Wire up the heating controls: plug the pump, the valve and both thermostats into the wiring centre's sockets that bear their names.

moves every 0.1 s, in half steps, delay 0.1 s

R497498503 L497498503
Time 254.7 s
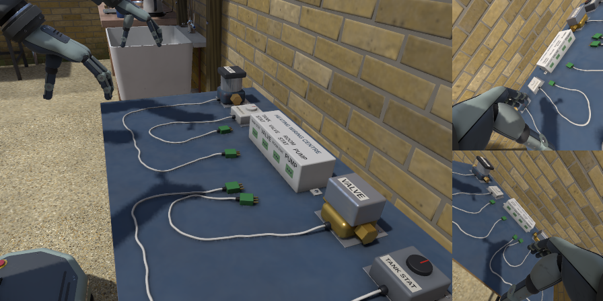C531 R438553385500600499597500523081t513490603i518589604m503590605r489590602e376509327 L444555485501600500403501476080t513510603i518411604m503411605r489410602e355485500

B503498498
B511492495
L500500500 B522484489
B533476484
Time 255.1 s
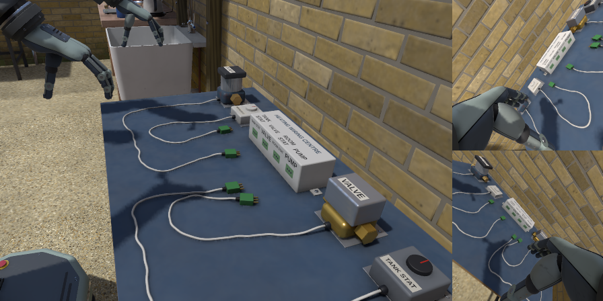C531 R440553382500600499598500522081t513490603i518589604m503590605r489590602e380509324 L448554482501600500403501477080t513510603i518411604m503411605r489410602e361485498

B542469479
B548464476
B552462474
B552462474
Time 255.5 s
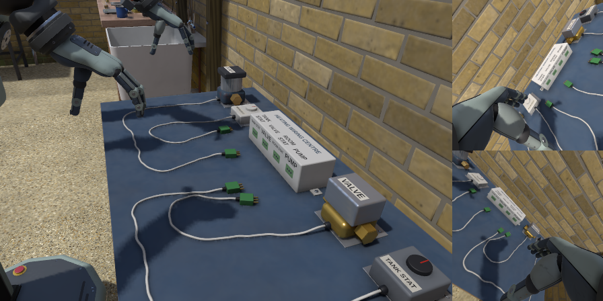C531 R461554363499600499599501515081t513490603i518589604m503590605r489590602e395509311 L475555462500600500401500484080t513510603i518411604m503411605r489410602e388485485

B550463475
B546466477
B539471480
B531477484
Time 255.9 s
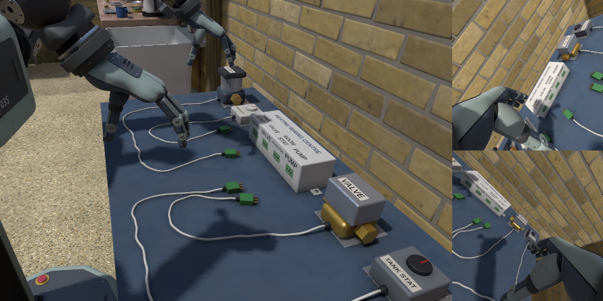C531 R478554344499600500600501508081t513490603i518589604m503590605r489590602e408509296 L499555441500600501400500491080t513510603i518411604m503411605r489410602e413485471

R493496504 B520485490
B509493496
hold
hold
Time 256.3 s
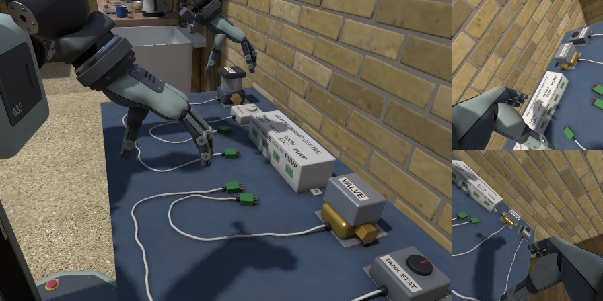C531 R482553338499600500600501507081t513490603i518589604m503590605r489590602e412509292 L505554436500600501400500492080t513510603i518411604m503411605r489410602e419485466

hold
hold
hold
hold
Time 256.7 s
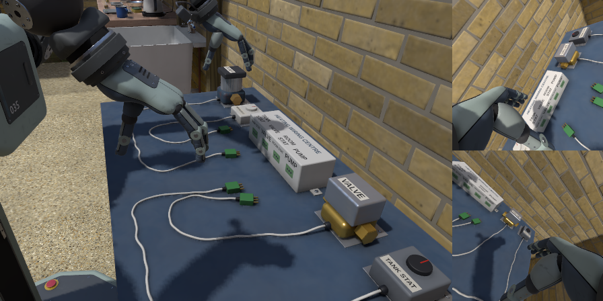C531 R482554338499600499600501507081t513490603i518589604m503590605r489590602e412509292 L505555436500600500400500492080t513510603i518411604m503411605r489410602e420485466

hold
L493496504
hold
hold
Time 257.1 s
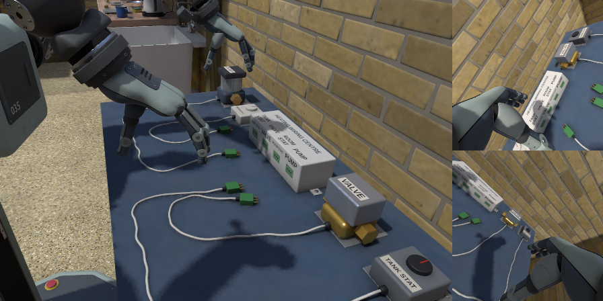C531 R482553338500600499600500507081t513490603i518589604m503590605r489590602e412509292 L504554436501600500400501492080t513510603i518411604m503411605r489410602e420485466

hold
Li499500500m500510501r500506501
Li497500500m500537490r500528499
Li496500500m501550470r501552479
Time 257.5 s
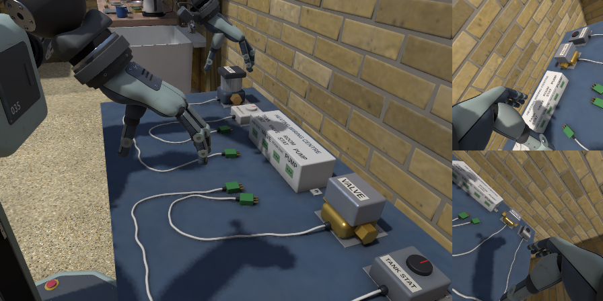C531 R482554338499600499600501507081t513490603i518589604m503590605r489590602e412509292 L505555436500600500400500492080t513510603i517411604m503423605r489418603e420485466

Li496500500m502539461r502549457
Lm502519469r501529459
Lr500507475
Lm500502494r501501492
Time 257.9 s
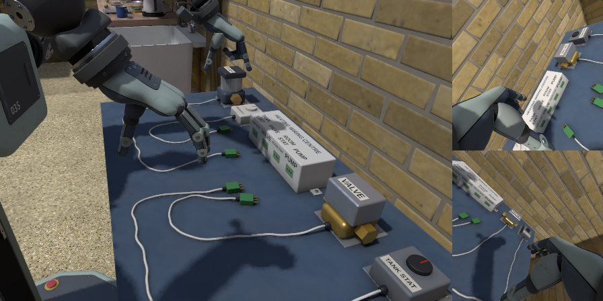C531 R482553338499600499600501507081t513490603i518589604m503590605r489590602e412509292 L504554436501600500400501492060t513511603i513412604m505463567r491467561e420485466

Lm500500496r500500495
L497504500501504499500t500497501i500503501r500499496
L497516491504512496500t500494501i500507501r500499497
L496528484510522493500t500491501i500510501
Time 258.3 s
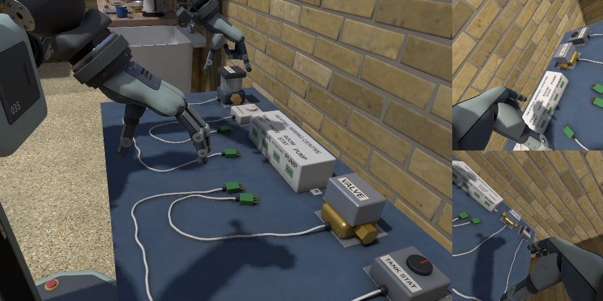C531 R482553338499600499600501507081t513490603i518589604m503590605r489590602e412509292 L505556435502600502400502496056t513508604i513416605m505463563r491466556e420485466

L495536477513528491500t500489501i500510500
L495540474515532489500t500489500i500507499
L497542473515532489500t500489500i500506499
L497542476513532488500t500489500i500508500
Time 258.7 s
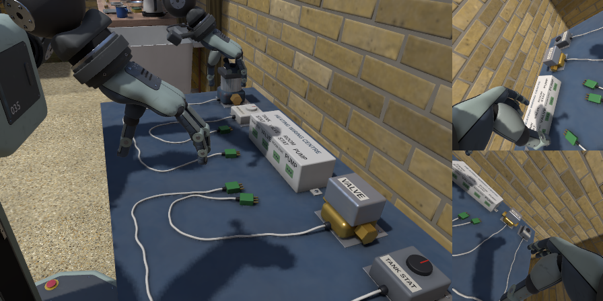C531 R482553338499600499600501507081t513490603i518589604m503590605r489590602e412509292 L505564430510599511402508518037t513495605i513427605m505463563r491466556e422486464

L497542476513532488500t500499500i500502500
L497542476515532489500t500489499i500513499m500500498r500500499
L495542474515532489500t500501500i500501500m500500499r501500500
L495542474515532489500t500498500i500503500m500500501
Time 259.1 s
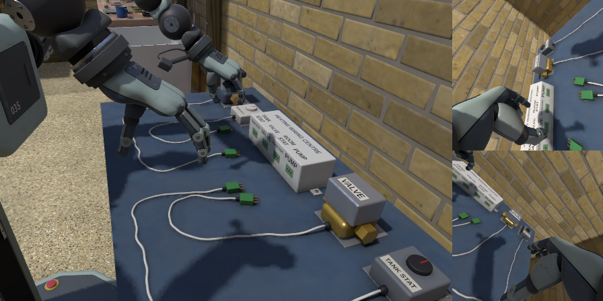C531 R482553338499600499600501507081t513490603i518589604m503590605r489590602e412509292 L505573424521596518410512541024t513487604i513437605m505463561r492466555e426489461

L497542476515534489500t500498500i500502500m500500501
L497542476513534491500t500486498i501515497m500500499r500500498
L497542476512532489500t500499500i499500500m499500500r499500500
L497542476513532488500t500501500i500496500m500500501
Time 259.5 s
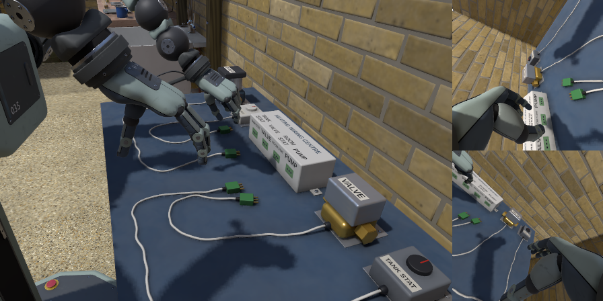C531 R482553338499600499600501507081t513490603i518589604m503590605r489590602e412509292 L505582419533592521423513563014t513481604i513444604m505463562r492466554e431493459

L495542474515532489500m500500501
L495542474515532489500
L495542477515532489500
L497542479515532489500
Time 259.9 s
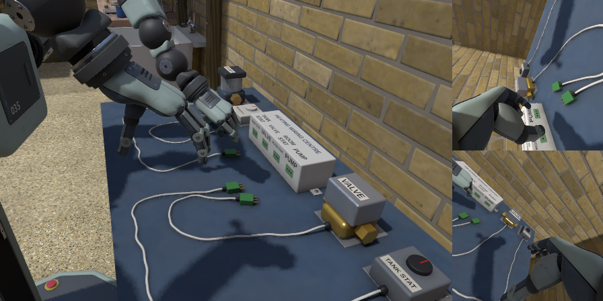C531 R482553338499600499600501507081t513490603i518589604m503590605r489590602e412509292 L505591413545587522441510580023t513485604i513436605m505463563r491466555e436498456

L498542477513532488500
L497542476513532488500
L497542476515532489500
L497540479513532491500
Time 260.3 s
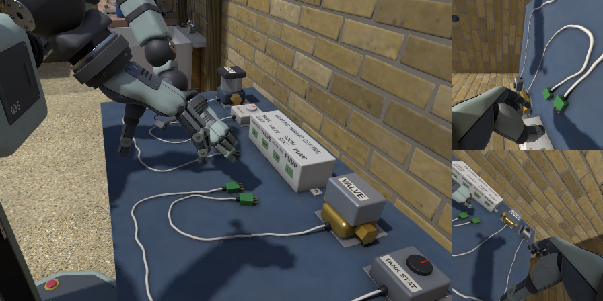C531 R482553338499600499600501507081t513490603i518589604m503590605r489590602e412509292 L505600408556580520462505592023t513485604i513435605m505463563r491466555e441504452

L496534481512528492500
L496524487507520493500
L497510494
L497502500501502499500
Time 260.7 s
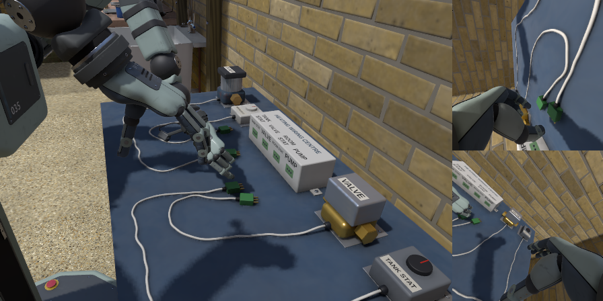C531 R482553338499600499600501507081t513490603i518589604m503590605r489590602e412509292 L506605405563576516475500597023t513485604i513435605m505463563r491466555e444508450

hold
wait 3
L497498503
L496496504
hold
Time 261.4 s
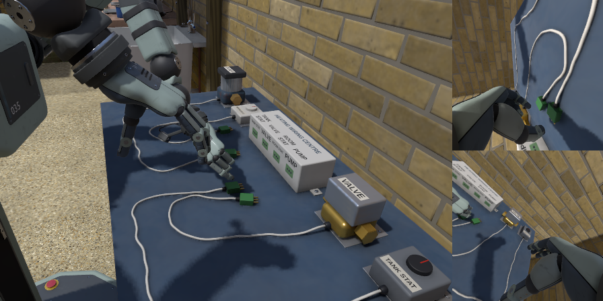C531 R482553338499600499600501507081t513490603i518589604m503590605r489590602e412509292 L505605405563576516476500597023t513485604i513435605m505463563r491466555e443508450

hold
L499500501
hold
L501512501
L506526500499502501500
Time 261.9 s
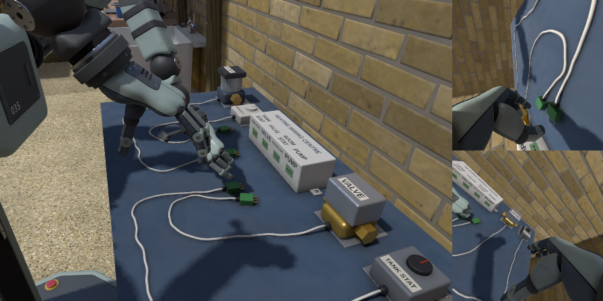C531 R482553338499600499600501507081t513490603i518589604m503590605r489590602e412509292 L506606405563576516475500597023t513485604i513435605m505463563r491466555e444509450

L507540499e524542505
L507548499500502500500t500498500
L504544502t500495500i500504500
L501532501499502499500t500495500
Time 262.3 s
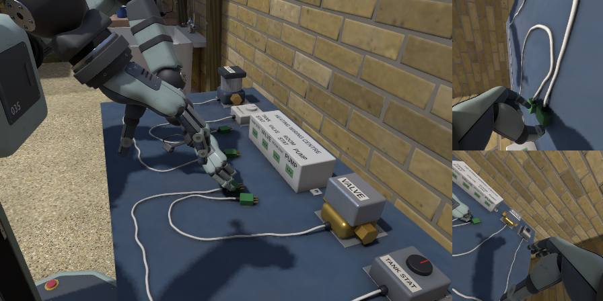C531 R482553338499600499600501507081t513490603i518589604m503590605r489590602e412509292 L507615404562577515477500597021t513484604i513436605m505463563r491466555e448517450

L499516501t500495500i500504500
Lt500496500i500504500
Lt500496500i500504500
Lt500496500
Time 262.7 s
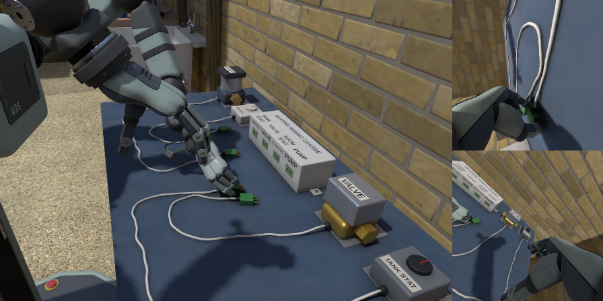C531 R482553338500600499600501507081t513490603i518589604m503590605r489590602e412509292 L507617404563577514477501597014t513479605i513441605m505463563r491466555e449519450

Lt500501500
Lt500497499i500503499m500500499
Lt501492498i501507498m500500498r500500498
L498486504t501488497i501510498m500500497
L501470510500498500500r500500497
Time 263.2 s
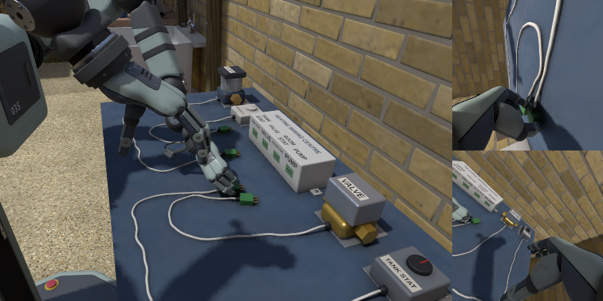C531 R482553338499600499600501507081t513490603i518589604m503590605r489590602e412509292 L508617405563577514478500597012t513478604i513442605m505463561r491466554e449518450

L503456527m500500497
L507452548499496501500i501510498r500500498
L506468574500494503500m500500497r500500498
L506488592500494503500r500500498
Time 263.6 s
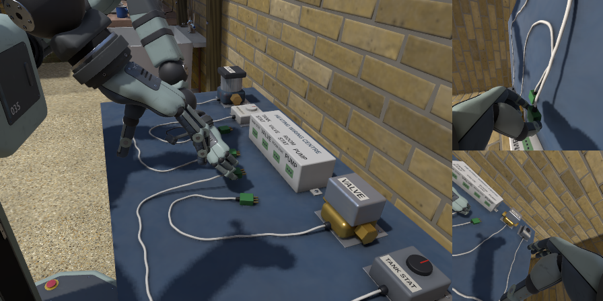C531 R482553338499600499600501507081t513490603i518589604m503590605r489590602e412509292 L509608414562577516475500597012t513477604i513442605m505463558r491466551e446511457

L506500601500494503500
L507500602499494501500m500500498r500499498
L505500602499494501500
L503500601499492501500e490506566
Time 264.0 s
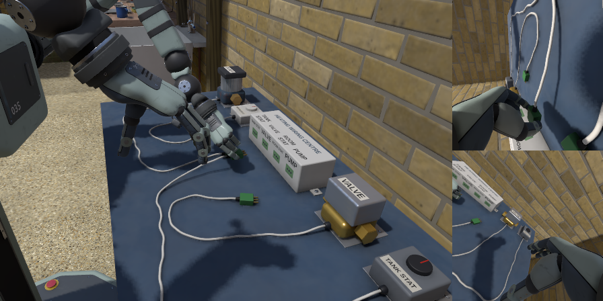C531 R482553338499600499600501507081t513490603i518589604m503590605r489590602e412509292 L510609435560578518471500596012t513477604i513442605m505463555r491465549e444511469

L505500596500494503500m500500498r500499498e489508562
L508502588500494503500
L510502570
L509504548
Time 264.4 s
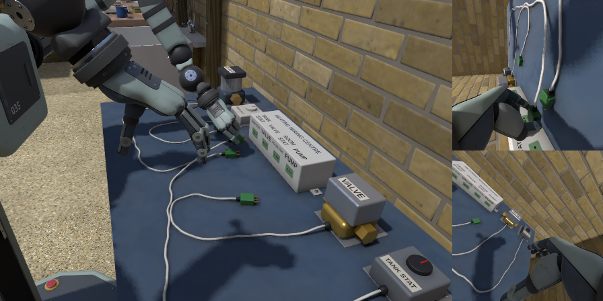C531 R482553339499600499600501507081t513490603i518589604m503590605r489590602e412509292 L512609453557579520467500594012t513477604i513442605m505463554r491464547e442512480

L505502526m500499499r500499499
hold
hold
hold
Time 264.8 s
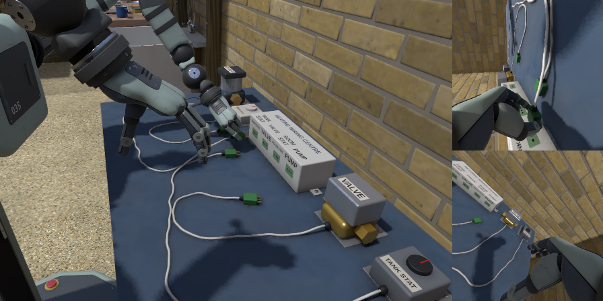C531 R482553338499600499600501507081t513490603i518589604m503590605r489590602e412509292 L513610456557579520467500594012t513477604i513442605m505462553r491464546e442513482

hold
hold
L499498499
hold
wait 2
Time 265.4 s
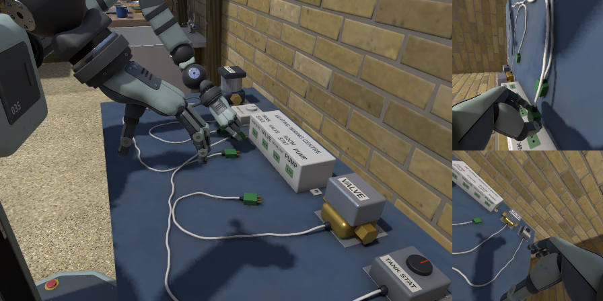C531 R482553338499600499600501507081t513490603i518589604m503590605r489590602e412509292 L513610456557579520466500594012t513477604i513442605m505462553r491464546e442513482

L511498509
L522496515
L526496517
L524498514
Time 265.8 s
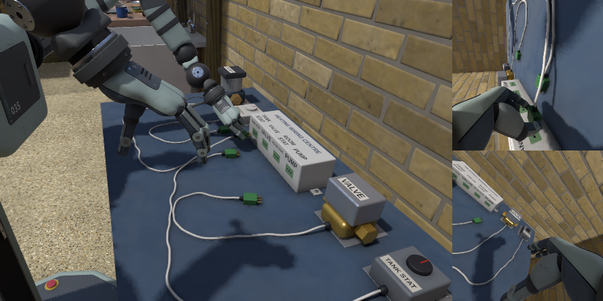C531 R482553338499600499600501507081t513490603i518589604m503590605r489590602e412509292 L517609458557579520467500594012t513477604i513442605m505462553r491464546e442514482

L519498509
L513498505
L506498503
hold
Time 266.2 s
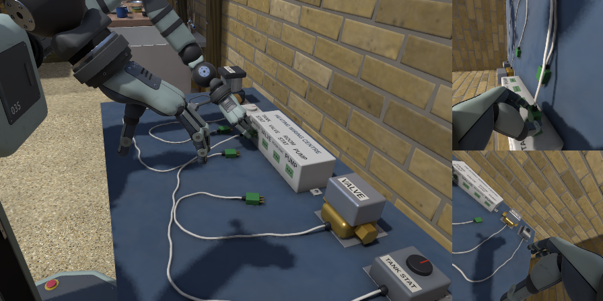C531 R482553338500600499600501507081t513490603i518589604m503590605r489590602e412509292 L519609459557579520467500594012t514477604i513442605m505462553r491464546e443516482

hold
hold
L501498504t499482495i502519494m500500501r500501501
L503498506t501471488i504529487
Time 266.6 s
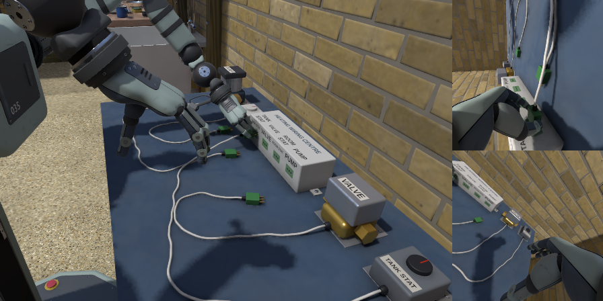C531 R482553338499600499600501507081t513490603i518589604m503590605r489590602e412509292 L519609459557580520467500594012t514477604i513443605m505462553r491464547e443516482

L505498509t501468486i505532485r500500501
L510498510t502468485i506533484
L512498513m500500499
L516498515r500500499
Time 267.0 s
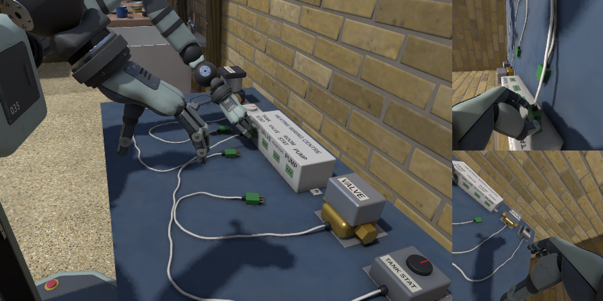C531 R482553338500600499600500507081t513490603i518589604m503590605r489590602e412509292 L520609460557580520467500594010t514476604i513443605m505462553r491464548e443517482

L518498516500498497500
L522498521
L525500524
L526500525t502468485i505532485
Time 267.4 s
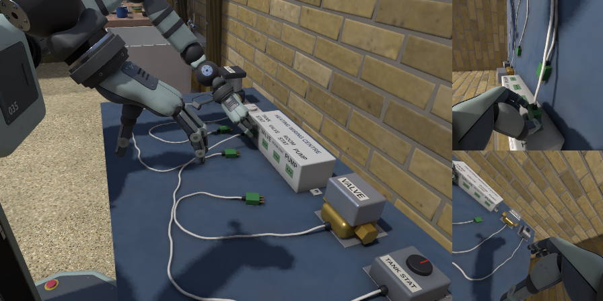C531 R481553338500600500600500507081t513490603i518589604m503590605r489590602e412509292 L521609460557580519468501595010t516475604i514442605m505462553r491464547e444518483

L525500524
L519498521
hold
hold
L512498513t500483494i501518494
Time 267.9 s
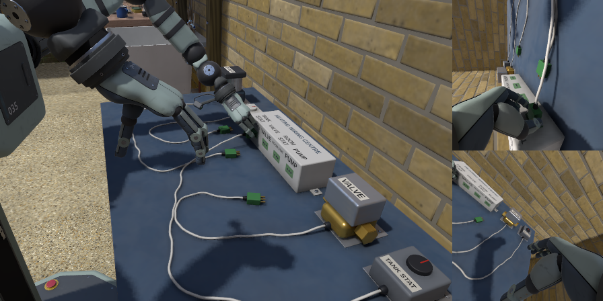C531 R481553338500600499600500507081t513490603i518589604m503590605r489590602e412509292 L522609461557580519468501595010t516475604i514442605m505462553r491464547e444519483

L504498507t499500500i500501500
L501498504t500501500i500499500
L499498501
L497498500t500501500
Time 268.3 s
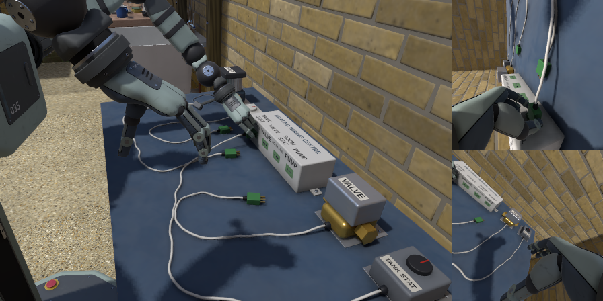C531 R482554339499600499600501507081t513490603i518589604m503590605r489590602e412509292 L522609461558579520467500594013t516476604i514439605m505462553r491464547e444517483

L494494497i500501500
L489482497t499505500i500496500
L481472491500502500500t498510500i499493500m500501504r500501504
L461470473500510497500t497509500m500502506r500502505
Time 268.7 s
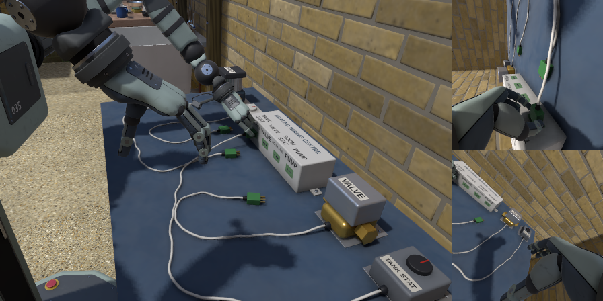C531 R482553339499600499600501507081t513490603i518589604m503590605r489590602e412509292 L521606460558579520467500594019t516481604i514436605m505463553r491464547e442514482

L442478453502520496500t497505500i498498500m500501507r500502506
L434492441503524494500i499501500m500500505r500501505
L437504438502526496500i499502500m500499504r500500504
L450508449502522496500
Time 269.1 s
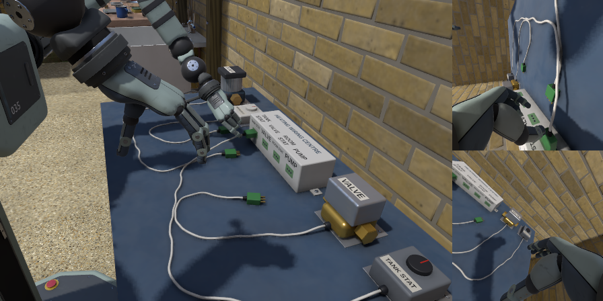C531 R482553338500600499600501507081t513490603i518589604m503590605r489590602e412509292 L509604448563577512482500598024t513486604i513434605m505464560r491466554e440509480

L465506465500514497500i500501500m500500502e501502501
L481502485e501504504
L492500497500502500500
hold
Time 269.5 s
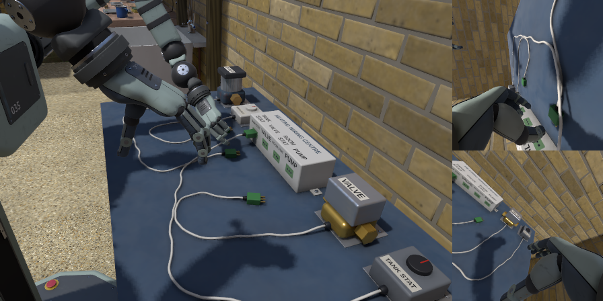C531 R482553338499600499600501507081t513490603i518589604m503590605r489590602e412509292 L504605443564576508488499599024t513486604i513435605m505464562r491466555e440508480

hold
L511512500
L521526502
L518538502
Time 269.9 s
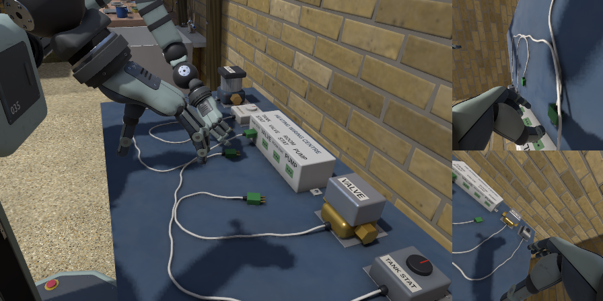C531 R482553338500600499600501507081t513490603i518589604m503590605r489590602e412509292 L507608443564576508488499599024t513486604i513435605m505464562r491466555e442511479

L510540502499500499500
L500536500
L496530501
L493520504
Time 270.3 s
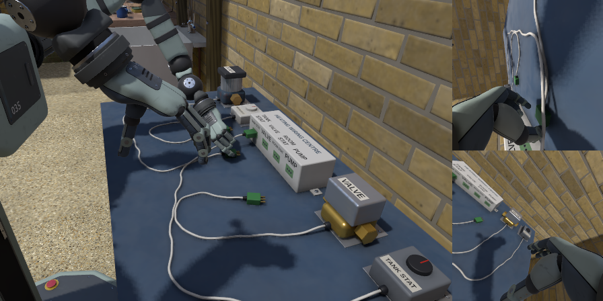C531 R482553338499600499600501507081t513490603i518589604m503590605r489590602e412509292 L508615443565576508488500599024t513486604i513435605m505464562r491466555e445518479

L493512504t500499501i500502500
L493506504t500496501i500505500
L493502504i500505500
Lt500495500i500506500
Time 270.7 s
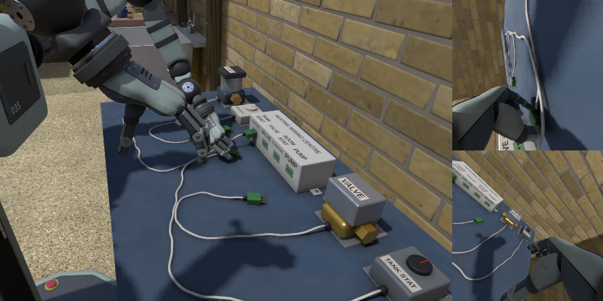C531 R482553338499600499600501507081t513490603i518589604m503590605r489590602e412509292 L507617444565576508488500599019t512484605i513439606m505464562r491466555e446519480

Lt501494500i500506500
Lt501494500i500506500
Lt500494500i500506500
Lt501495499i501506499
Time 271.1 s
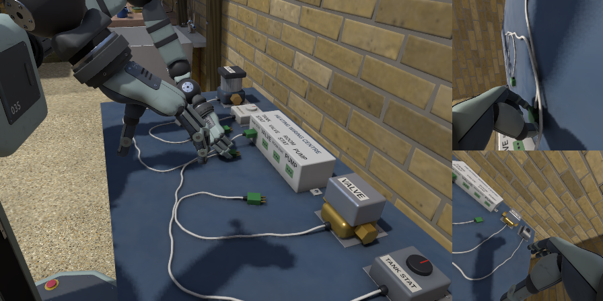C531 R482553338499600499600501507081t513490603i518589604m503590605r489590602e412509292 L507617444565576508488500599013t512480605i512443606m505464562r491466555e446519480

Lt501490497i501511497m500500498r500500499
L499498499t501484496i502516496m500500497r500500497
L502490490500498500500i502515496
L507478478m500500497
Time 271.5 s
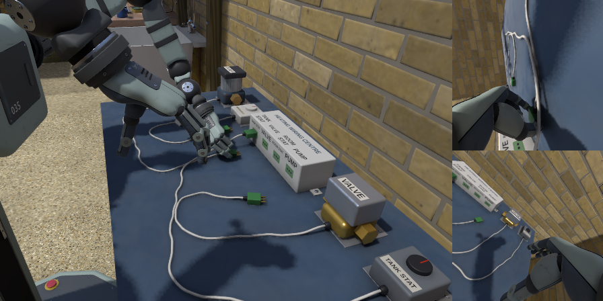C531 R482553338499600499600501507081t513490603i518589604m503590605r489590602e412509292 L507617443565576508488500599012t512479605i512444606m505464560r491466553e446519479

L517462465499496501500m500500497r500500498
L526454457499492501500r500500498
L536462439500488503500
L542480425500486503500m500500497r500500498
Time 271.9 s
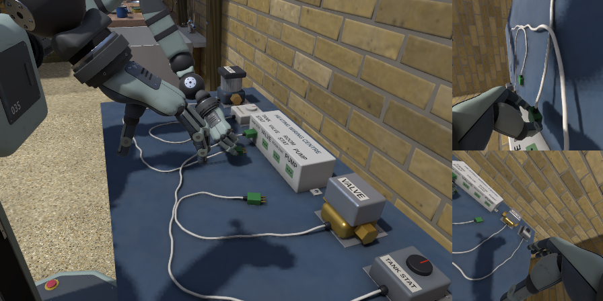C531 R482553338499600499600501507081t513490603i518589604m503590605r489590602e412509292 L513609434563577511483500598012t512479605i513444606m505463557r491466551e445513472

L546494414500484503500
L546500411500482503500
L546500417499482501500t502485496m500499498r500499498
L544500427499484501500
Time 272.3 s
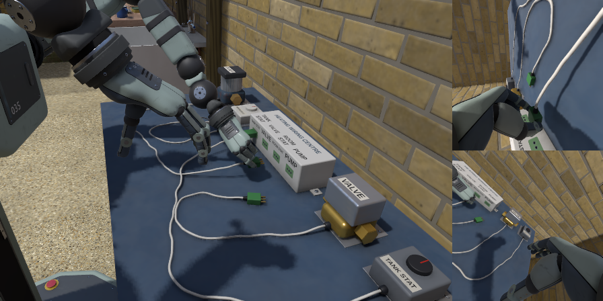C531 R482554338499600499600501507081t513490603i518589604m503590605r489590602e412509292 L523609416560578518471500596012t512479605i513444606m506463554r491466549e449517456

L536502448499490501500
L528504469
L516502488500498500500m500500499r500499499
hold
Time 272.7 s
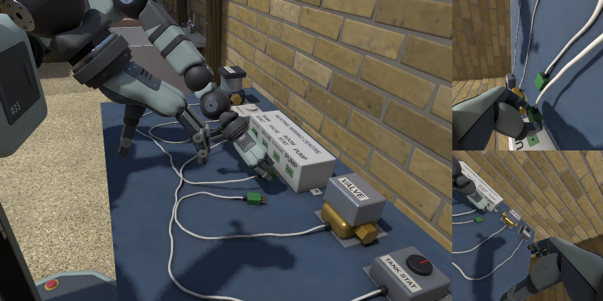C531 R482553338499600499600501507081t513490603i518589604m503590605r489590602e412509292 L529610408558579521466500594012t512479605i513444606m506462553r491465548e450522449

hold
hold
hold
L498498504
hold
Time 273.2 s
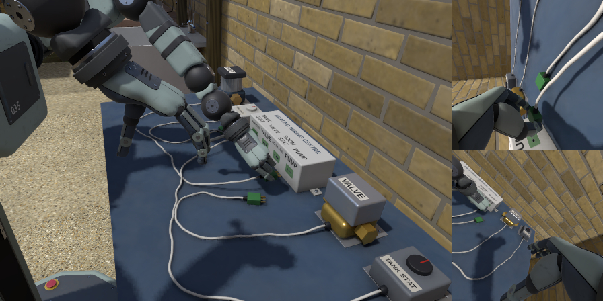C531 R482553338499600499600501507081t513490603i518589604m503590605r489590602e412509292 L529609408558579521466500594012t512479605i513444606m506462552r491464547e450522449

L498498504
hold
L497498503
hold
L500498503
L513496505499500499500
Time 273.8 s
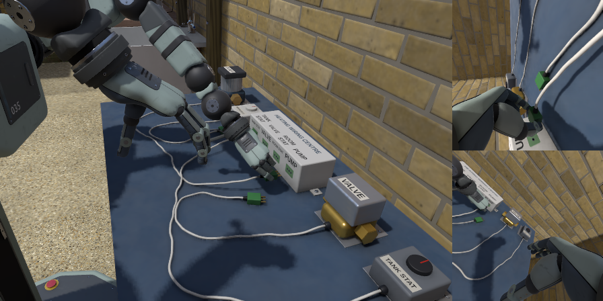C531 R482553338499600499600501507081t513490603i518589604m503590605r489590602e412509292 L529609408558579521466500594012t512479605i513444606m506462552r491464547e450522449

L524496508497502497500
L526496511497502497500
L524498511
L517498509
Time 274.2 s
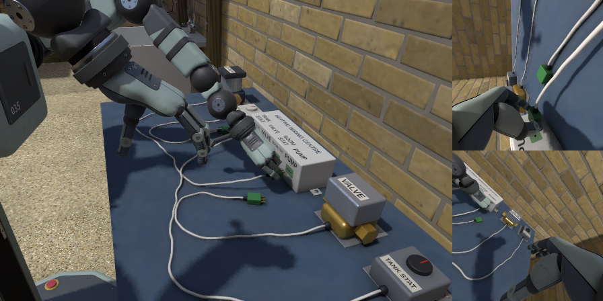C531 R482553338499600499600501507081t513490603i518589604m503590605r489590602e412509292 L534609410560578519467502594012t512479605i513444606m506462552r491464547e452525450

L511498506
L507496505
L503498503
hold
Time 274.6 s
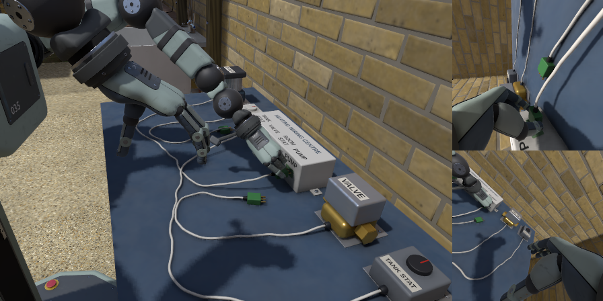C531 R482553338500600499600500507081t513490603i518589604m503590605r489590602e412509292 L536609410559578519467502594012t514479605i513444606m506462552r491464547e452527451

hold
Lt499485496
hold
L501498504t500477492i504523491m500500501r500500501
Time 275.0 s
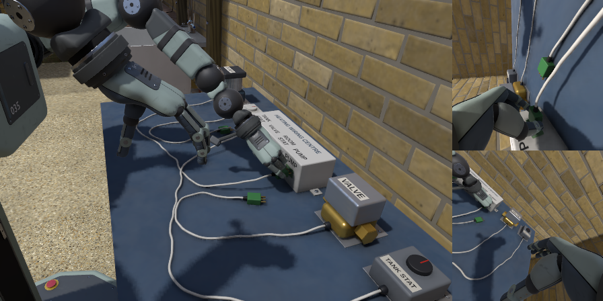C531 R482553338499600499600501507081t513490603i518589604m503590605r489590602e412509292 L536609410559578519467502594012t514479605i513444606m506462552r491464547e452527450

L503498506t501467486i506533484
L504498507t502464483i506535481
L505498509t502464483
L510498510r500500499
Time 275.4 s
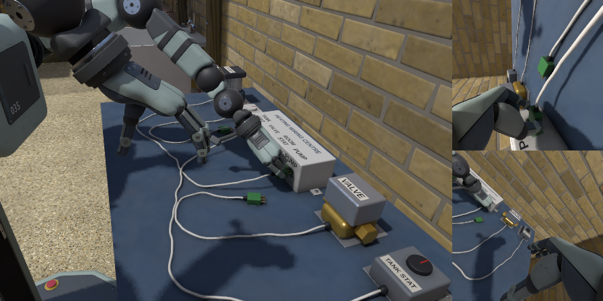C531 R482553338499600499600501507081t513490603i518589604m503590605r489590602e412509292 L537609411559578519467502594011t514478605i514445606m506462553r491464548e452527451

L515498513m500500499
L518498516500498497500
L519498518
L522496521
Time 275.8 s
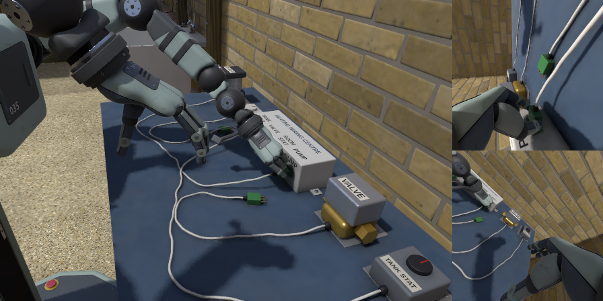C531 R482553338500600499600500507081t513490603i518589604m503590605r489590602e412509292 L538609411559578519468502595011t514477605i514445606m506462553r491464547e453528451

L525498524
L525498524t502465483
hold
hold
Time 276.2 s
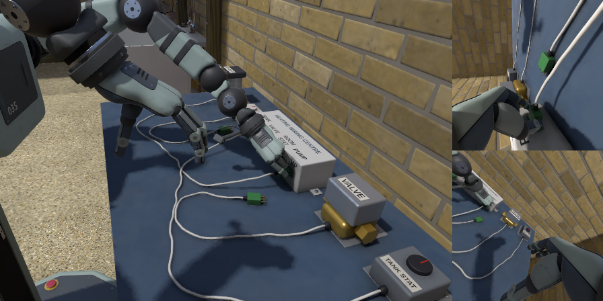C531 R481553338500600499600500507081t513490603i518589604m503590605r489590602e412509292 L539609412559579518468502595011t515477604i514444606m506462552r491464547e453530452

hold
hold
L509498513t501481494i502520493
L504498507t500499500i500501500e500500506
L501498504t500501500i500499500e500500503
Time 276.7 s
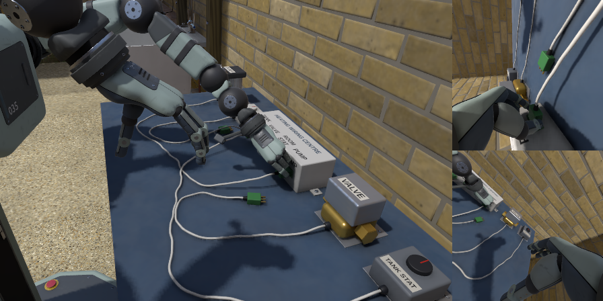C531 R482553338500600499600501507081t513490603i518589604m503590605r489590602e412509292 L539609412559578518468502595011t515477604i514443606m506462552r491464547e453529452

L499498501
L496498501t500501500
L494494500i500500499
L490484498500500500500t499505500i500496500m500500501
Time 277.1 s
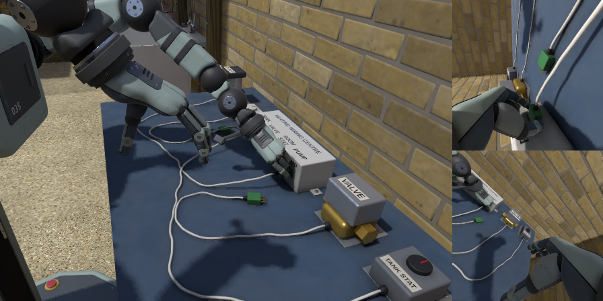C531 R482553339499600499600501507081t513490603i518589604m503590605r489590602e412509292 L539609412560578519467502594014t515479605i514441606m506462552r491464547e453528452

L483472494500504500500t498508499i499493499m500501505r500501504
L464468482501512499500m500502506r500502505
L447474470501522499500t498504500i499497499m500501506r500502506
L441488462501530499500m500500505r500501505
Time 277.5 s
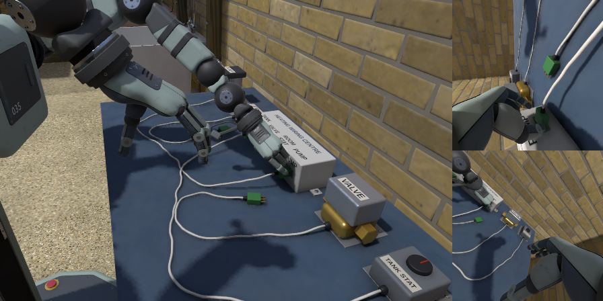C531 R482553338499600499600501507081t513490603i518589604m503590605r489590602e412509292 L534604409561577517472501596024t514486604i513435605m506464557r491465551e450521452

L442500461501534499500m500499504
L442508461501534499500r500500502
L445508461501534499500
L455506469501528499500r500500501
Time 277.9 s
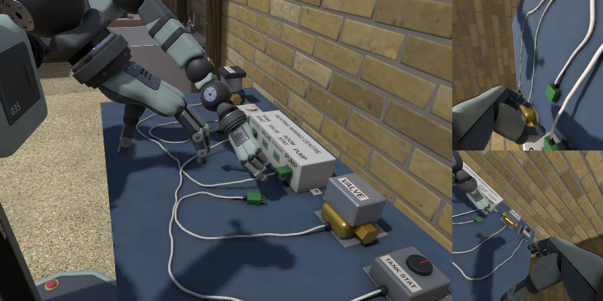C531 R482553338499600499600501507081t513490603i518589604m503590605r489590602e412509292 L523604400564576503496500600025t513487605i513435605m506463562r491466555e449518451

L465504477500520500500
L479502489500512500500
hold
hold
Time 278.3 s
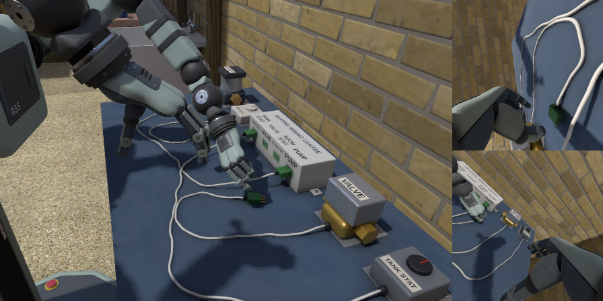C531 R482553338499600499600501507081t513490603i518589604m503590605r489590602e412509292 L517605395565576495509499600025t513487605i513435605m506463562r491466555e449518450

hold
L501512501
L507526502499498499500
L508540500
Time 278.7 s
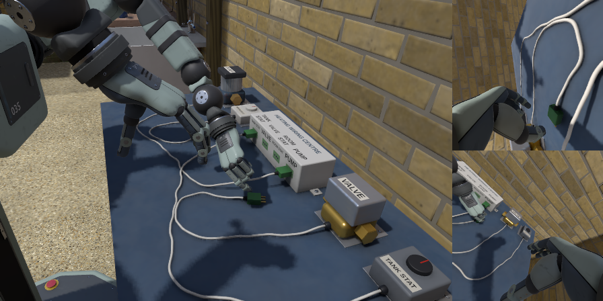C531 R482553338499600499600501507081t513490603i518589604m503590605r489590602e412509292 L517607395564576495509500600025t513487605i513435605m506463562r491466555e450521450

L507544502t500498500i500501500
L504540502t500495500i500504500
L501530501
L499516501t500495500i500504500
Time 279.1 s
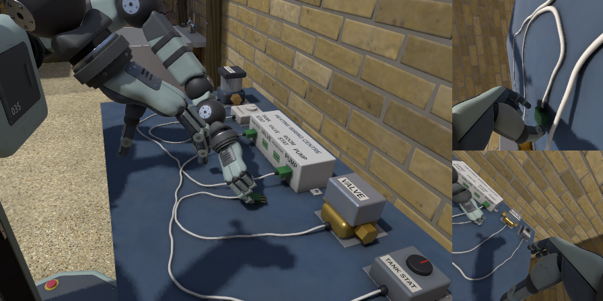C531 R482553338499600499600501507081t513490603i518589604m503590605r489590602e412509292 L519616395565576495508500600021t513484605i513437605m506463562r491466555e452528449

L497504503t500496500i500504500
Lt500501500i500504500
Li500504500
Lt500502500i500504500
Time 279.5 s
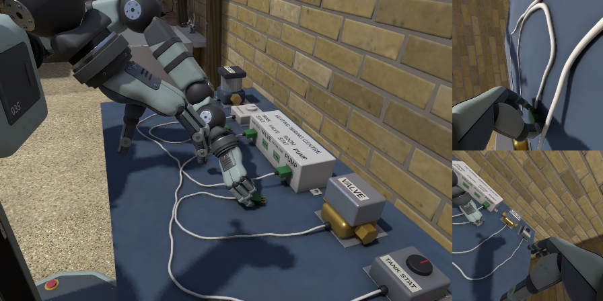C531 R482553338499600499600501507081t513490603i518589604m503590605r489590602e412509292 L519617395565576495508500600016t513482605i513442605m506463562r491466555e452529449

Li500504500
Li500504500
Li500504500
Lt500496500i500501500
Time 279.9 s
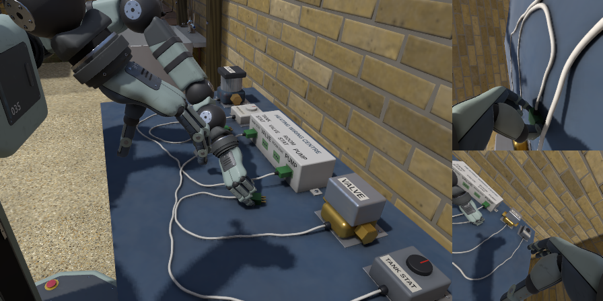C531 R482553338499600499600501507081t513490603i518589604m503590605r489590602e412509292 L519617395565576495508500600016t513484605i513446605m506463562r491466555e452529449

Lt500491499i500504499m500500499r500500499
Lt501487497i501508497m500500497r500500497
Lt501488497i502511496
Lt501487497i502513496m500500497
Lt501488498m500500497r500500498
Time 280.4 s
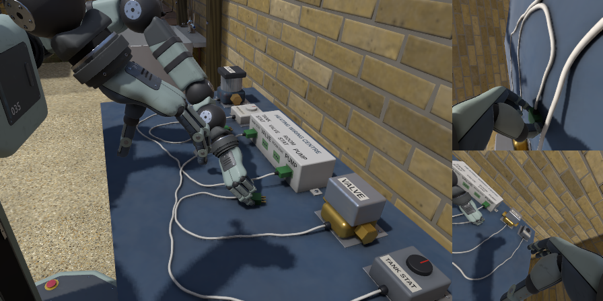C531 R482553338499600499600501507081t513490603i518589604m503590605r489590602e412509292 L519617395565576495508500600013t513480604i513446605m506463559r491466553e452529449

L499496501r500500498
L498482504500498500500m500500497r500500498
L501466507
L501446513500494500500t501487497m500500498r500499498e490462515
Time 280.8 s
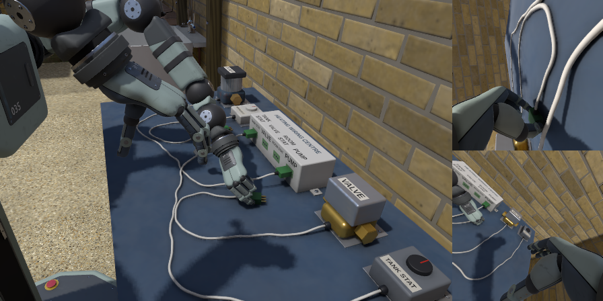C531 R482553338499600499600501507081t513490603i518589604m503590605r489590602e412509292 L519615395565576495507500600013t513481605i513446605m506463556r491466551e452526450

L500438524499490501500m500500498
L497448552499482501500
L494468579500476503500i502511497m500499498r500499498
L491486596500472503500
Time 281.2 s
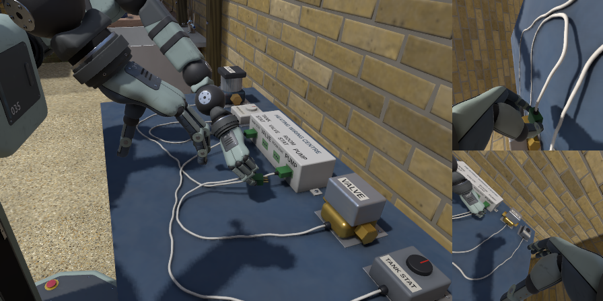C531 R482553338499600499600501507081t513490603i518589604m503590605r489590602e412509292 L519605403564577501498500600013t513481605i513446605m506463554r491465549e448516456

L491494599500472503500
L489498600500472503500
L491500599500472503500
L494508593500474503500
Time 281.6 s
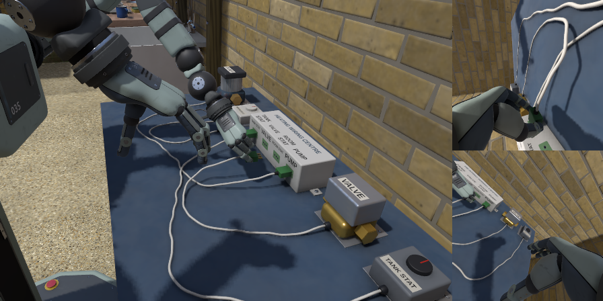C531 R482553338499600499600501507081t513490603i518589604m503590605r489590602e412509292 L518604424561578514477500597014t513480605i514445605m506462553r491464547e445511465

L498518581501480501500
L502526558500488500500
L503528535
L504516516
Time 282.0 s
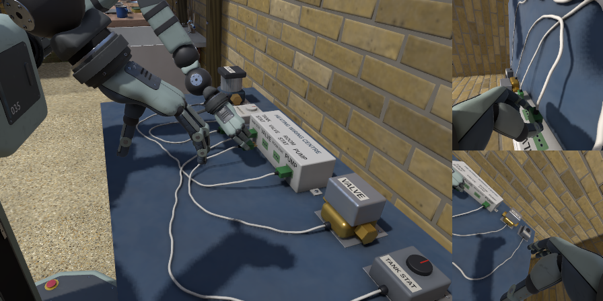C531 R482553338499600499600501507081t513490603i518589604m503590605r489590602e412509292 L518608439558578521465500594014t513480605i514445605m506462553r491464547e445513470

hold
L497498500
hold
hold
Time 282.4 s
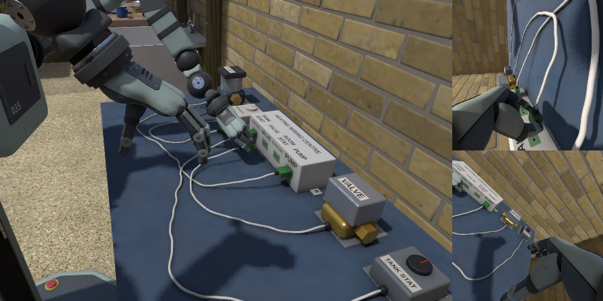C531 R482553338499600499600501507081t513490603i518589604m503590605r489590602e412509292 L518609440558578521465500594014t513480605i514445605m506462553r491464547e446514471

hold
L514498506
L525496509500498497500
L529498511
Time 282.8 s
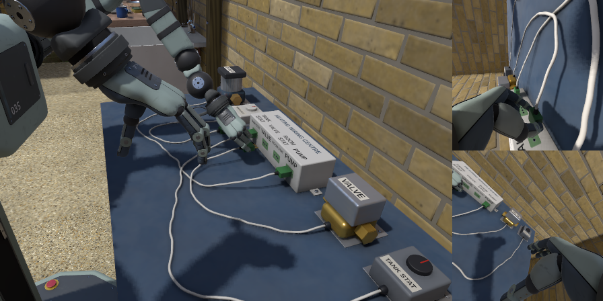C531 R482553338499600499600501507081t513490603i518589604m503590605r489590602e412509292 L520609440558578521465500594014t513480605i514445605m506462553r491464547e446515470

L522498509
L518498508
L512498508
L507498505
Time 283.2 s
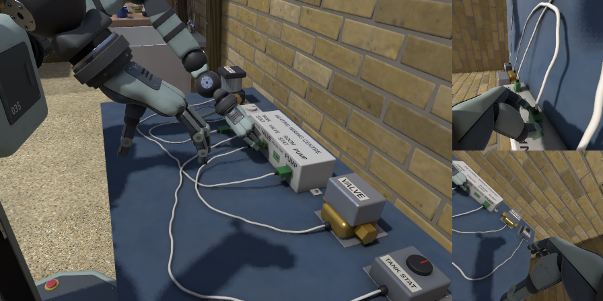C531 R482553338499600499600501507081t513490603i518589604m503590605r489590602e412509292 L525609442559578522465501594014t514480605i514446605m506462553r491464547e447517471

hold
hold
hold
L503498506t500480494i502521492m500500501
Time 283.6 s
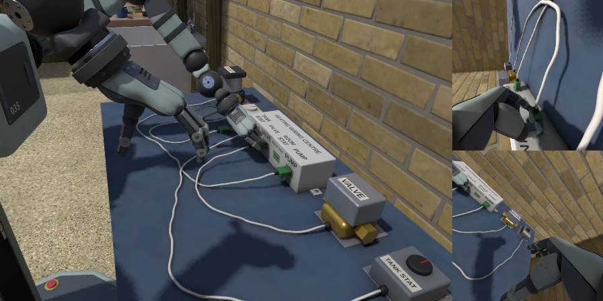C531 R482553338499600499600501507081t513490603i518589604m503590605r489590602e412509292 L525609442559578522465501594014t514480605i514445605m506462553r491464547e447517470

Lt502469488i505530485
L505498509t502466486i507533483
L510498510t502466485i507533482
L514498515m500500499
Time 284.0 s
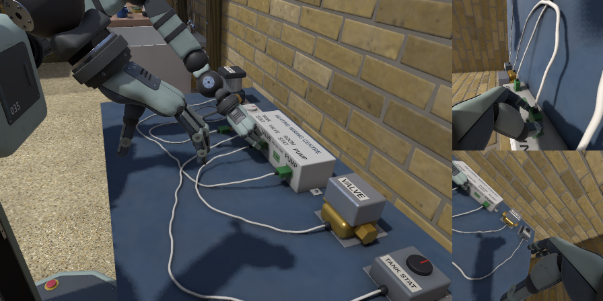C531 R482553338499600499600501507081t513490603i518589604m503590605r489590602e412509292 L525609442559578521465500594012t514479604i513446605m506462554r491464547e447517471

L516498518
L518498519i506533483r500499499
L522498521
L525498524500498497500
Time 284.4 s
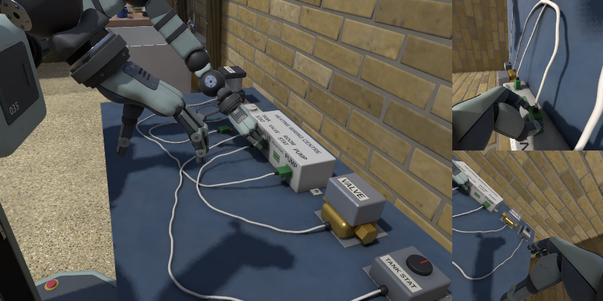C531 R481553338500600499600500507081t513490603i518589604m503590605r489590602e412509292 L526609443558578521466501594012t515478604i514446605m506462553r491464547e448519471

L526500525
hold
L519500521
hold
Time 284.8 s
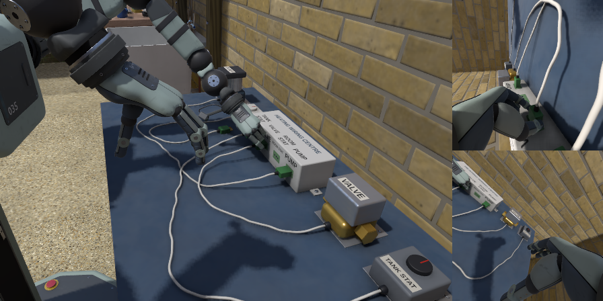C531 R481553338500600499600500507081t513490603i518589604m503590605r489590602e412509292 L528609444558579520466501594011t516478604i514445606m506462553r491463547e448520472

hold
L512500513t500482495i501519494e501504507
L505500509t499500500i500501500
L503500506t500501500i500499500
L500498503
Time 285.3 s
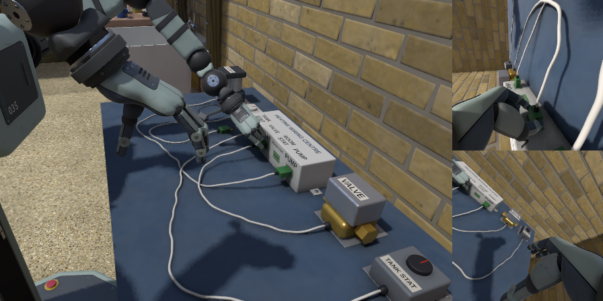C531 R482553338500600499600501507081t513490603i518589604m503590605r489590602e412509292 L527609444559578520466501594013t516479604i514444606m506462553r491463547e448519473

Lt500501500i500500499
L494494500
L492482500t500505500i501496500
L484470504t498508500i500492500m500501504r500501504
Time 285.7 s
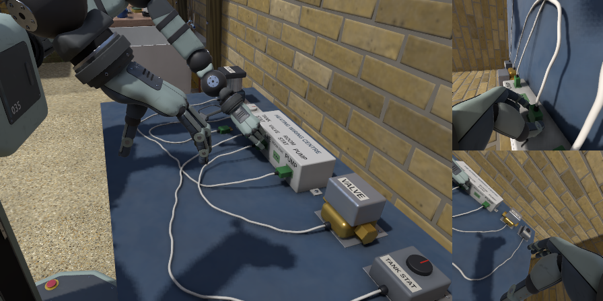C531 R482553338499600499600501507081t513490603i518589604m503590605r489590602e412509292 L527609444559578521465501594016t516481604i514442605m506462553r491463547e447517472

L467468523t498506500i499492500m500502506r500503505
L450476549t497503500i498496500m500501506r500501505
L442488570501500499500t498500500m499500505r500501505
L439500581i499501500m499500504r500501504
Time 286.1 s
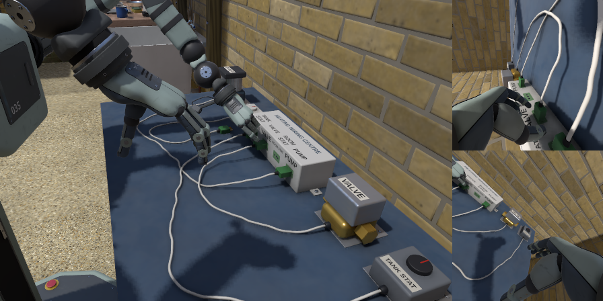C531 R482553338499600499600501507081t513490603i518589604m503590605r489590602e412509291 L520603450559578522465501594025t514487604i513434605m506464558r491465552e442510478

L439506584501500499500
L439508584m500500502
L443506580501500499500
L448506573
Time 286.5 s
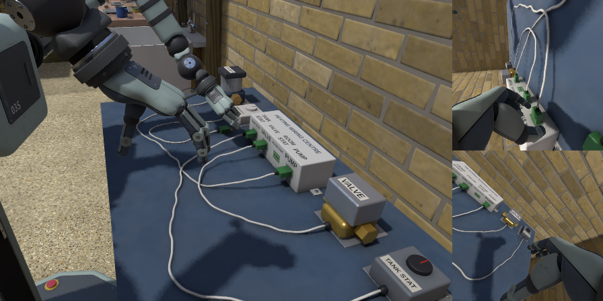C531 R482553338499600499600501507081t513490603i518589604m503590605r489590602e412509292 L508604467560577523465500594024t513486604i513435605m505464562r491467555e434508490

L460502556
L472502537501498499500
L485502519
L494500505500500500500
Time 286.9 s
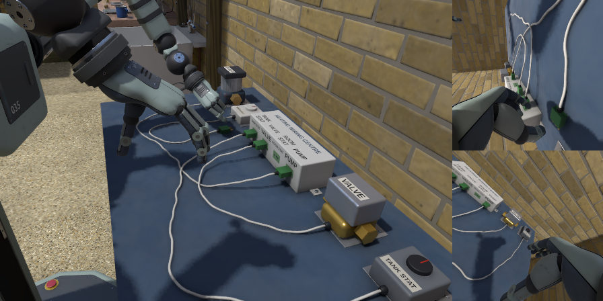C531 R482553339499600499600501507081t513490603i518589604m503590605r489590602e412509292 L500605478561576524464499593024t513486604i513435605m505464562r491467555e430508496

hold
hold
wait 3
L499498499
hold
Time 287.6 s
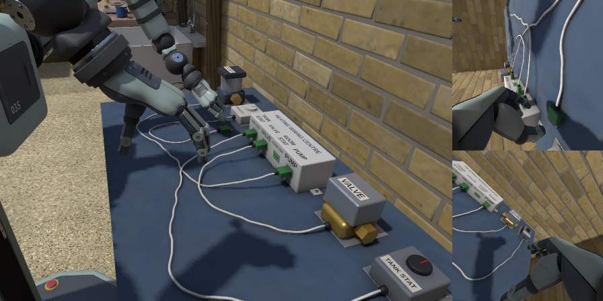C531 R482553339499600499600501507081t513490603i518589604m503590605r489590602e412509292 L500605478560576524464499593024t513486604i513435605m505464562r491467555e430508496

hold
hold
L501514501500498500500
L506528503500496500500
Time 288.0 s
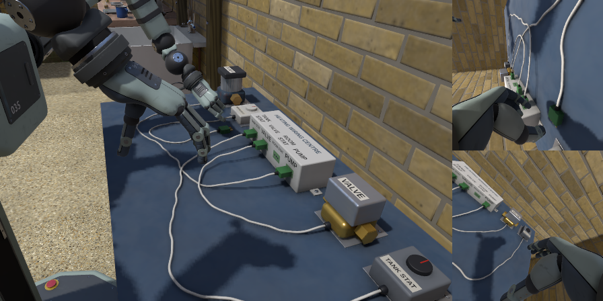C531 R482553338499600499600501507081t513490603i518589604m503590605r489590602e412509292 L500606478560576524464499593024t513486604i513435605m505464562r491467555e431509496

L508542506499494499500e519540509
L510546505t500498500i500502500e521544511
L504542504t500495500i500505500e520540506
L501530501i500505500e515528502
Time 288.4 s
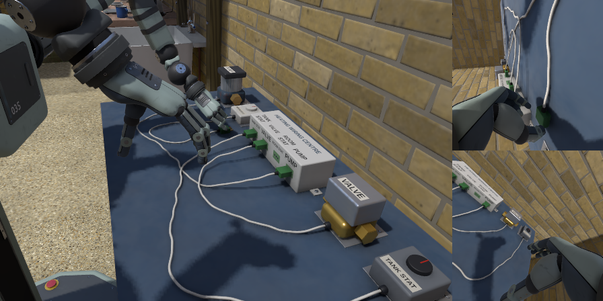C531 R482553339499600499600501507081t513490603i518589604m503590605r489590602e412509292 L502615479560576525461500592022t513485604i513437605m505464562r491467555e435517498

L497516500t500496500i500505500e508516500
L497504500t500496500i500506500e503506500
Lt500501500i500506500e501502499
L499498501500498500500i500506500
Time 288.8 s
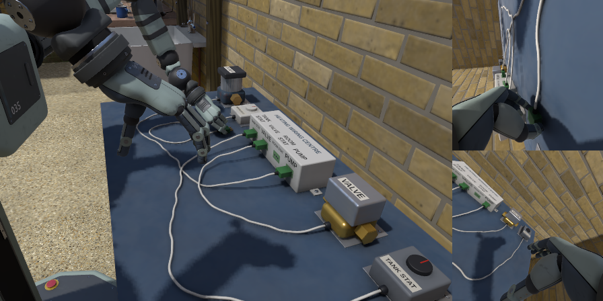C531 R482553339499600499600501507081t513490603i518589604m503590605r489590602e412509292 L502617479560576525461500592015t513481605i513443606m505464562r491467555e436519498

Lt500498500i500502500
Lt500492499i500505499m500500499
Lt501487497i501508497m500500497r500500498
Lt501487497i501510496
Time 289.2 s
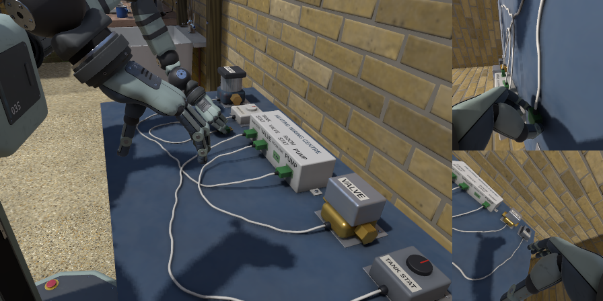C531 R482553339499600499600501507081t513490603i518589604m503590605r489590602e412509292 L502617479560576526461500592013t513480604i513445606m505464561r491467555e436518498

L499496499t501487497i502512496m500500497r500500497
L500482497m500500497
L500464494r500500498
L503444486500502500500m500500497r500500498
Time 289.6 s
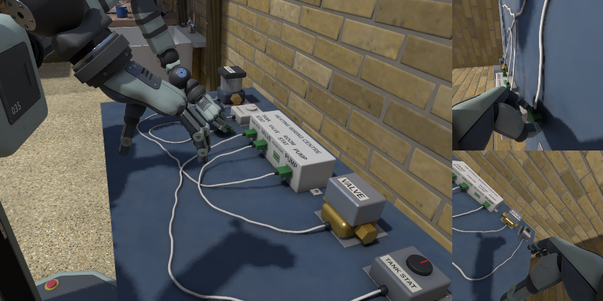C531 R482553339499600499600501507081t513490603i518589604m503590605r489590602e412509292 L503614478560576526461500592013t513480604i513445605m505463557r491467552e435516497

L507436472
L518450445500502503500m500500497r500499498
L524474417500502503500
L532490402500502503500
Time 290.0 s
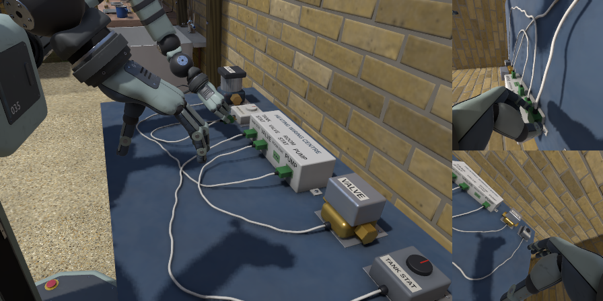C531 R482553339500600499600500507081t513490603i518589604m503590605r489590602e412509292 L506604468559577524462500593013t513480604i513445605m505463554r491466549e435508489

L532496399499502501500m500499499r500499498e532502440
L529496399499502501500e531506439
L529496399499502501500e529508435
L529496399499504501500
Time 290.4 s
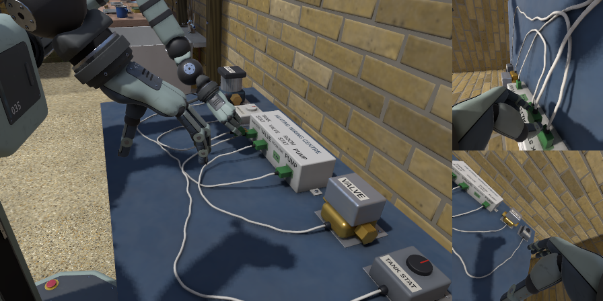C531 R482553338499600499600501507081t513490603i518589604m503590605r489590602e412509292 L513604446558578523463500593013t513480604i513445605m505463553r491465548e441508476

L531498401m500499499r500499499
L530508409500502500500
L531516422500502503500
L526524449
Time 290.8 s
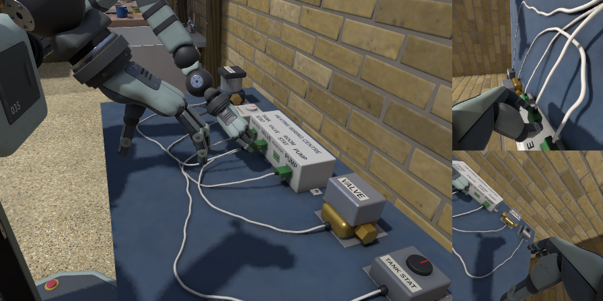C531 R482553338499600499600501507081t513490603i518589604m503590605r489590602e412509292 L521606427558579522465500594013t513480604i513445605m505462553r491464547e446512462

L521526475
L510518493
hold
hold
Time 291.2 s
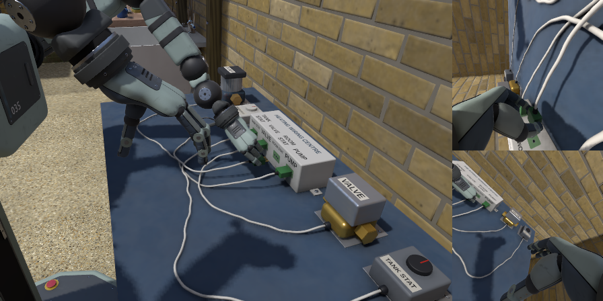C531 R482553338499600499600501507081t513490603i518589604m503590605r489590602e412509292 L524610423558579521465500594013t513480604i513445605m505462552r491464547e449517459

hold
hold
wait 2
L498498504
hold
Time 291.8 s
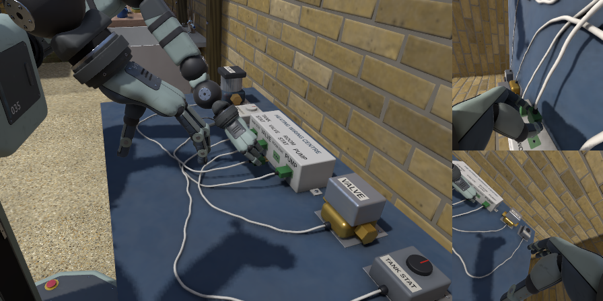C531 R482553338499600499600501507081t513490603i518589604m503590605r489590602e412509292 L524609423558579521466500594013t513480604i513445605m505462552r491464547e449517459

hold
hold
L511498506500500497500
L526498511
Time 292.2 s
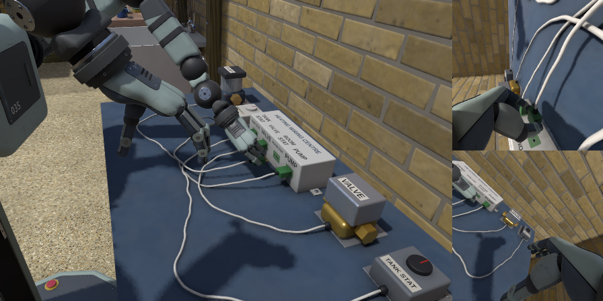C531 R482553338499600499600501507081t513490603i518589604m503590605r489590602e412509292 L525609424558578521466500594013t513480604i513445605m505462552r491464547e449517459

L529500514500500497500
L524500511
L517498509
L512498508
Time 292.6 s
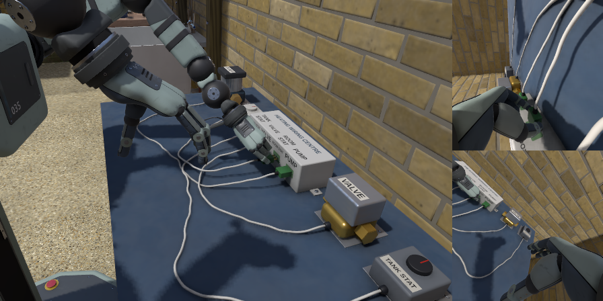C531 R482553338499600499600501507081t513490603i518589604m503590605r489590602e412509292 L530609426559578522466500594014t513480604i513445605m505462552r491464547e450520460

L507498505
hold
hold
hold
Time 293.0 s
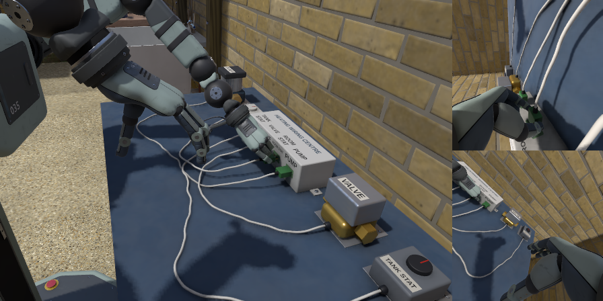C531 R482553338500600499600501507081t513490603i518589604m503590605r489590602e412509292 L531609426559578522466500594014t514480604i513445605m505462552r491464547e450521460

L503498506t501479494i503519494m500501501r500500501
Lt502468487i505529486
L505496509t502465485i505532484
L508496509
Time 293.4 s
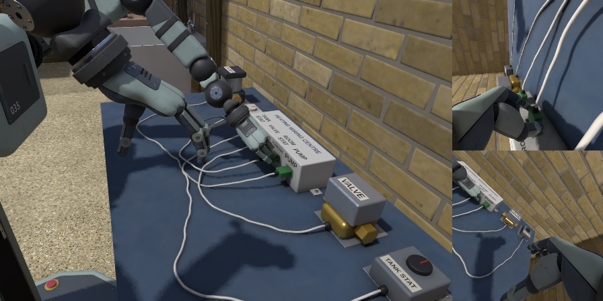C531 R482553338499600499600501507081t513490603i518589604m503590605r489590602e412509292 L531609426559578521466500594012t514479604i514446605m505463553r491464548e450521460

L514496512r500500499
L516498515i505532483m500500499
L518498516
L520498519
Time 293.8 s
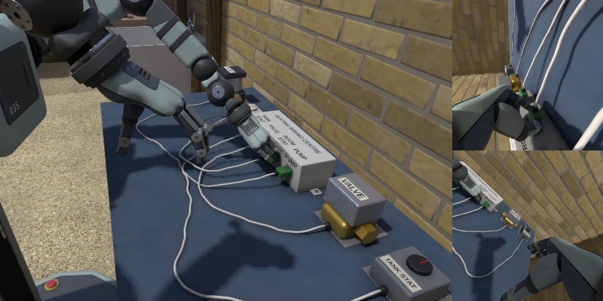C531 R481553338500600499600500507081t513490603i518589604m503590605r489590602e412509292 L532609427559578521466500594011t515478604i514445605m505463553r491464547e451522461

L523498522
L525498524
L525498524
hold
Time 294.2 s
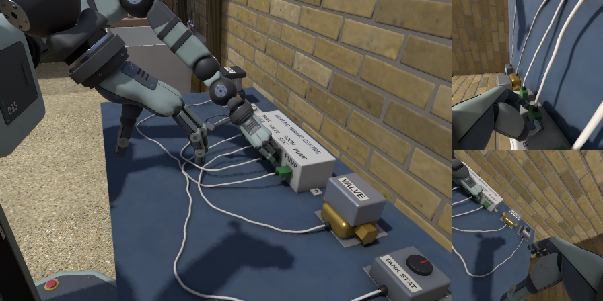C531 R481553338500600499600500507081t513490603i518589604m503590605r489590602e412509292 L533609428558579520467500594011t516478604i514445605m505463552r491464547e451523461

hold
hold
L512498513t500482495i502518494
L505498509t500499500i500501500
L501498504t500501500i500499500
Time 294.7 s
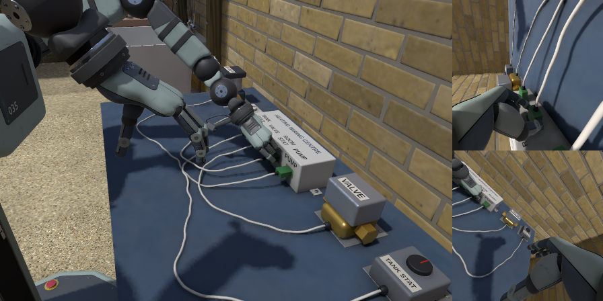C531 R482553338500600499600501507081t513490603i518589604m503590605r489590602e412509292 L533609428559578521466500594012t516478604i515444606m505463552r491464547e451523461

L499500501
L497498500t499501500i499500500
L494494500
L492484500t500505500i500496500m500500501
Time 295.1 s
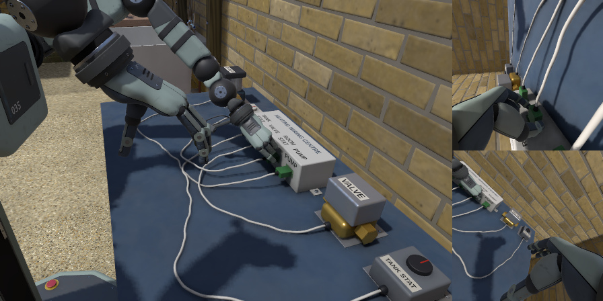C531 R482553338499600499600501507081t513490603i518589604m503590605r489590602e412509292 L533609428559578521466500594015t516480604i514442606m505463552r491464547e451522461

L486472497t498508500i499492500m500501505r500501504
L472454496t498506500i499493499r500502505e483460508
L458440496t498503500i499496499m500500505r500502506
L442432496t498500500m500500505r500501505
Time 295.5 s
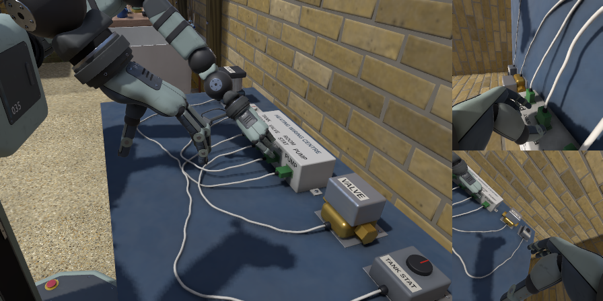C531 R482553338499600499600501507081t513490603i518589604m503590605r489590602e412509292 L528601426559578522466500594024t514487604i513435605m505464557r491466551e447513462

L432432495m500500505
L432438495r500500502
L441444498
L455458501r500500501
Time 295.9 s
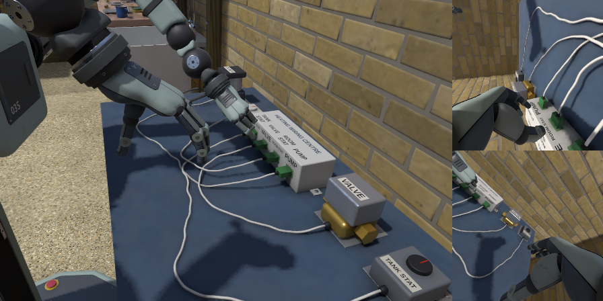C531 R482553338499600499600501507081t513490603i518589604m503590605r489590602e412509292 L515588425559577522465500594024t513486604i513435605m505464562r491466555e437498462

L469472502
L483486499
hold
hold
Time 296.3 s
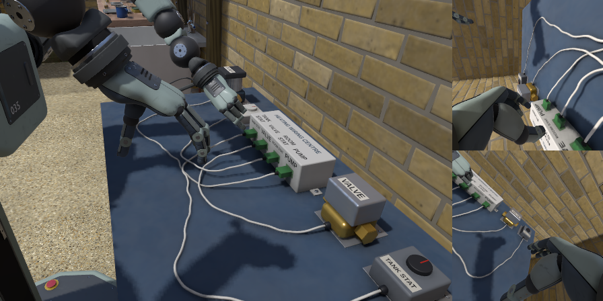C531 R482553338499600499600501507081t513490603i518589604m503590605r489590602e412509292 L511584425559578522465500594024t513486604i513435605m505464562r491466555e433495462

hold
hold
hold
L497498503
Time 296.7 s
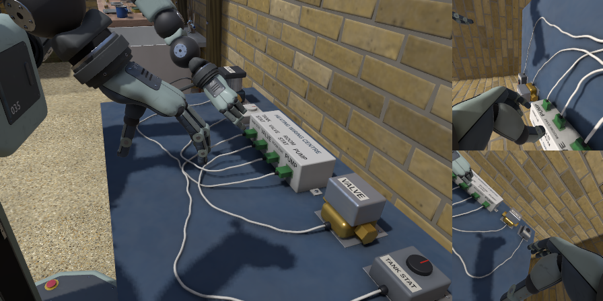C531 R482553338499600499600501507081t513490603i518589604m503590605r489590602e412509292 L511584425559578522465500594024t513486604i513435605m505464562r491466555e433495462

hold
hold
hold
hold
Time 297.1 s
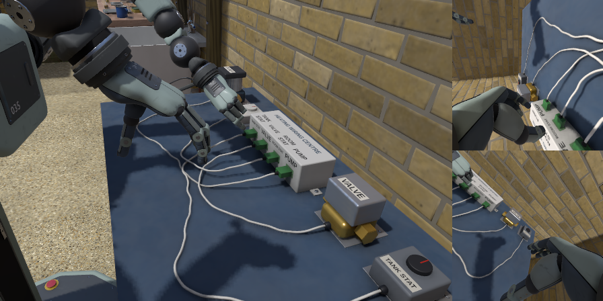C531 R482553338499600499600501507081t513490603i518589604m503590605r489590602e412509292 L511584425559578522465500594024t513486604i513435605m505464562r491466555e433495462

done
